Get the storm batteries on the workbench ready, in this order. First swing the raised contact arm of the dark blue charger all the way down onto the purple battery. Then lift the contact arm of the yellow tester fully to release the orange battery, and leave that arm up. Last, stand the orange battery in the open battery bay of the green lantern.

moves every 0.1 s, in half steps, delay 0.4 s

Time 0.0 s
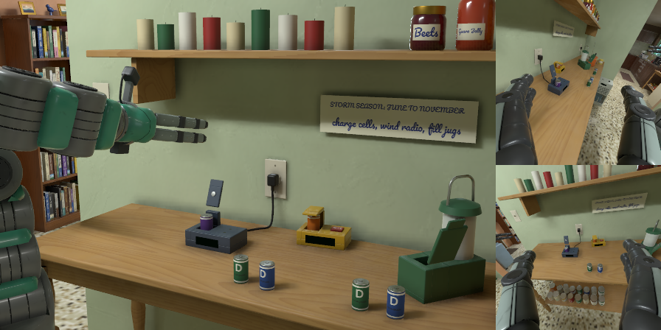C512 R462532495533517593593509466126t500425646i512574647m488574647e379504436 L381557623597512480483480404126t500575645i512426647m488426647e271515604

hold
R500504509t500506500i500494500m500494500
R502508524497498499500t500512500i500489500m500489500
R504514546493494499500t500511500i500489500m500489500
R507520564491492500500t500509499i500490499m500490499
R507528580490490499500t500507500i500489500m500489500
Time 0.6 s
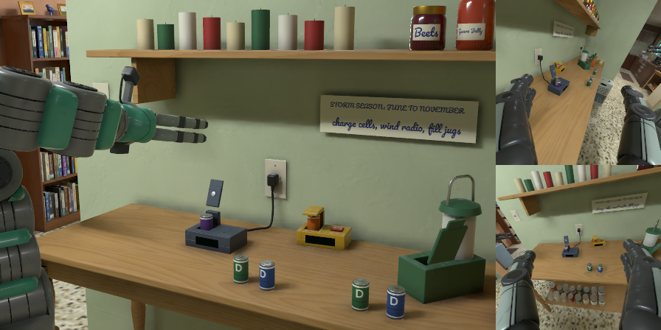C512 R462532495533517593593509466126t500427646i512572647m488572647e379504436 L381557623597512480483480404126t500575645i512426647m488426647e271515604

R511532592488490499500t500506500i500489500m500489500
R508534600488488499500t500506500i500488500m500488500
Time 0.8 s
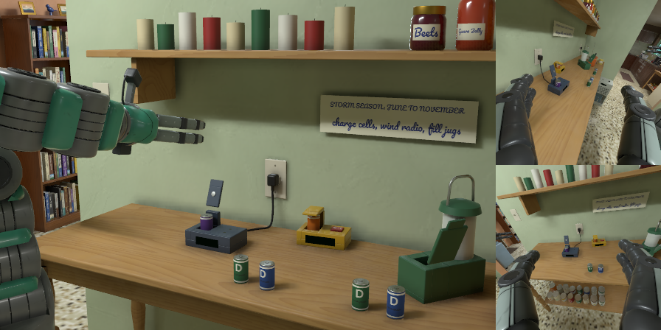C512 R463534500531519593594508467111t500436646i512563647m488563647e380503437 L381557623597512480483480404126t500575645i512426647m488426647e271515604

R509534602487488498500t500506500i500489500m500489500
R509534597487490498500t500507500i500489500m500489500e560484531
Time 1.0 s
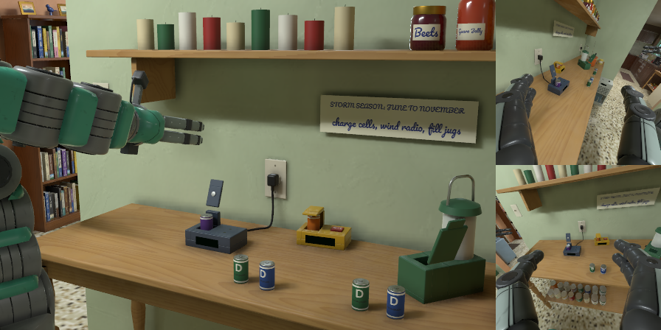C512 R464536508528522594595507470100t500440646i512557647m488557647e384503439 L381557623597512480483480404126t500575645i512426647m488426647e271515604

R509532593487490498500t500508500i500489500m500489500e562482535
R509530588488492499500t500509500i500495500m500495500
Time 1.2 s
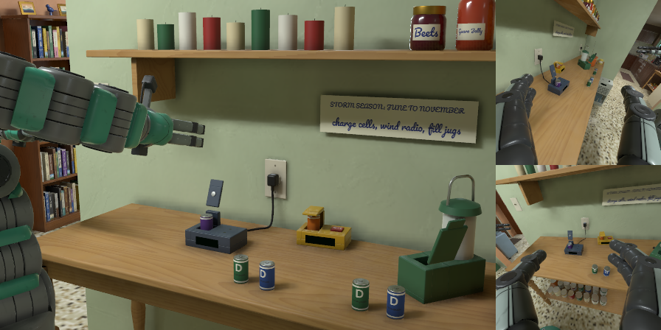C512 R465540518523526594597505475089t500444646i512550647m488550647e390502440 L381557623597512480483480404126t500575645i512426647m488426647e271515604

R510526586490492499500t500509500i500495500m500495500
R509526584490492499500t500509500
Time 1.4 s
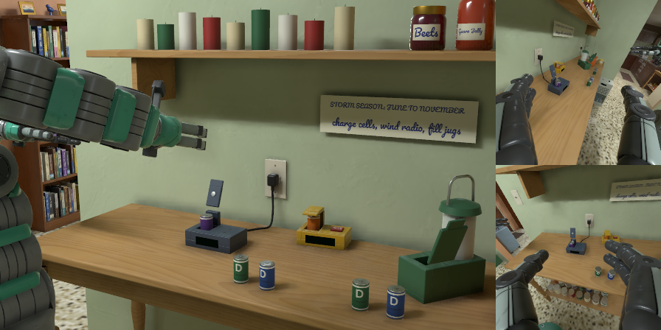C512 R466544529519530594598504479079t500447646i512544647m488544647e397501443 L381557623597512480483480404126t500575645i512426647m488426647e271515604

R509528584489492497500t500499500
R509528584489492497500t500508499i500491499m500491499
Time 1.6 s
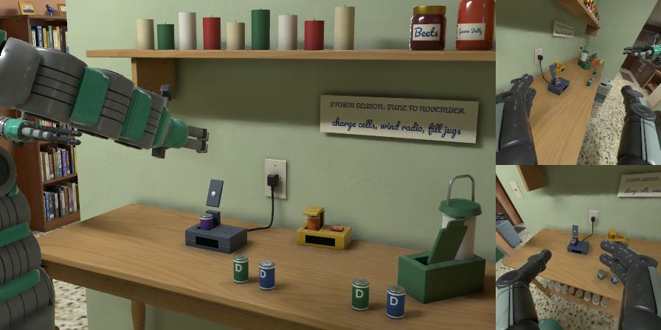C512 R467547538515534593599503483068t500453646i512538647m488538647e404500446 L381557623597512480483480404126t500575645i512426647m488426647e271515604

R510528586490492499500t500504500i500499500m500499500
R511528587490492499500t500508499i500495499m500495499
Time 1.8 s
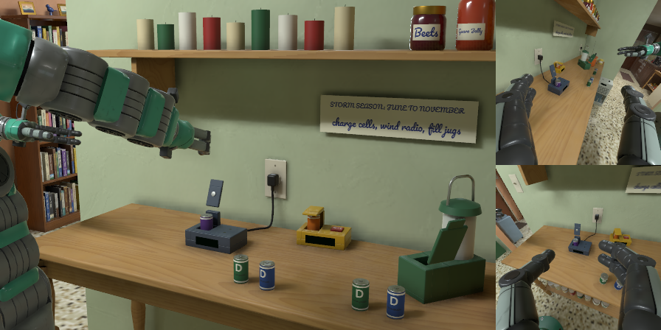C512 R467550547511537592599502487061t500458646i512537647m488537647e412499449 L381557623597512480483480404126t500575645i512426647m488426647e271515604

R510530590490492499500t500501500i500504500m500504500
R510532595489492497500i500503500m500503500
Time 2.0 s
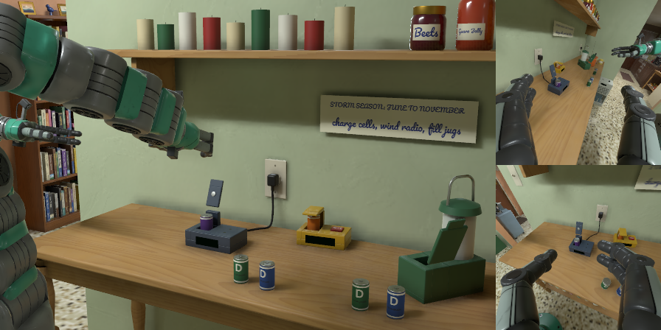C512 R468553556508540591600501491058t500459646i512534647m488534647e420499453 L381557623597512480483480404126t500575645i512426647m488426647e271515604

R510534599487492498500
R511534601487490498500
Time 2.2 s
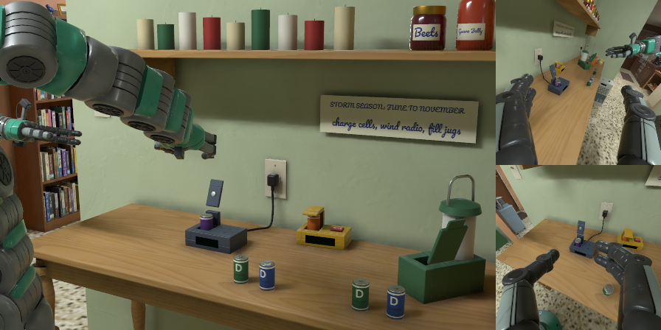C512 R469556565505544590600500495051t500464646i512532646m488532646e428498460 L381557623597512480483480404126t500575645i512426647m488426647e271515604

R512534603490490499500
R511536605490490499500
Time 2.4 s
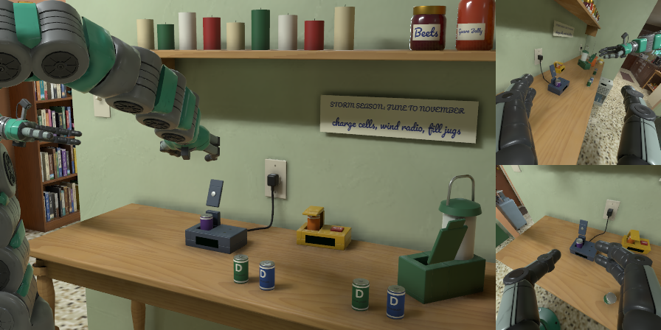C512 R470559575502548588600500498052t500464645i512534646m488534646e435497468 L381557623597512480483480404126t500575645i512426647m488426647e271515604

R513536604489490497500
R510536603489490497500
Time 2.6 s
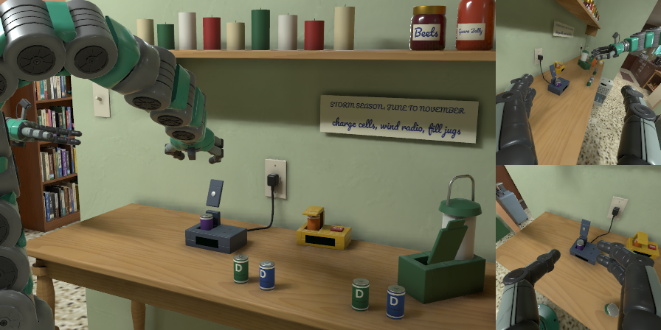C512 R471563585498552585600499503054t500464645i512535646m488535646e442496479 L381557623597512480483480404126t500575645i512426647m488426647e271515604

R513534604489490497500
R511536605487490498500
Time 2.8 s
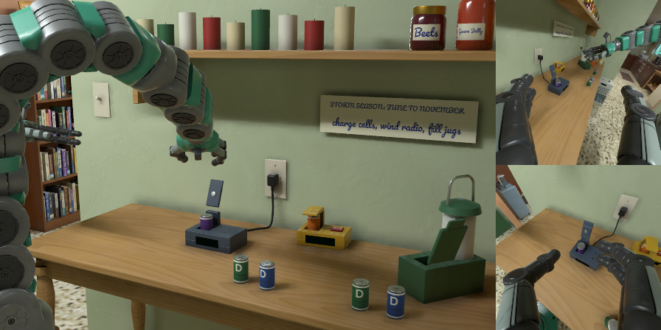C512 R472567596494555583600500508054t500464645i512535646m488535646e448496491 L381557623597512480483480403126t500575645i512426647m488426647e271515604

R511536605489490497500
R511534601490492499500
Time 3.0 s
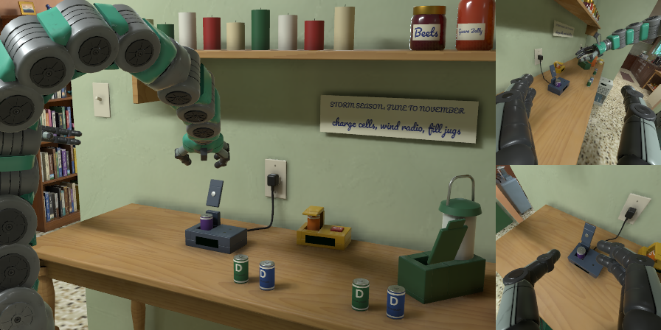C512 R473571606491559580599499512054t500464645i512535646m488535646e452496504 L381557623597512480483480403126t500575645i512426647m488426647e271515604

R510532595492492498500
R508528582492492498500
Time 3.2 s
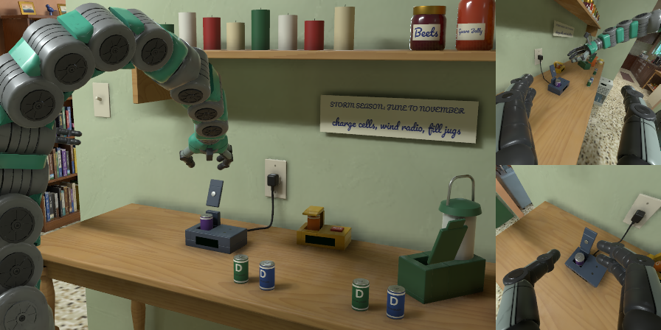C512 R474574617487563576599499517054t500464645i512535646m488535646e454497517 L381557623597512480483480403126t500575645i512426647m488426647e271515604

R506522567495494498500
R504516546497496499500
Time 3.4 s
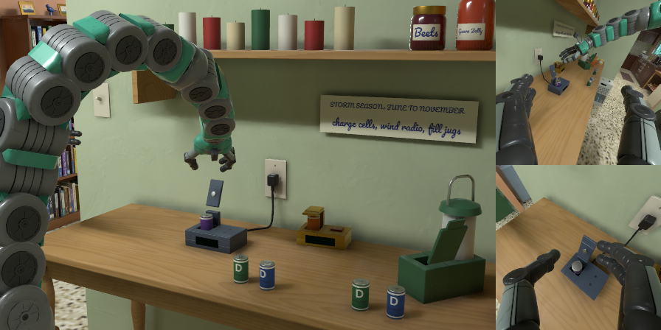C512 R475578628485567573598500520054t500464645i512535646m488535646e456499530 L381557623597512480483480403126t500575645i512426647m488426647e271515604

R504510529500498500500
hold
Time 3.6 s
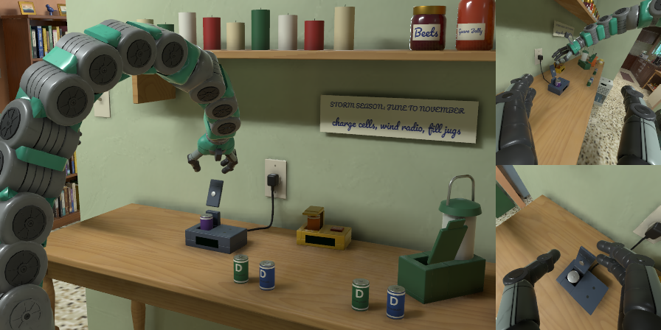C512 R476581636483569570597500524054t500464645i512535646m488535646e457502541 L381557623597512480483480403126t500575645i512426647m488426647e271515604

R501504506500500500500
hold
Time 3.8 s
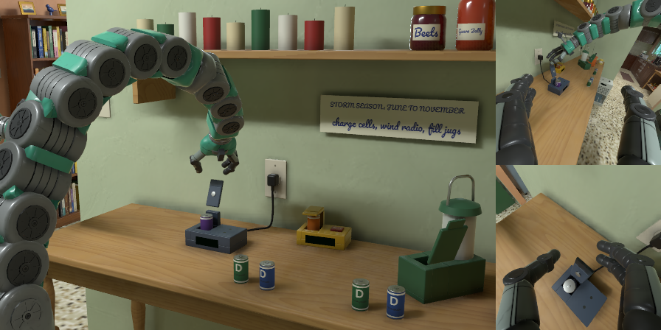C512 R476583642481571568597500526054t500464645i512535646m488535646e458504547 L381557623597512480483480404126t500575645i512426647m488426647e271515604

hold
hold
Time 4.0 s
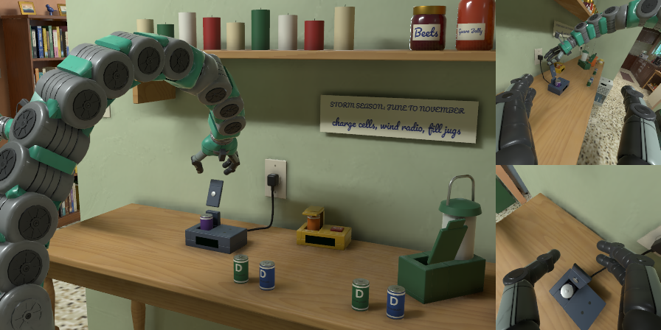C512 R477583643481571568596500526054t500464645i512535646m488535646e458505548 L381557623597512480483480404126t500575645i512426647m488426647e271515604

R496516500
R488532499
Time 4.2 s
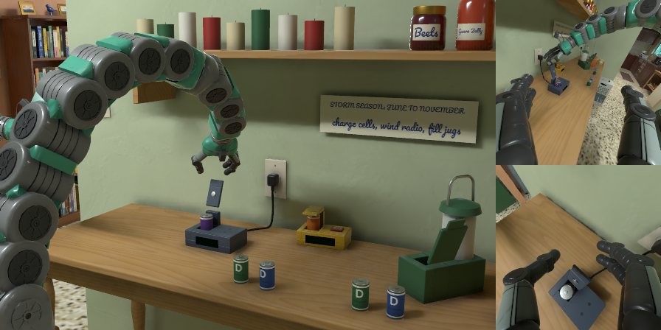C512 R477583644481571568596500526054t500464645i512535646m488535646e458505549 L381557623597512480483480404126t500575645i512426647m488426647e271515604

R479542495e493512504
R475538486
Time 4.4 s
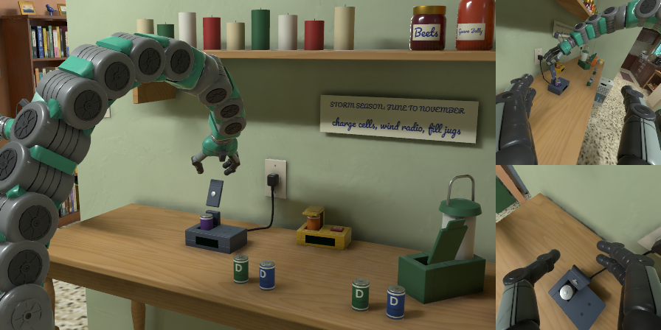C512 R477583644481571568596500526054t500464645i512535646m488535646e458505549 L381557623597512480483480404126t500575645i512426647m488426647e271515604

R473516471
R471494459
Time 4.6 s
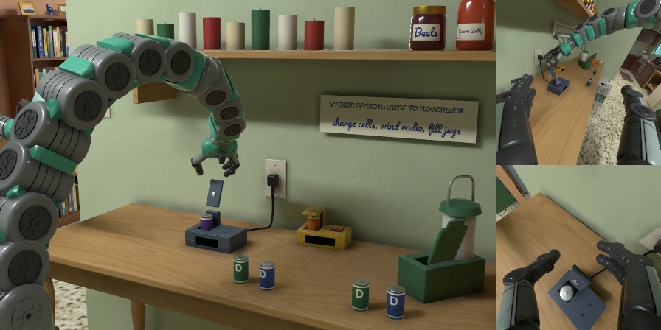C512 R475587644481571568596500526054t500464645i512535646m488535646e459507549 L381557623597512480483480404126t500575645i512426647m488426647e271515604

R471484450
R470490448
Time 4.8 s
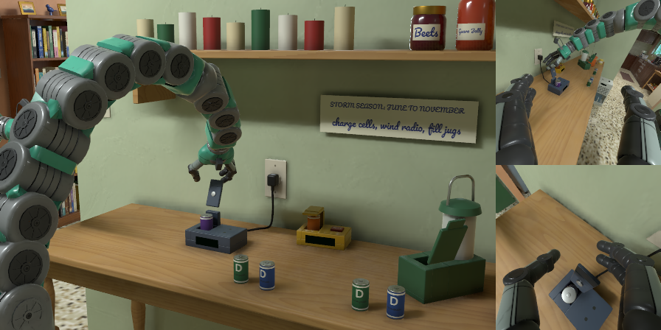C512 R473591642481570568596500526054t500464645i512535646m488535646e458508549 L381557623597512480483480404126t500575645i512426647m488426647e271515604

R470504448
R473514449
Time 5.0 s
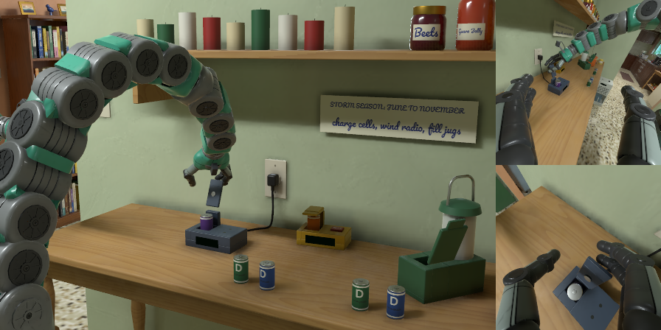C512 R470591638481570569597500526054t500464645i512535646m488535646e456506545 L381557623597512480482480404126t500575645i512426647m488426647e271515604

R474524452
R478532459
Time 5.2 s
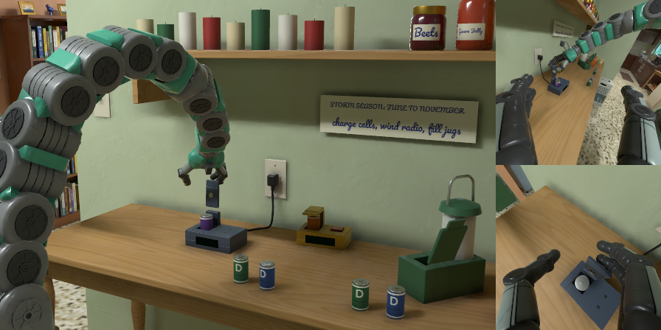C512 R466590633481570569597500526054t500464645i512535646m488535646e454504539 L381557623597512480482480404126t500575645i512426647m488426647e271515604

R482542467
R488540477
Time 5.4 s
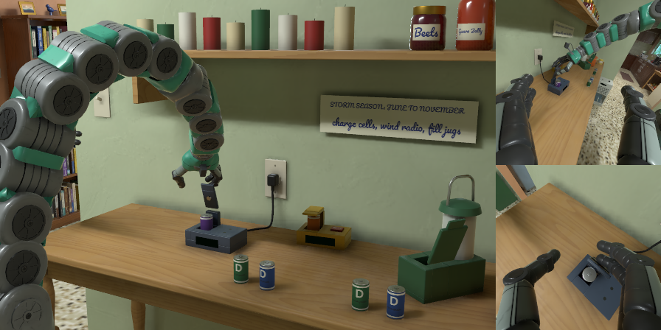C512 R463591627482570569597500526054t500464645i512535646m488535646e454503534 L381557623597512480482480404126t500575645i512426647m488426647e271515604

R492532486
R495526491
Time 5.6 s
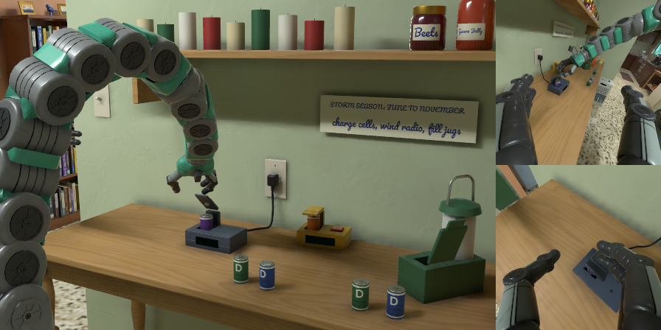C512 R461594623481570569597500526054t500464645i512535646m488535646e454504530 L381557623597512480482480404126t500575645i512426647m488426647e271515604

R497516495
hold
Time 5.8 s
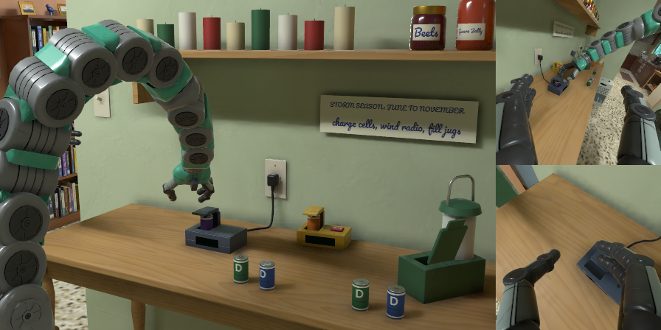C512 R460598620481570569597500526054t500464645i512535646m488535646e456507528 L381557623597512480483480404126t500575645i512426647m488426647e271515604

hold
hold
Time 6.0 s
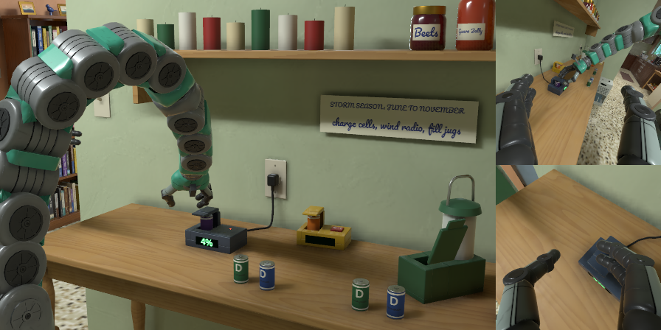C512 R459601619481570568596500526054t500464645i512535646m488535646e457509528 L381557623597512480483480404126t500575645i512426647m488426647e271515604

R503486496
R510470490500502500500
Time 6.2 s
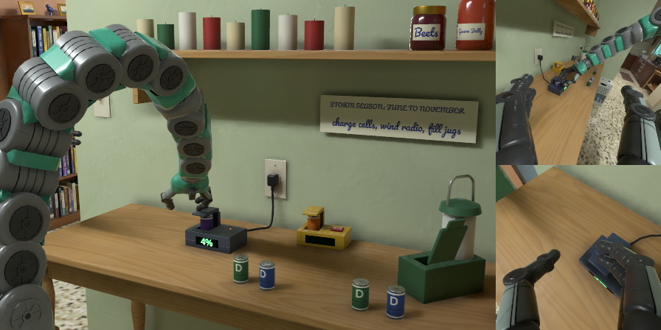C512 R459602619481571568596500526054t500464645i512535646m488535646e458509528 L381557623597512480483480404126t500575645i512426647m488426647e271515604

R533462485500510500500
R558464480500518500500
R583480481500526500500
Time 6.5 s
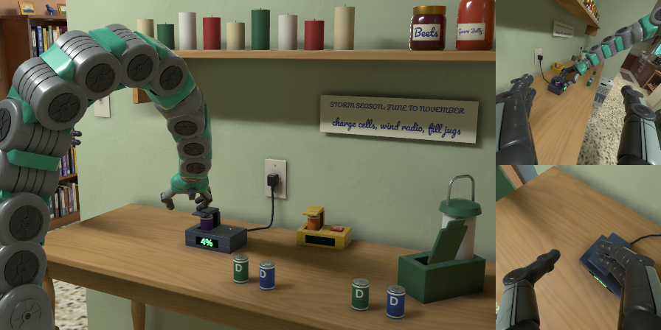C512 R459602619481571568596500526054t500464645i512535646m488535646e457508528 L381557623597512480483480404126t500575645i512426647m488426647e271515604

R600500483502532499500
R610512484502536499500
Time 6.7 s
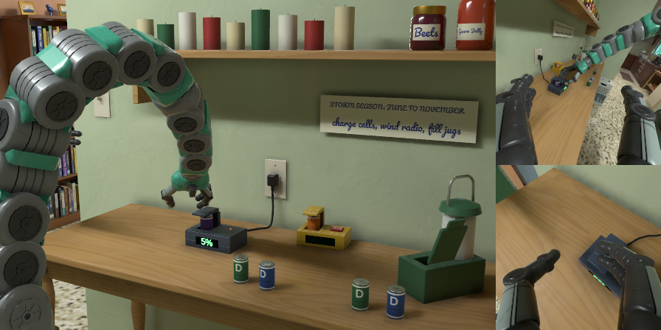C512 R461598618482571568597500525054t500464645i512535646m488535646e455505526 L381557623597512480483480404126t500575645i512426647m488426647e271515604

R612512485501538497500
R611512486499538498500
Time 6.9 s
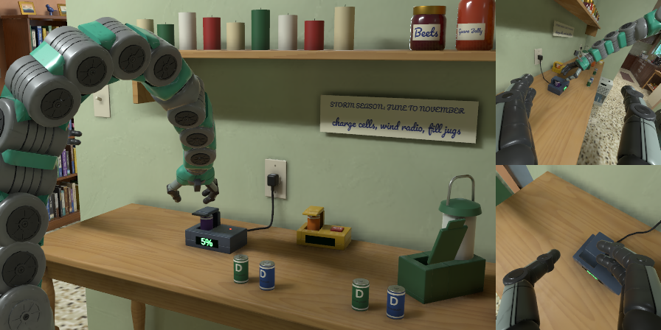C512 R468594616487571570598500517054t500464645i512535646m488535646e456504523 L381557623597512480483480404126t500575645i512426647m488426647e271515604

R611514486499540498500
R611514488501540497500
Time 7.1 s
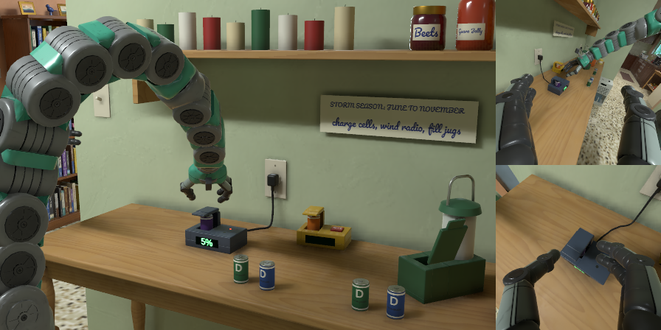C512 R479595614496570571600501506054t500464645i512535646m488535646e459505522 L381557623597512480483480404126t500575645i512426647m488426647e271515604

R611512486501538497500
R611512486502538499500
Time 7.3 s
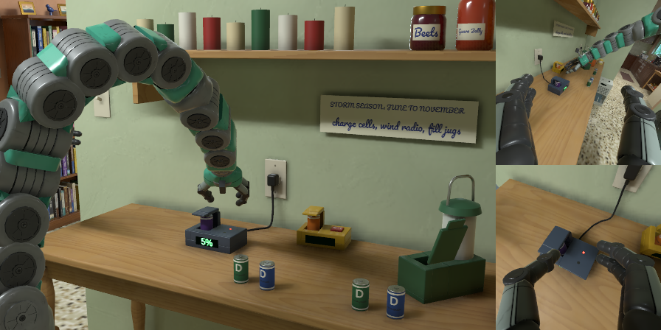C512 R490596612505570571600500493054t500464645i512535646m488535646e462506522 L381557623597512480483480404126t500575645i512426647m488426647e271515604

R611514488501540497500
R609514487501540497500
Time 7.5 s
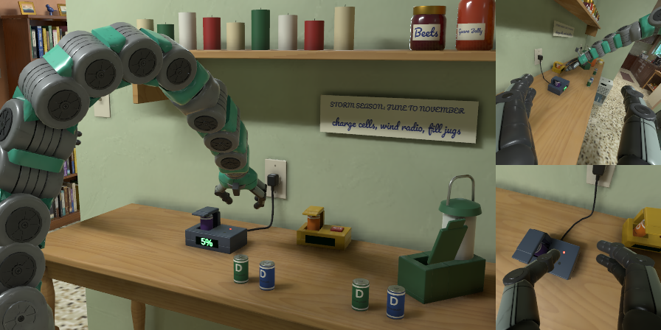C512 R503598611515571569598500479054t500464645i512535646m488535646e465508524 L381557623597512480483480404126t500575645i512426647m488426647e271515604

R601516489501536497500
R580526496501528497500
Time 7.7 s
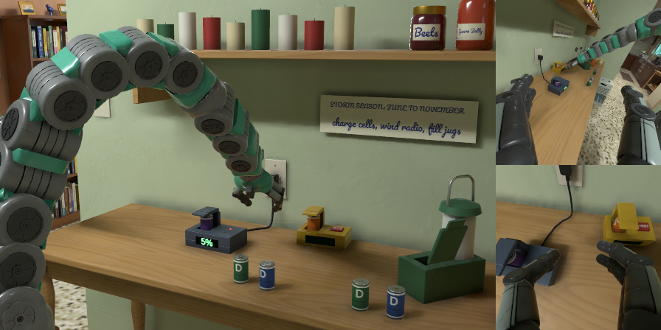C512 R514599609523570567594501467054t500464645i512535646m488535646e468510526 L381557623597512480483480404126t500575645i512426647m488426647e271515604

R556538502501518497500
R532536505501510497500
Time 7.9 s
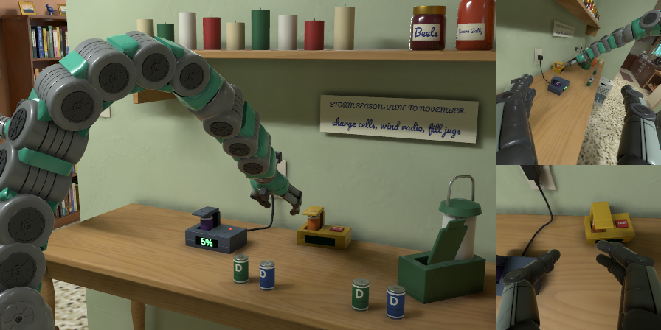C512 R526601608533570563589500454054t500464645i512535646m488535646e470511530 L381557623597512480483480403126t500575645i512426647m488426647e271515604

R514526506
R503516505
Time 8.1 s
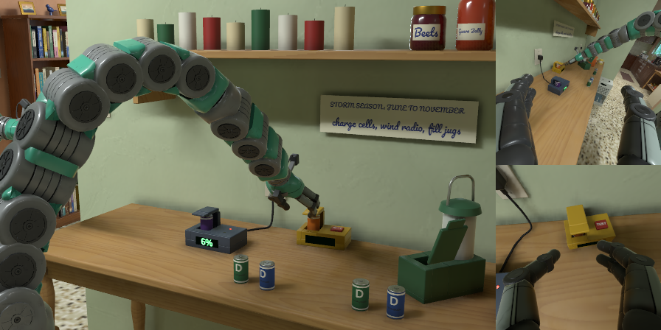C512 R536603607540570559583501444054t500464645i512535646m488535646e473514534 L381557623597512480483480404126t500575645i512426647m488426647e271515604

hold
hold
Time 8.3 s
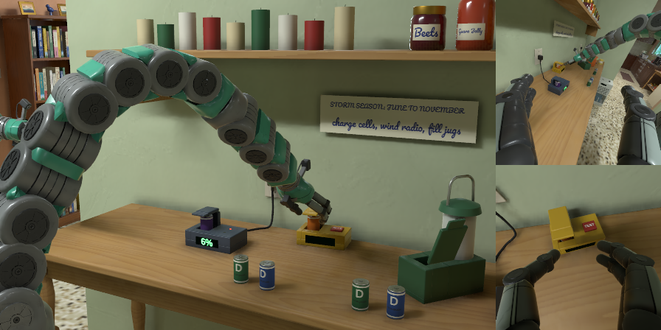C512 R541607607543570557580501440054t500464645i512535646m488535646e476518535 L381557623597512480483480403126t500575645i512426647m488426647e271515604

hold
hold
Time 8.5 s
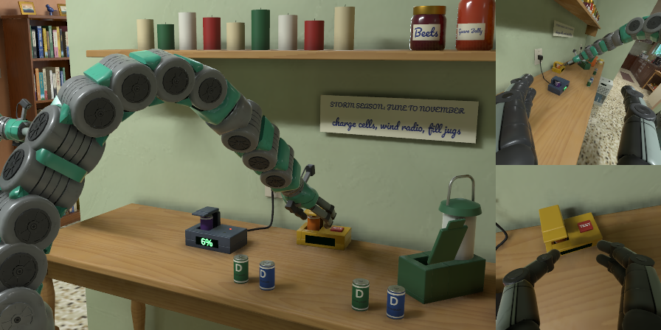C512 R542609607544570557579500439054t500464645i512535646m488535646e477519535 L381557623597512480483480404126t500575645i512426647m488426647e271515604

R506510511
R513522520
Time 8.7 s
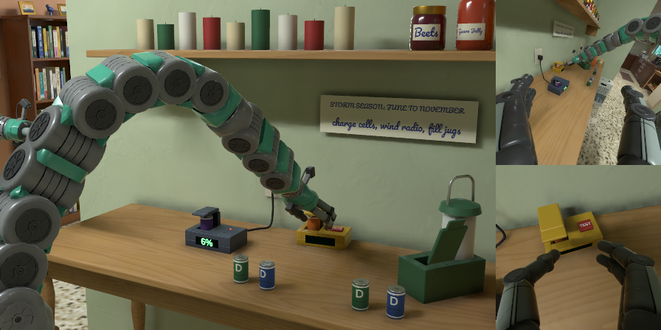C512 R542609607544569557579500439054t500464645i512535646m488535646e477519535 L381557623597512480483480404126t500575645i512426647m488426647e271515604

R520528528
R521520527
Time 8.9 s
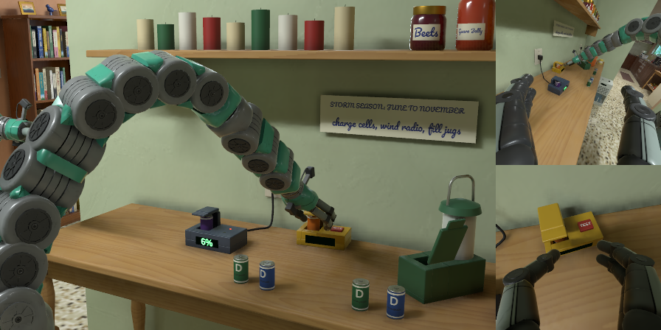C512 R542609607544569557579500439054t500464645i512535646m488535646e477519535 L381557623597512480483480404126t500575645i512426647m488426647e271515604

R516488517
R507458505
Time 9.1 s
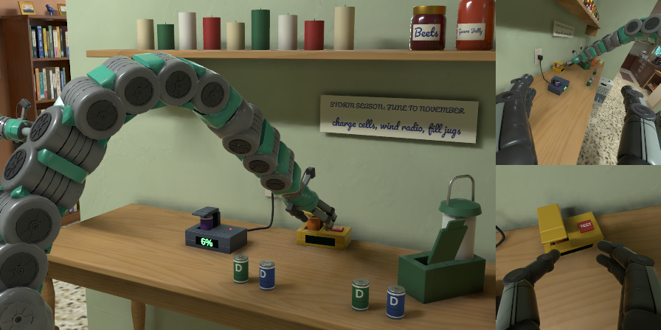C512 R544612610544570557579500439054t500464645i512535646m488535646e478521538 L381557623597512480483480404126t500575645i512426647m488426647e271515604

R502442504501502497500
R505442509501502497500
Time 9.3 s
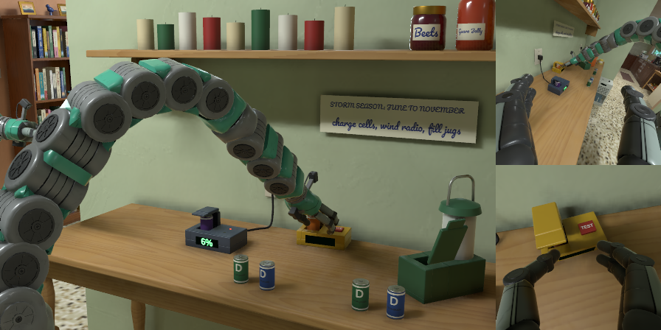C512 R546614613543570557579500439054t500464645i512535646m488535646e480524541 L381557623597512480483480404126t500575645i512426647m488426647e271515604

R507446517500500496500
R508450523499498494500
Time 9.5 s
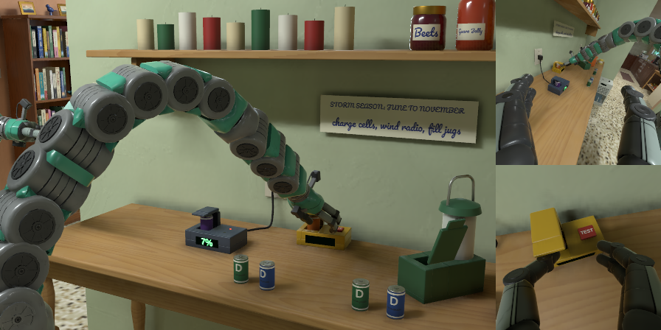C512 R547610613544570557579500439054t500464645i512535646m488535646e478522542 L381557623597512480483480404126t500575645i512426647m488426647e271515604

R513454532499500494500
R518458538498500492500
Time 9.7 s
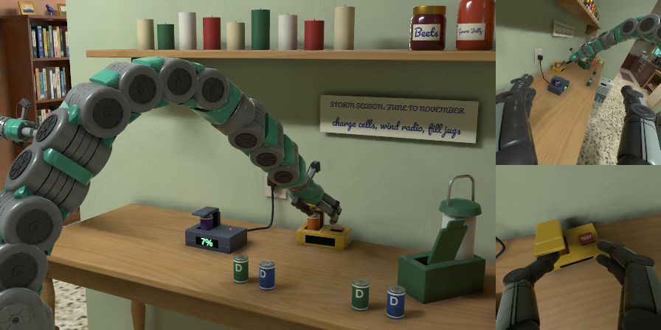C512 R547604614545569557579499438054t500464645i512535646m488535646e475518544 L381557623597512480483480404126t500575645i512426647m488426647e271515604

R518470542498500492500
R517478545499500494500
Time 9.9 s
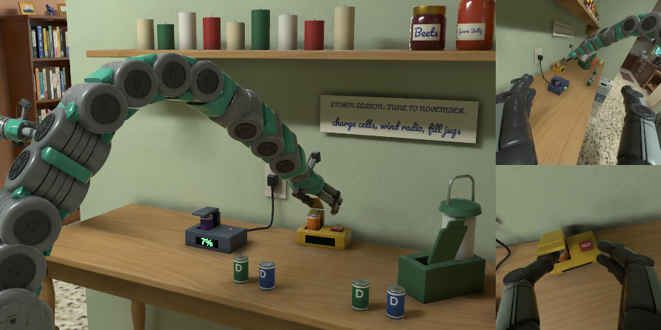C512 R548599616546569556579497439054t500464645i512535646m488535646e472517546 L381557623597512480483480404126t500575645i512426647m488426647e271515604

R516486542499500494500
R512494527
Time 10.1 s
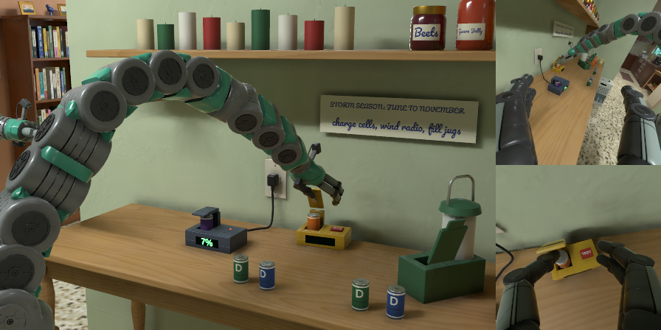C512 R550595620548568555579495439054t500464645i512535646m488535646e470517550 L381557623597512480483480404126t500575645i512426647m488426647e271515604

R506498515
hold
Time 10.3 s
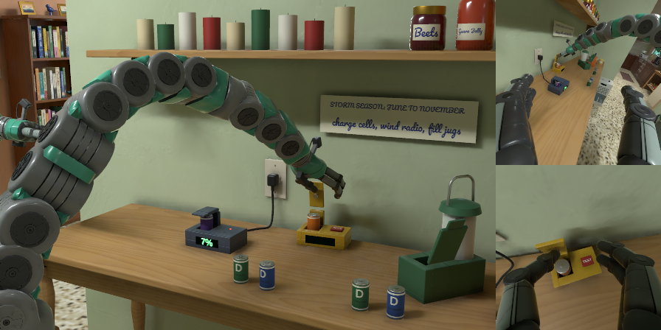C512 R551592625549568554578492439054t500464645i512535646m488535646e469518554 L381557623597512480483480404126t500575645i512426647m488426647e271515604

R499502503
hold
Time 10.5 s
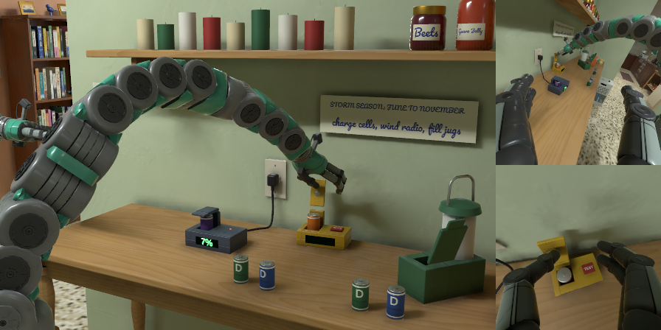C512 R553591628551567554578490438054t500464645i512535646m488535646e470520556 L381557623597512480483480404126t500575645i512426647m488426647e271515604

R499502498499498498500t500502500i500498500m500498500
R490504490498496496500t500505500i500497500m500497500
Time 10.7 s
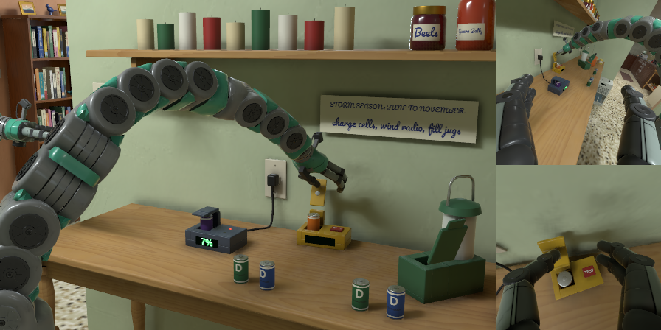C512 R553591629551567554578491438054t500464645i512535646m488535646e470521556 L381557623597512480483480404126t500575645i512426647m488426647e271515604

R477510483500494496500t500502500i500498500m500498500
R469518480499492494500t500505499i500496499m500496499e481488490
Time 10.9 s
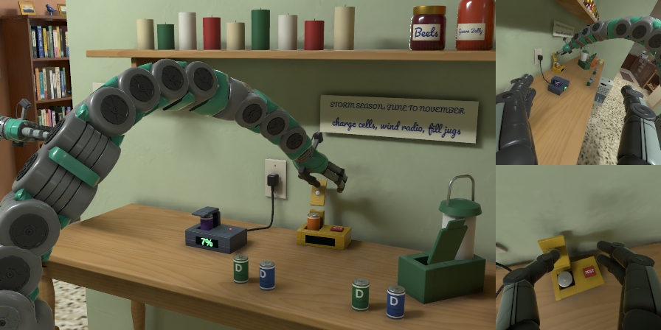C512 R553592629551567554578491439054t500464645i512535646m488535646e470521556 L381557623597512480483480404126t500575645i512426647m488426647e271515604

R466526480498492492500t500499500i500499500m500499500
R466528480498492492500i500501500m500501500
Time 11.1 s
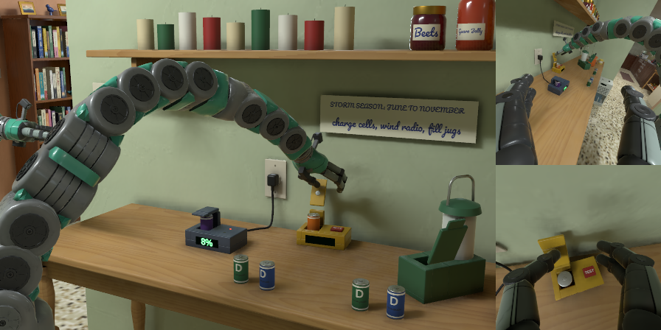C512 R552592628551567555579489440051t500465646i512534646m488534646e469520556 L381557623597512480483480404126t500575645i512426647m488426647e271515604

R467536486497492495500 L500500500
R475536495497494495500
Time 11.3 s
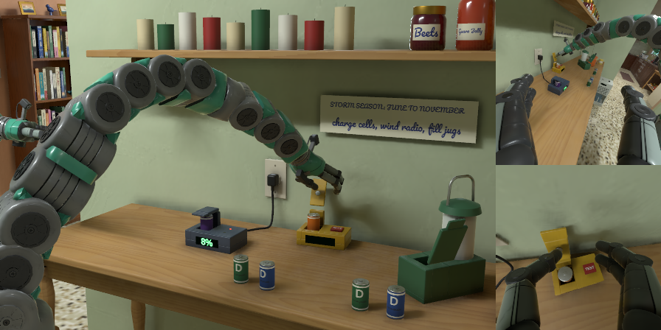C512 R549594626550566557581488442048t500467645i512533646m488533646e468518554 L381557623597512480482480404126t500575645i512426647m488426647e271515604

R477540499497494495500
R481532499497496495500 L500500500
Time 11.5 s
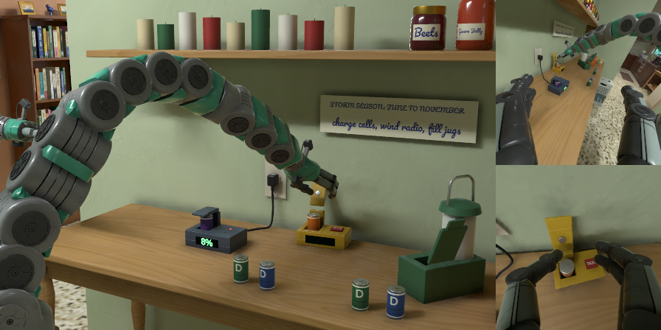C512 R545597624550564558582486445048t500467645i512532646m488532646e468517551 L381557623597512480483480404126t500575645i512426647m488426647e271515604

R486524499
R495514498
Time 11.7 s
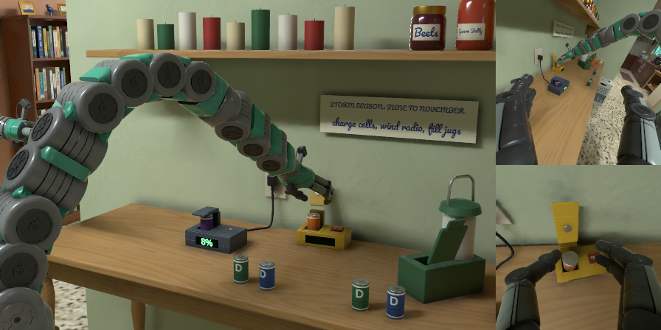C512 R542601623550564559583484447050t500466645i512533646m488533646e471518548 L381557623597512480482480404126t500575645i512426647m488426647e271515604

hold
R498502501
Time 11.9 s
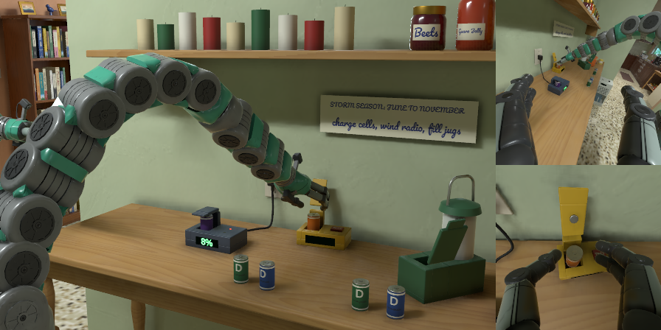C512 R540605623550563560584482449050t500466645i512533646m488533646e473521544 L381557623597512480483480404126t500575645i512426647m488426647e271515604

R498500501500498500500
hold
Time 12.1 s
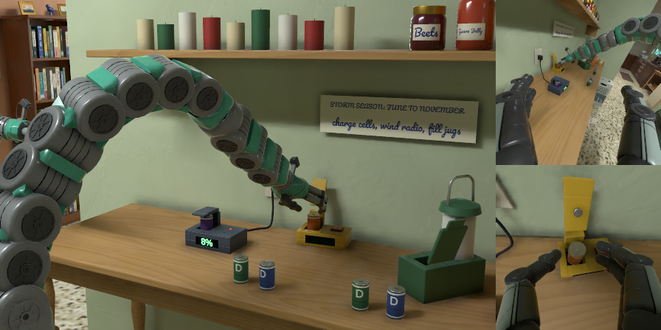C512 R540606623550563559584481449050t500466645i512533646m488533646e473522544 L381557623597512480483480404126t500575645i512426647m488426647e271515604

hold
hold
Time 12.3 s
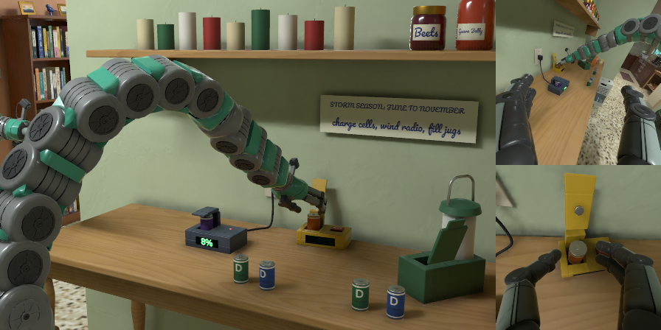C512 R539606623550563559584481449050t500466645i512533646m488533646e473522544 L381557623597512480483480404126t500575645i512426647m488426647e271515604

R503502501t500501500
R507510510
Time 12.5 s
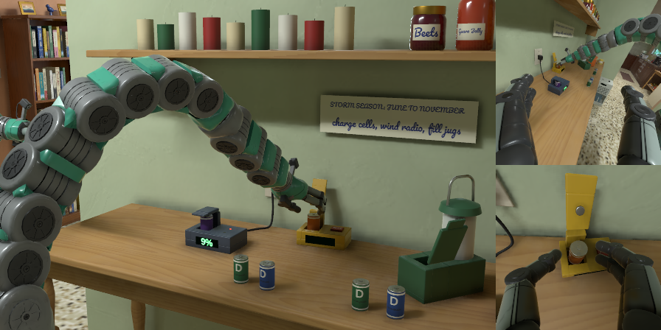C512 R539606623550563560584481450050t500466645i512533646m488533646e474522543 L381557623597512480483480404126t500575645i512426647m488426647e271515604

R514518517t500504499i500498500m500498500
R515520519t500502500
R516514517i500499500m500499500
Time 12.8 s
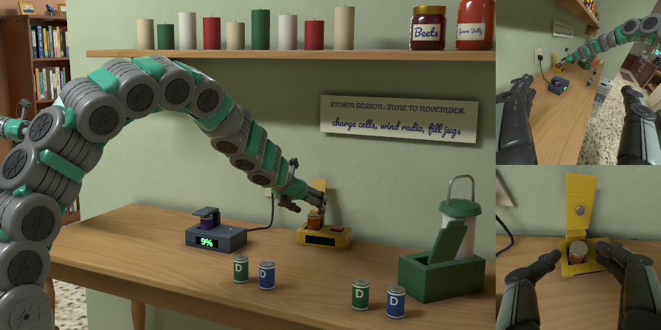C512 R540606623550563560584481450050t500466645i512533646m488533646e474522544 L381557623597512480483480404126t500575645i512426647m488426647e271515604

R509510509t500505500i500496500m500496500
Rt500500501i500500501m500500501
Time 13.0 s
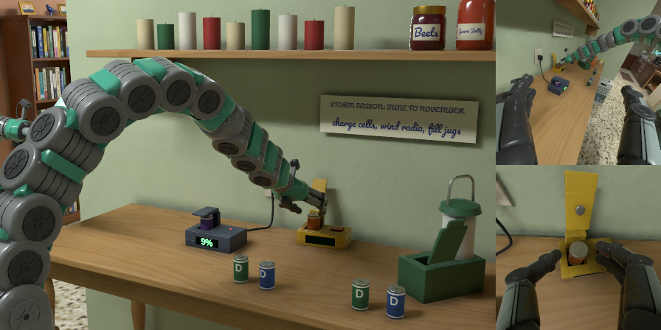C512 R541609625549563560585481450048t500467645i512533646m488533646e475524546 L381557623597512480483480404126t500575645i512426647m488426647e271515604

R500502500t500504499i500497500m500497500
Rt500502500
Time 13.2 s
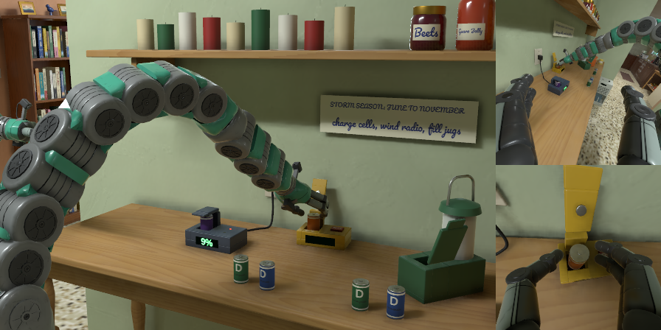C512 R542610627549563560585481450046t500469645i512532646m488532646e476526548 L381557623597512480483480404126t500575645i512426647m488426647e271515604

Rt500505500i500492500m500492500
Rt500504500i500489500m500489500
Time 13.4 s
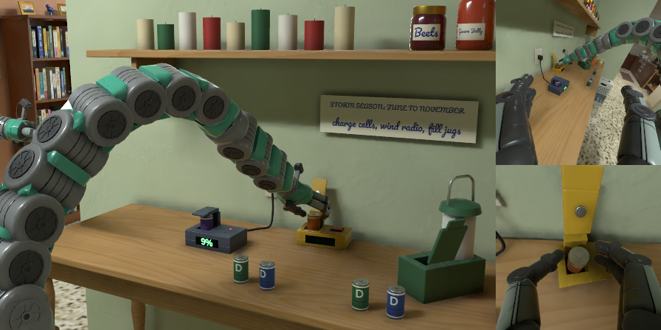C512 R543611627550563560584481450042t500471645i512530646m488530646e476527548 L381557623597512480483480404126t500575645i512426647m488426647e271515604

Rt500505500i500495500m500495500
Rt500505500i500495500m500495500
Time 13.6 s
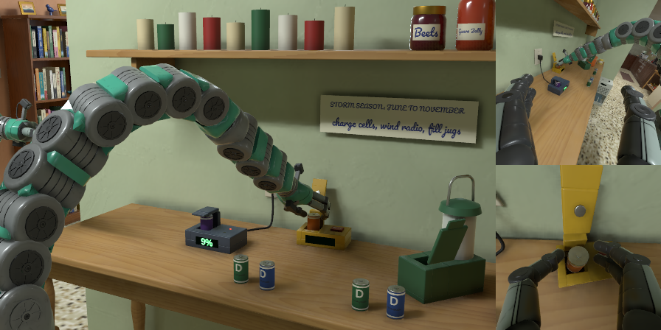C512 R543611627550563560584481450040t500472645i512529646m488529646e476527548 L381557623597512480483480404126t500575645i512426647m488426647e271515604

Rt500501500i500499500m500499500
Rt500503499i500497499m500495499
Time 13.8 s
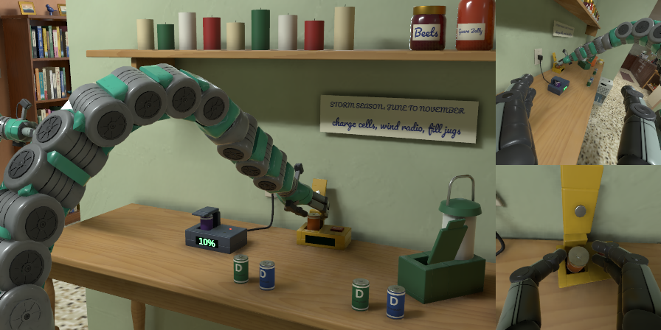C512 R543611627550563560584481450032t500475645i512524647m488524647e476527548 L381557623597512480483480404126t500575645i512426647m488426647e271515604

Rt500507497i500494498m500492497
Rt500510497i500493498m500490497
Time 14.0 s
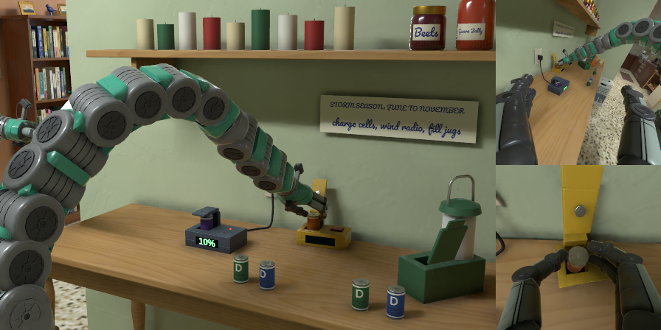C512 R543611627550563560584481450028t500477646i512521647m488523647e476527548 L381557623597512480483480404126t500575645i512426647m488426647e271515604

Rt500509497
Rt500509497i500496499m500489497
Rt500509497
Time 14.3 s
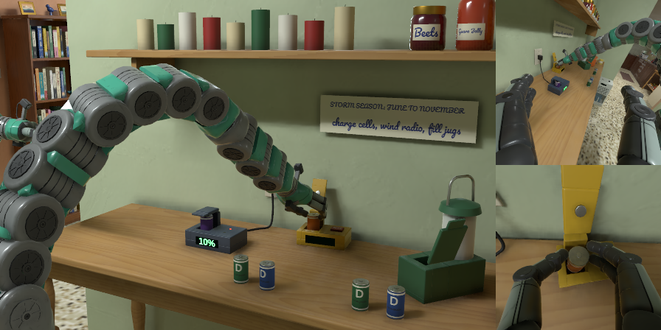C512 R543611627550563560584481450026t500477645i512519646m488522647e476527548 L381557623597512480483480404126t500575645i512426647m488426647e271515604

Rm500488497
R500498500
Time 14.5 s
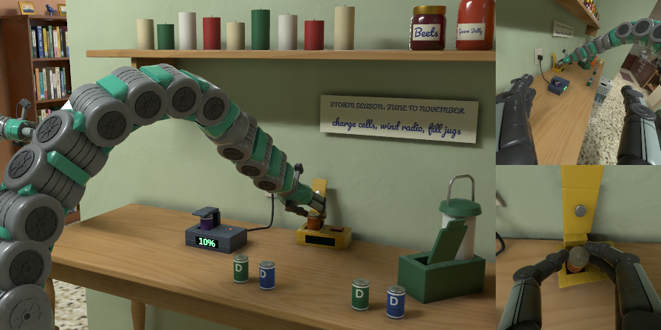C512 R543611627550563560584481450023t500479645i512515645m488522647e476527548 L381557623597512480483480404126t500575645i512426647m488426647e271515604

R500486500
R500474500
R502462499
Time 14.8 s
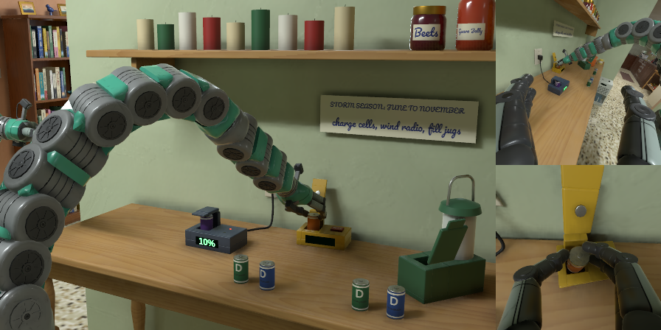C512 R543611627550563560584481450022t500479645i512513644m488522647e476527548 L381557623597512480483480404126t500575645i512426647m488426647e271515604

R502458499
R500464500
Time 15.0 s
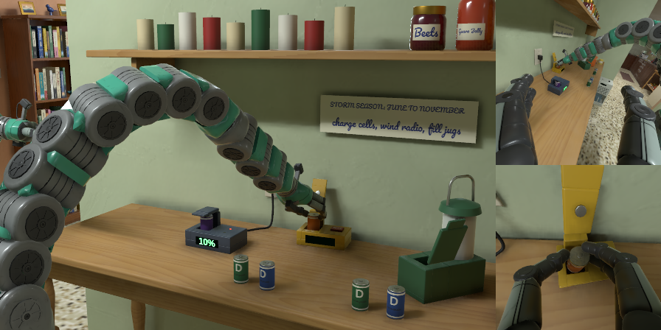C512 R543610627550563560584481450021t500479645i512512644m488522647e476526549 L381557623597512480483480404126t500575645i512426647m488426647e271515604

R499476498
R499488498
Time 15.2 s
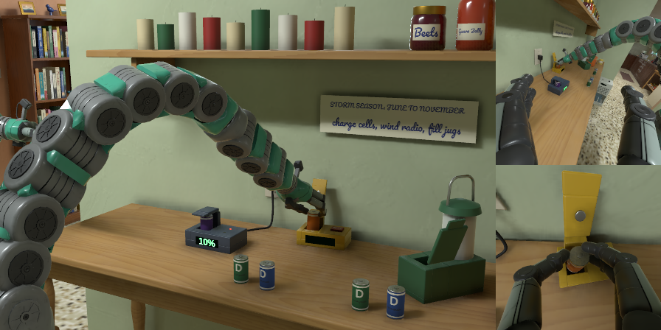C512 R543607627550563560584481450021t500479645i512512644m488522647e474523550 L381557623597512480483480404126t500575645i512426647m488426647e271515604

R500494500
hold
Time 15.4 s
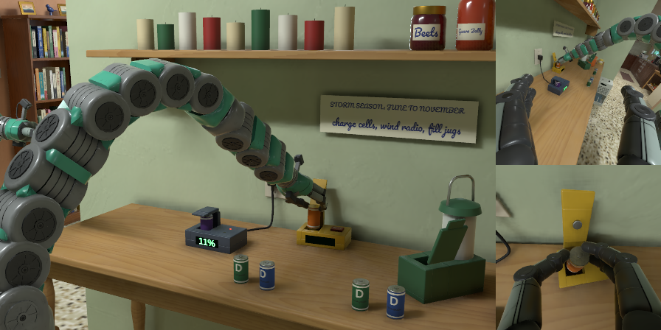C512 R543603627550563560584481450021t500479645i512512644m488522647e471520551 L381557623597512480483480404126t500575645i512426647m488426647e271515604

hold
R509496486500506500500
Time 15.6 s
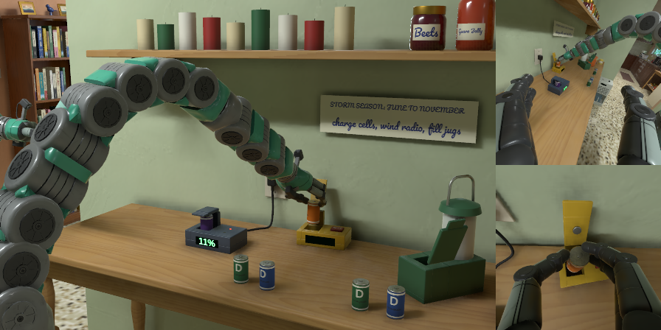C512 R543601627550563560584481450021t500479645i512512644m488522647e470519551 L381557623597512480483480404126t500575645i512426647m488426647e271515604

R519494472500512500500
R531488452499522498500
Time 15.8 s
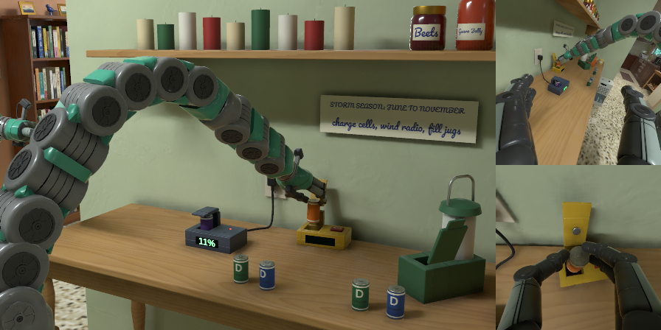C512 R543601627550563560584481450021t500479645i512512644m488522647e470519551 L381557623597512480483480404126t500575645i512426647m488426647e271515604

R539484438499528498500
R548482424498534501500
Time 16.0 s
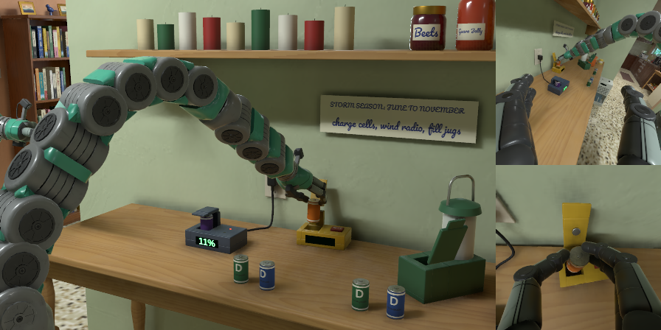C512 R543601627550563559584481450021t500479645i512512644m488522647e470519551 L381557623597512480483480404126t500575645i512426647m488426647e271515604

R552484420498536501500e459514522
R557488408498542501500e465526519
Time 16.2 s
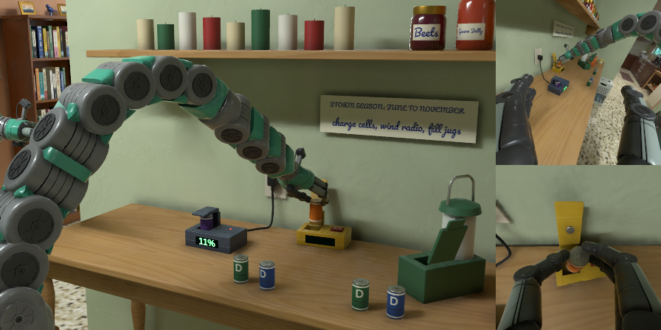C512 R545600623553563557581481445021t500479645i512512644m488522647e468518551 L381557623597512480483480404126t500575645i512426647m488426647e271515604

R557488408500542500500i500499500m500487496e477530508
R555484416499540498500e489532501
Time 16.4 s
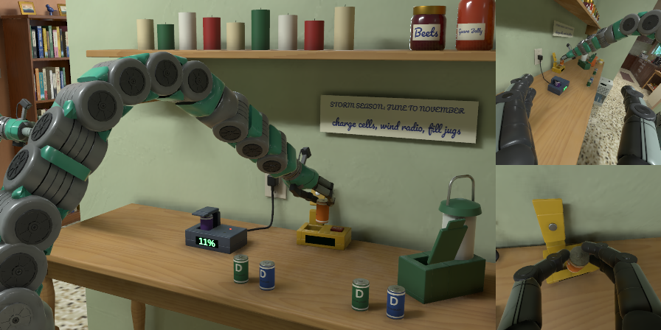C512 R550598616559563551575481437021t500479645i512512644m488522647e465517552 L381557623597512480483480404126t500575645i512426647m488426647e271515604

R556486413499540498500e502530492
R556490411500540500500e517526484
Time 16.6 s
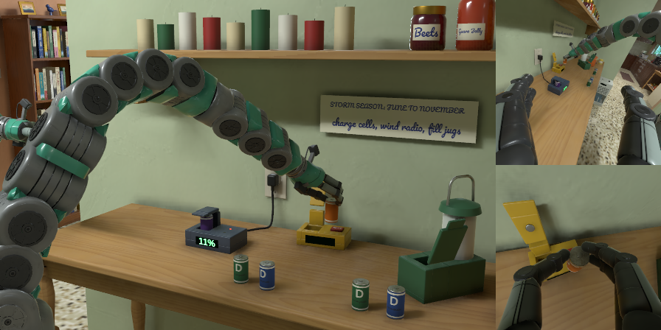C512 R556596607565564542566480427021t500479645i512512644m488522647e461520554 L381557623597512480483480404126t500575645i512426647m488426647e271515604

R555492412502540499500e530518479
R556494411502540499500e540514476
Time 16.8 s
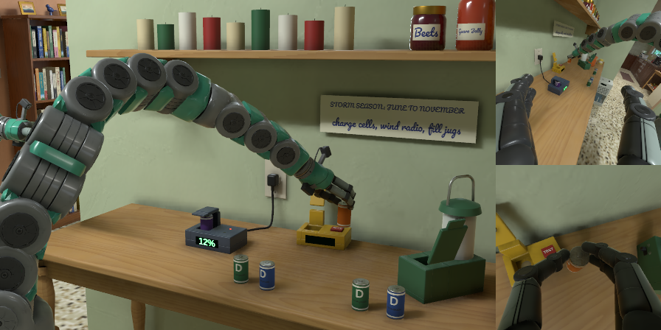C512 R562595598571563532554480418021t500479645i512512644m488522647e460523555 L381557623597512480483480404126t500575645i512426647m488426647e271515604

R555496412502540499500e548510474
R555496412502538499500e554508473
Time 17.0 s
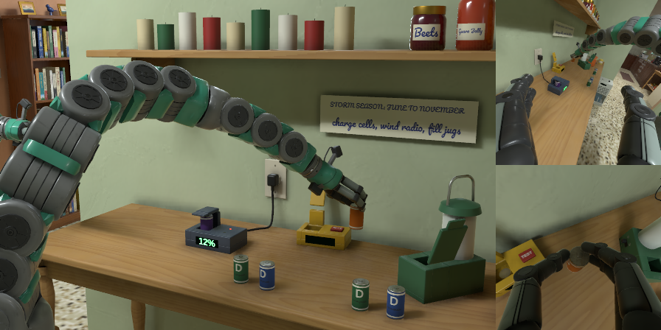C512 R568593588575563520542479412021t500479645i512512644m488522647e461526553 L381557623597512480483480404126t500575645i512426647m488426647e271515604

R553496413499538498500e556514470
R549502422499534498500e557522467
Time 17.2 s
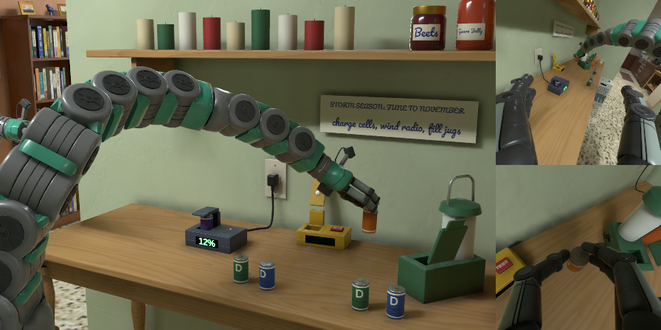C512 R574593579577563509529479407021t500479645i512511644m488522647e465528551 L381557623597512480483480404126t500575645i512426647m488426647e271515604

R542504434499530498500e551520473
R534504441499526498500e546512480
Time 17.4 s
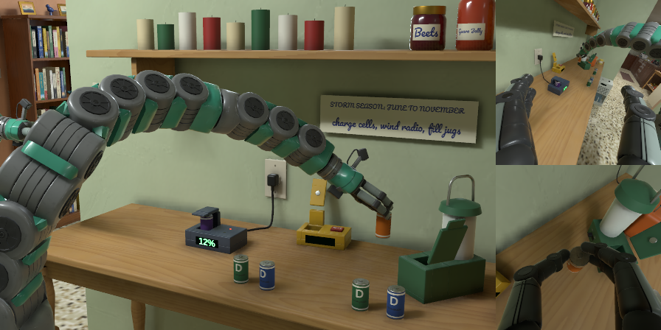C512 R579593569577563499515479403021t500479645i512511644m488522647e471529548 L381557623597512480483480404126t500575645i512426647m488426647e271515604

R529508448500522500500e542514482
R521508459500516500500
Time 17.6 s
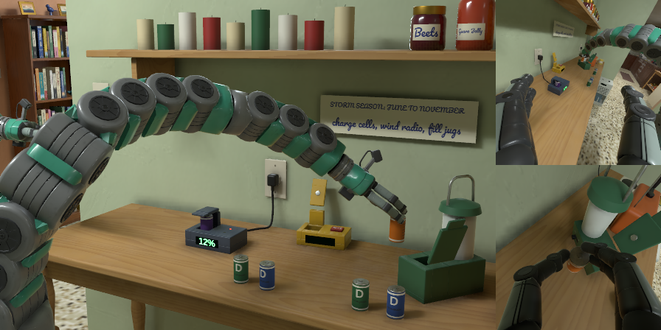C512 R585592559577563488502479402021t500479645i512511644m488522647e477531544 L381557623597512480483480404126t500575645i512426647m488426647e271515604

R515502474499512498500 L500500500
R507502487
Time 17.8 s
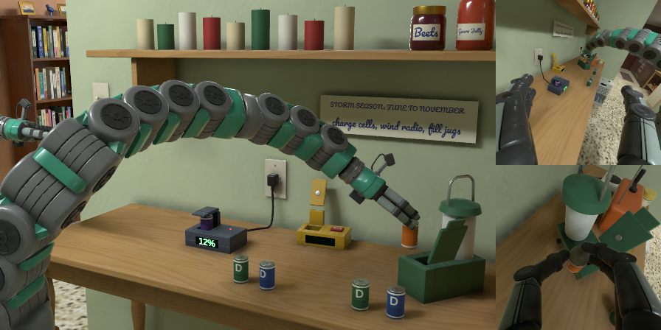C512 R589593553575563480492479403021t500479645i512511644m488522647e482532542 L381557623597512480483480404126t500575645i512426647m488426647e271515604

R503502496500502500500
hold
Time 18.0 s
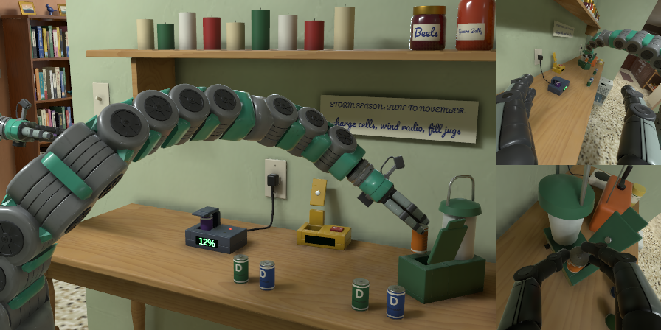C512 R592594547573563474484479404021t500479645i512511644m488522647e485534540 L381557623597512480483480404126t500575645i512426647m488426647e271515604

hold
Rt500508498m500486495
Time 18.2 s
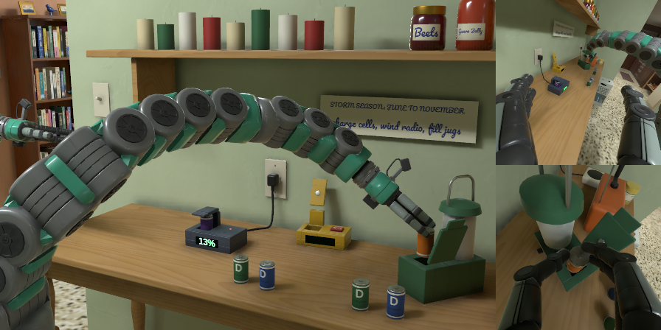C512 R593594545573562471480478404021t500479645i512511644m488522647e487535539 L381557623597512480483480404126t500575645i512426647m488426647e271515604

hold
hold
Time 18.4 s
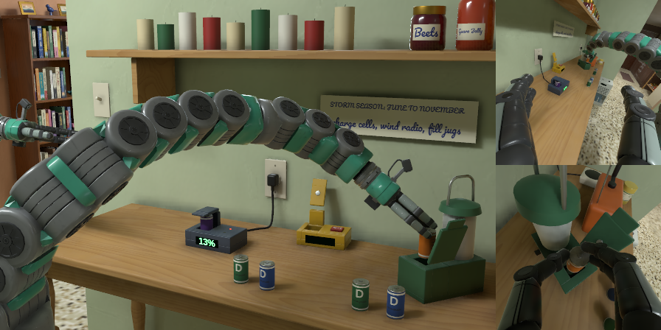C512 R593594544572563471480478404021t500479645i512511644m488522647e487535539 L381557623597512480483480404126t500575645i512426647m488426647e271515604

R503510501
R504522500500498500500
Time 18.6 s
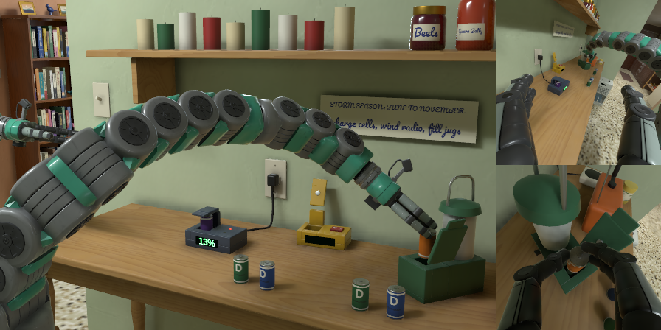C512 R593594544572563471480478404021t500479645i512511644m488522647e487535539 L381557623597512480483480404126t500575645i512426647m488426647e271515604

R504532500
R500534500
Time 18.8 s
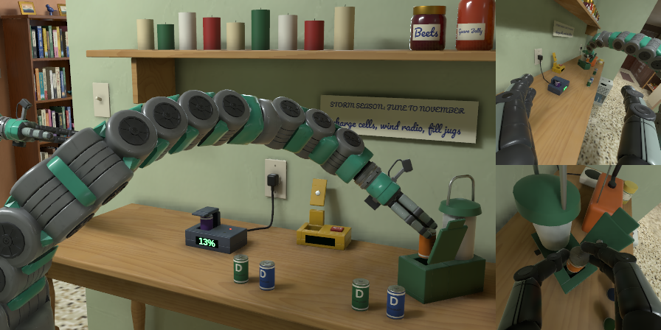C512 R593594545572563471480478404021t500479645i512511644m488522647e487535539 L381557623597512480483480404126t500575645i512426647m488426647e271515604

R500536500
R500534500
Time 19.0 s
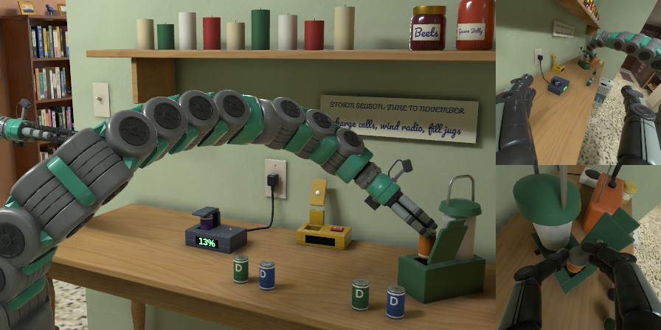C512 R594596545572563471480478404021t500478645i512511644m488522647e488536539 L381557623597512480483480404126t500575645i512426647m488426647e271515604

R500530500
R498524501
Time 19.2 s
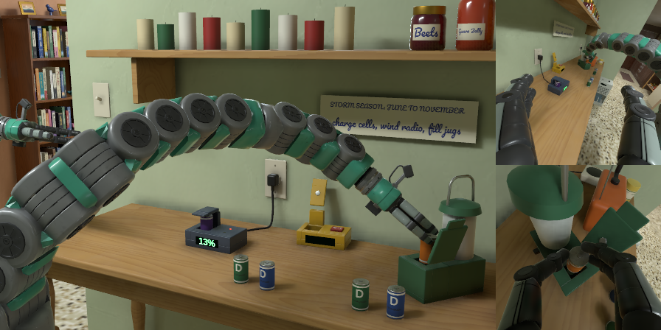C512 R594599544573563471481478404021t500478645i512511644m488522647e488538539 L381557623597512480483480404126t500575645i512426647m488426647e271515604

R500514500
R500504500
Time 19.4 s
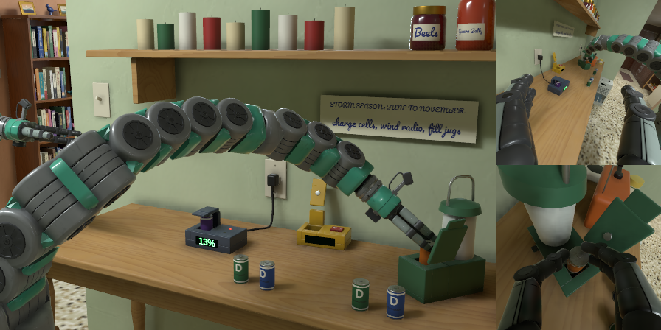C512 R594603544573563471481478404021t500478645i512511644m488522647e489541539 L381557623597512480483480404126t500575645i512426647m488426647e271515604

hold
hold
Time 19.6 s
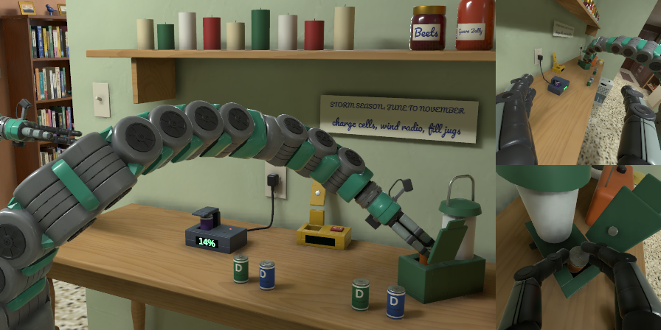C512 R594606545573562471481478404021t500478645i512511644m488522647e489542539 L381557623597512480483480404126t500575645i512426647m488426647e271515604

Rt500507498m500490497
Rt500502499m500497499
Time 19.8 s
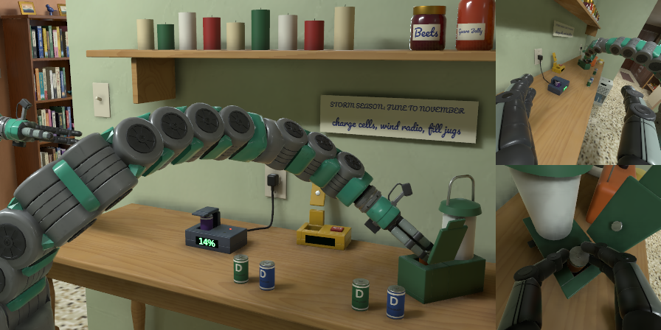C512 R594608545573562471481478404021t500478645i512511644m488522647e489543539 L381557623597512480483480404126t500575645i512426647m488426647e271515604

Rt500499500i500501500m500501500
Rt500499500i500502500m500501500
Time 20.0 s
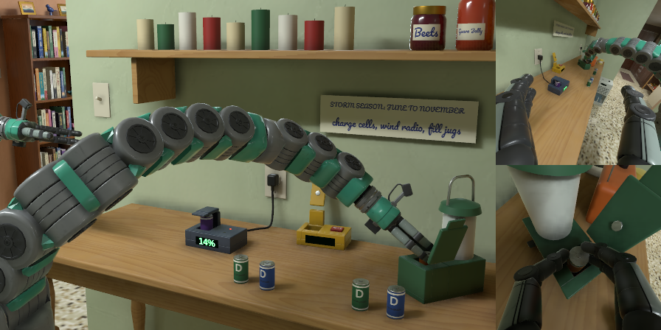C512 R594607545573563471481478404021t500478645i512511644m488522647e489543539 L381557623597512480483480404126t500575645i512426647m488426647e271515604

Rt500498500i500503500m500502500
Rt500496500i500508501m500504500
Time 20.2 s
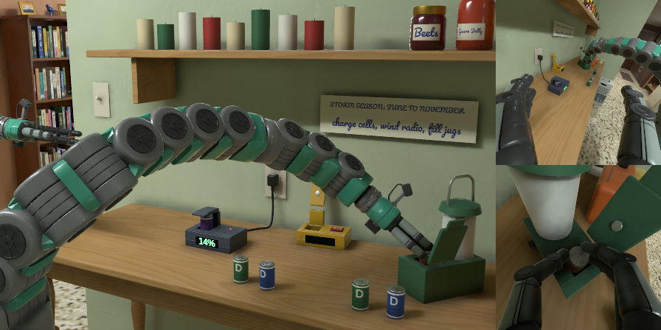C512 R594607545573563471481478404022t500478645i512511644m488522647e489543539 L381557623597512480483480404126t500575645i512426647m488426647e271515604

Rt500496500i500511502
Ri500510502
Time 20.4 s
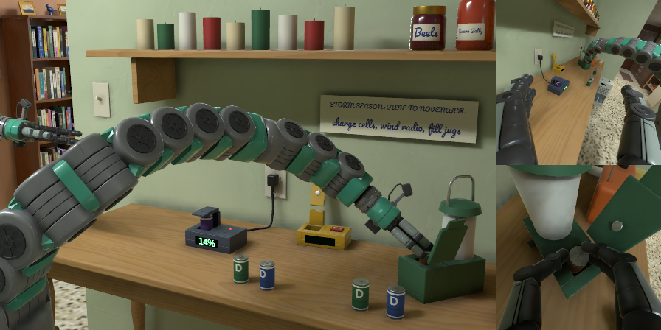C512 R594607545573563471481478404023t500477645i512512644m488523647e489543539 L381557623597512480483480404126t500575645i512426647m488426647e271515604

Ri500507501
Ri500504501
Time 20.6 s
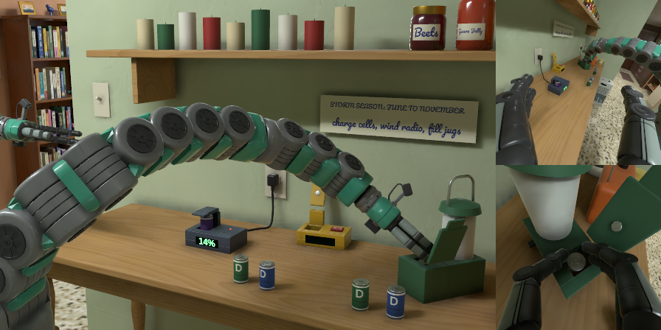C512 R594607545573563471481478404027t500475645i512515644m488524647e489543539 L381557623597512480483480404126t500575645i512426647m488426647e271515604

R500500500t500498501
R494490501
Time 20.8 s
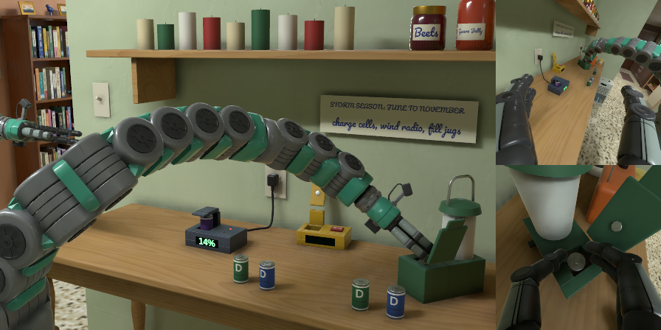C512 R594607545573563471481478404033t500474645i512522646m488526647e489543539 L381557623597512480483480404126t500575645i512426647m488426647e271515604

R483480502t500496500i500503500m500501500
R463470504500498500500t500498500
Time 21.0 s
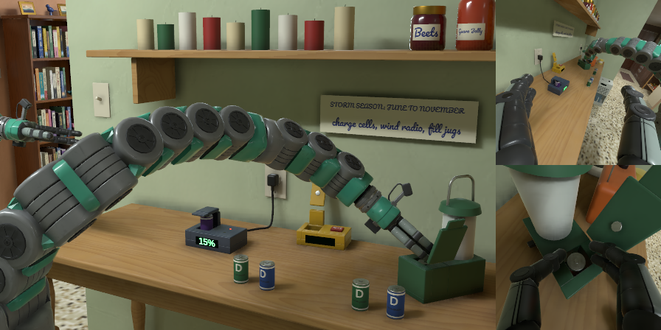C512 R594607545573563471481478404035t500474645i512525646m488527647e489543539 L381557623597512480483480404126t500575645i512426647m488426647e271515604

R445464503503496501500m500502500
R428464498505496502500t500494500i500507500m500507500
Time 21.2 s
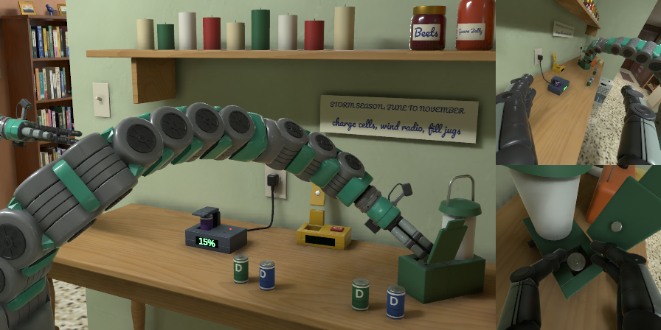C512 R593607545573563472481478404037t500472646i512526647m488527647e488542540 L381557623597512480483480404126t500575645i512426647m488426647e271515604

R421464497507496501500t500491500i500510500m500510500
R412468493510494501500e406444523
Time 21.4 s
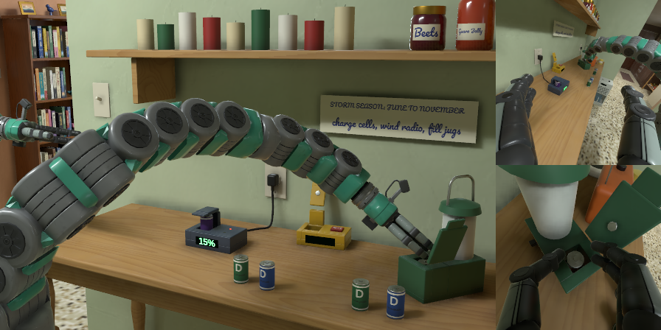C512 R590604545573562472482479404040t500470646i512527647m488527647e484538542 L381557623597512480482480404126t500575645i512426647m488426647e271515604

R409470487514492504500e407442509
R411466482515494503500t500498500e418434492
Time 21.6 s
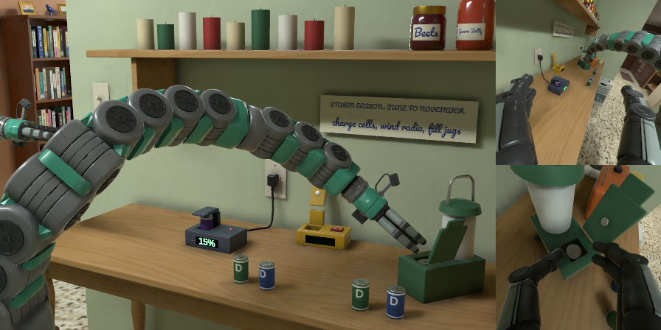C512 R583600545574563475484481403043t500469646i512529647m488529647e475532545 L381557623597512480482480404126t500575645i512426647m488426647e271515604

R416470484515494503500e433432477
R428480489514494504500
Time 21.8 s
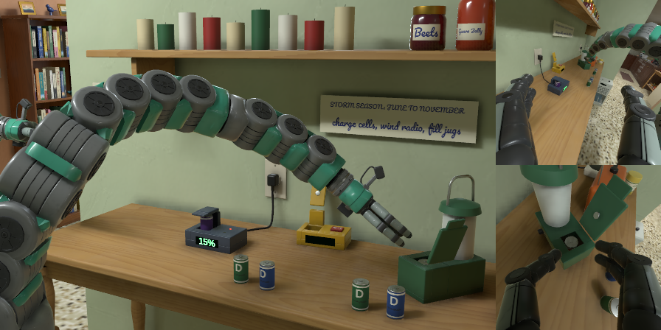C512 R574596545574564480487485402055t500463646i512536647m488536647e465526548 L381557623597512480482480404126t500575645i512426647m488426647e271515604

R442484490509496504500
R458492493507498505500
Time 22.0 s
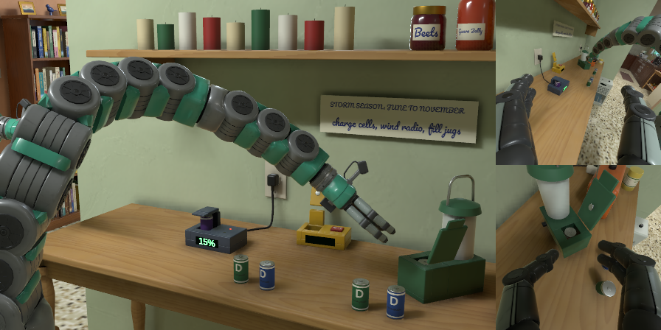C512 R565593543575565486490491401058t500462646i512537647m488537647e456519547 L381557623597512480482480404126t500575645i512426647m488426647e271515604

R473492496
R487496498
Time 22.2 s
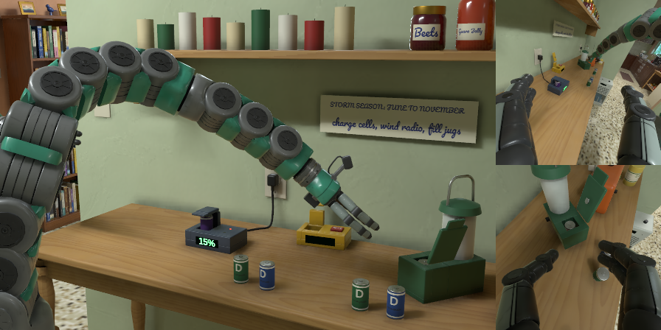C512 R557590542575566492493496400059t500461646i512538647m488537647e450512544 L381557623597512480482480404126t500575645i512426647m488426647e271515604

R496500500501498502500
hold
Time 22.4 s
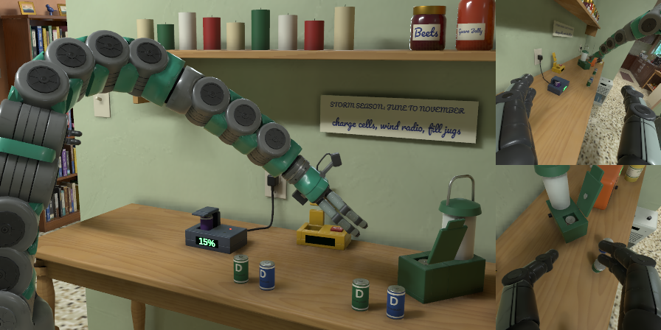C512 R552589541574567495494499400059t500461646i512538647m488537647e447509541 L381557623597512480482480404126t500575645i512426647m488426647e271515604

R499500498500500500500
hold
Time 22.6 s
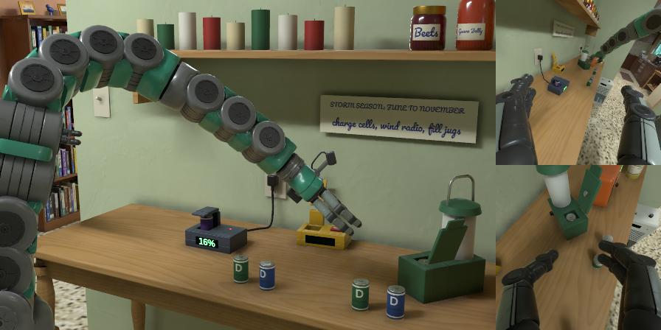C512 R551588541574567496494500400059t500461646i512538647m488537647e446508540 L381557623597512480483480404126t500575645i512426647m488426647e271515604

hold
hold
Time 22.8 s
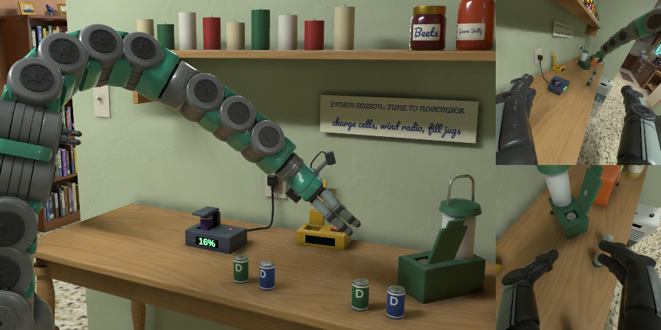C512 R551589541574568497495500400059t500461646i512538647m488537647e446507539 L381557623597512480483480404126t500575645i512426647m488426647e271515604

hold
hold
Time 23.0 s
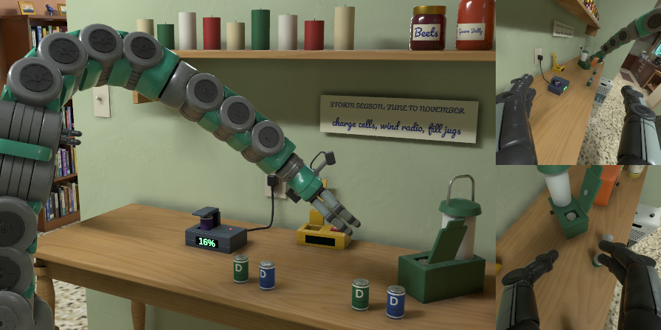C512 R551588541574568496495500400059t500461646i512538647m488537647e446507540 L381557623597512480483480404126t500575645i512426647m488426647e271515604

hold
hold
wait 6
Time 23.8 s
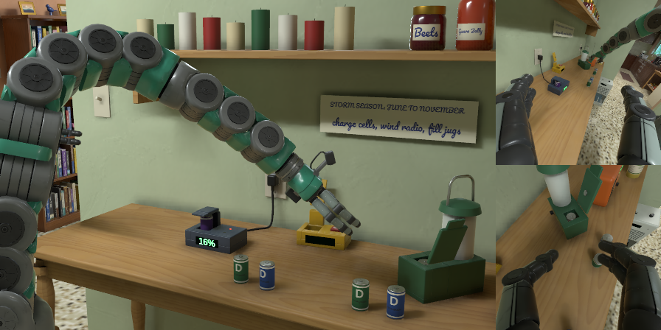C512 R551588541574568496495500400059t500461646i512538647m488537647e446507540 L381557623597512480483480404126t500575645i512426647m488426647e271515604

hold
hold
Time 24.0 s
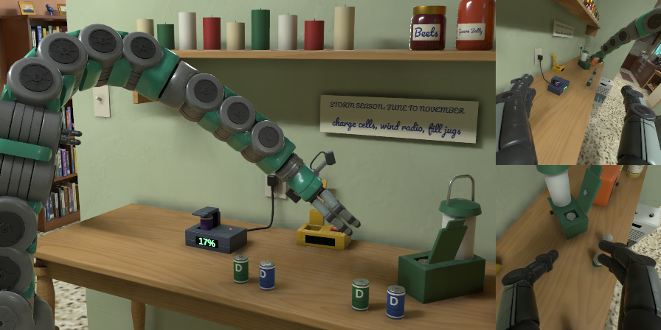C512 R551588541574568496495500400059t500461646i512538647m488537647e446507540 L381557623597512480483480404126t500575645i512426647m488426647e271515604

hold
hold
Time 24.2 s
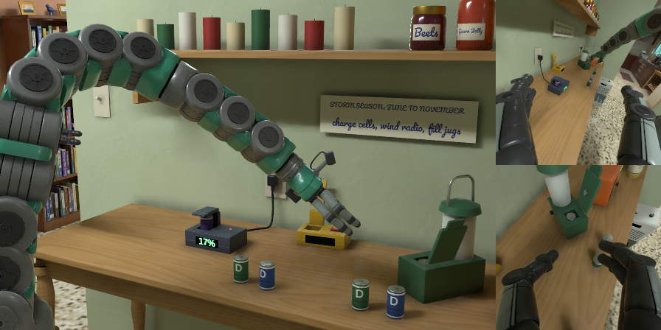C512 R551588541574568496495500400059t500461646i512538647m488537647e446507540 L381557623597512480483480404126t500575645i512426647m488426647e271515604

done
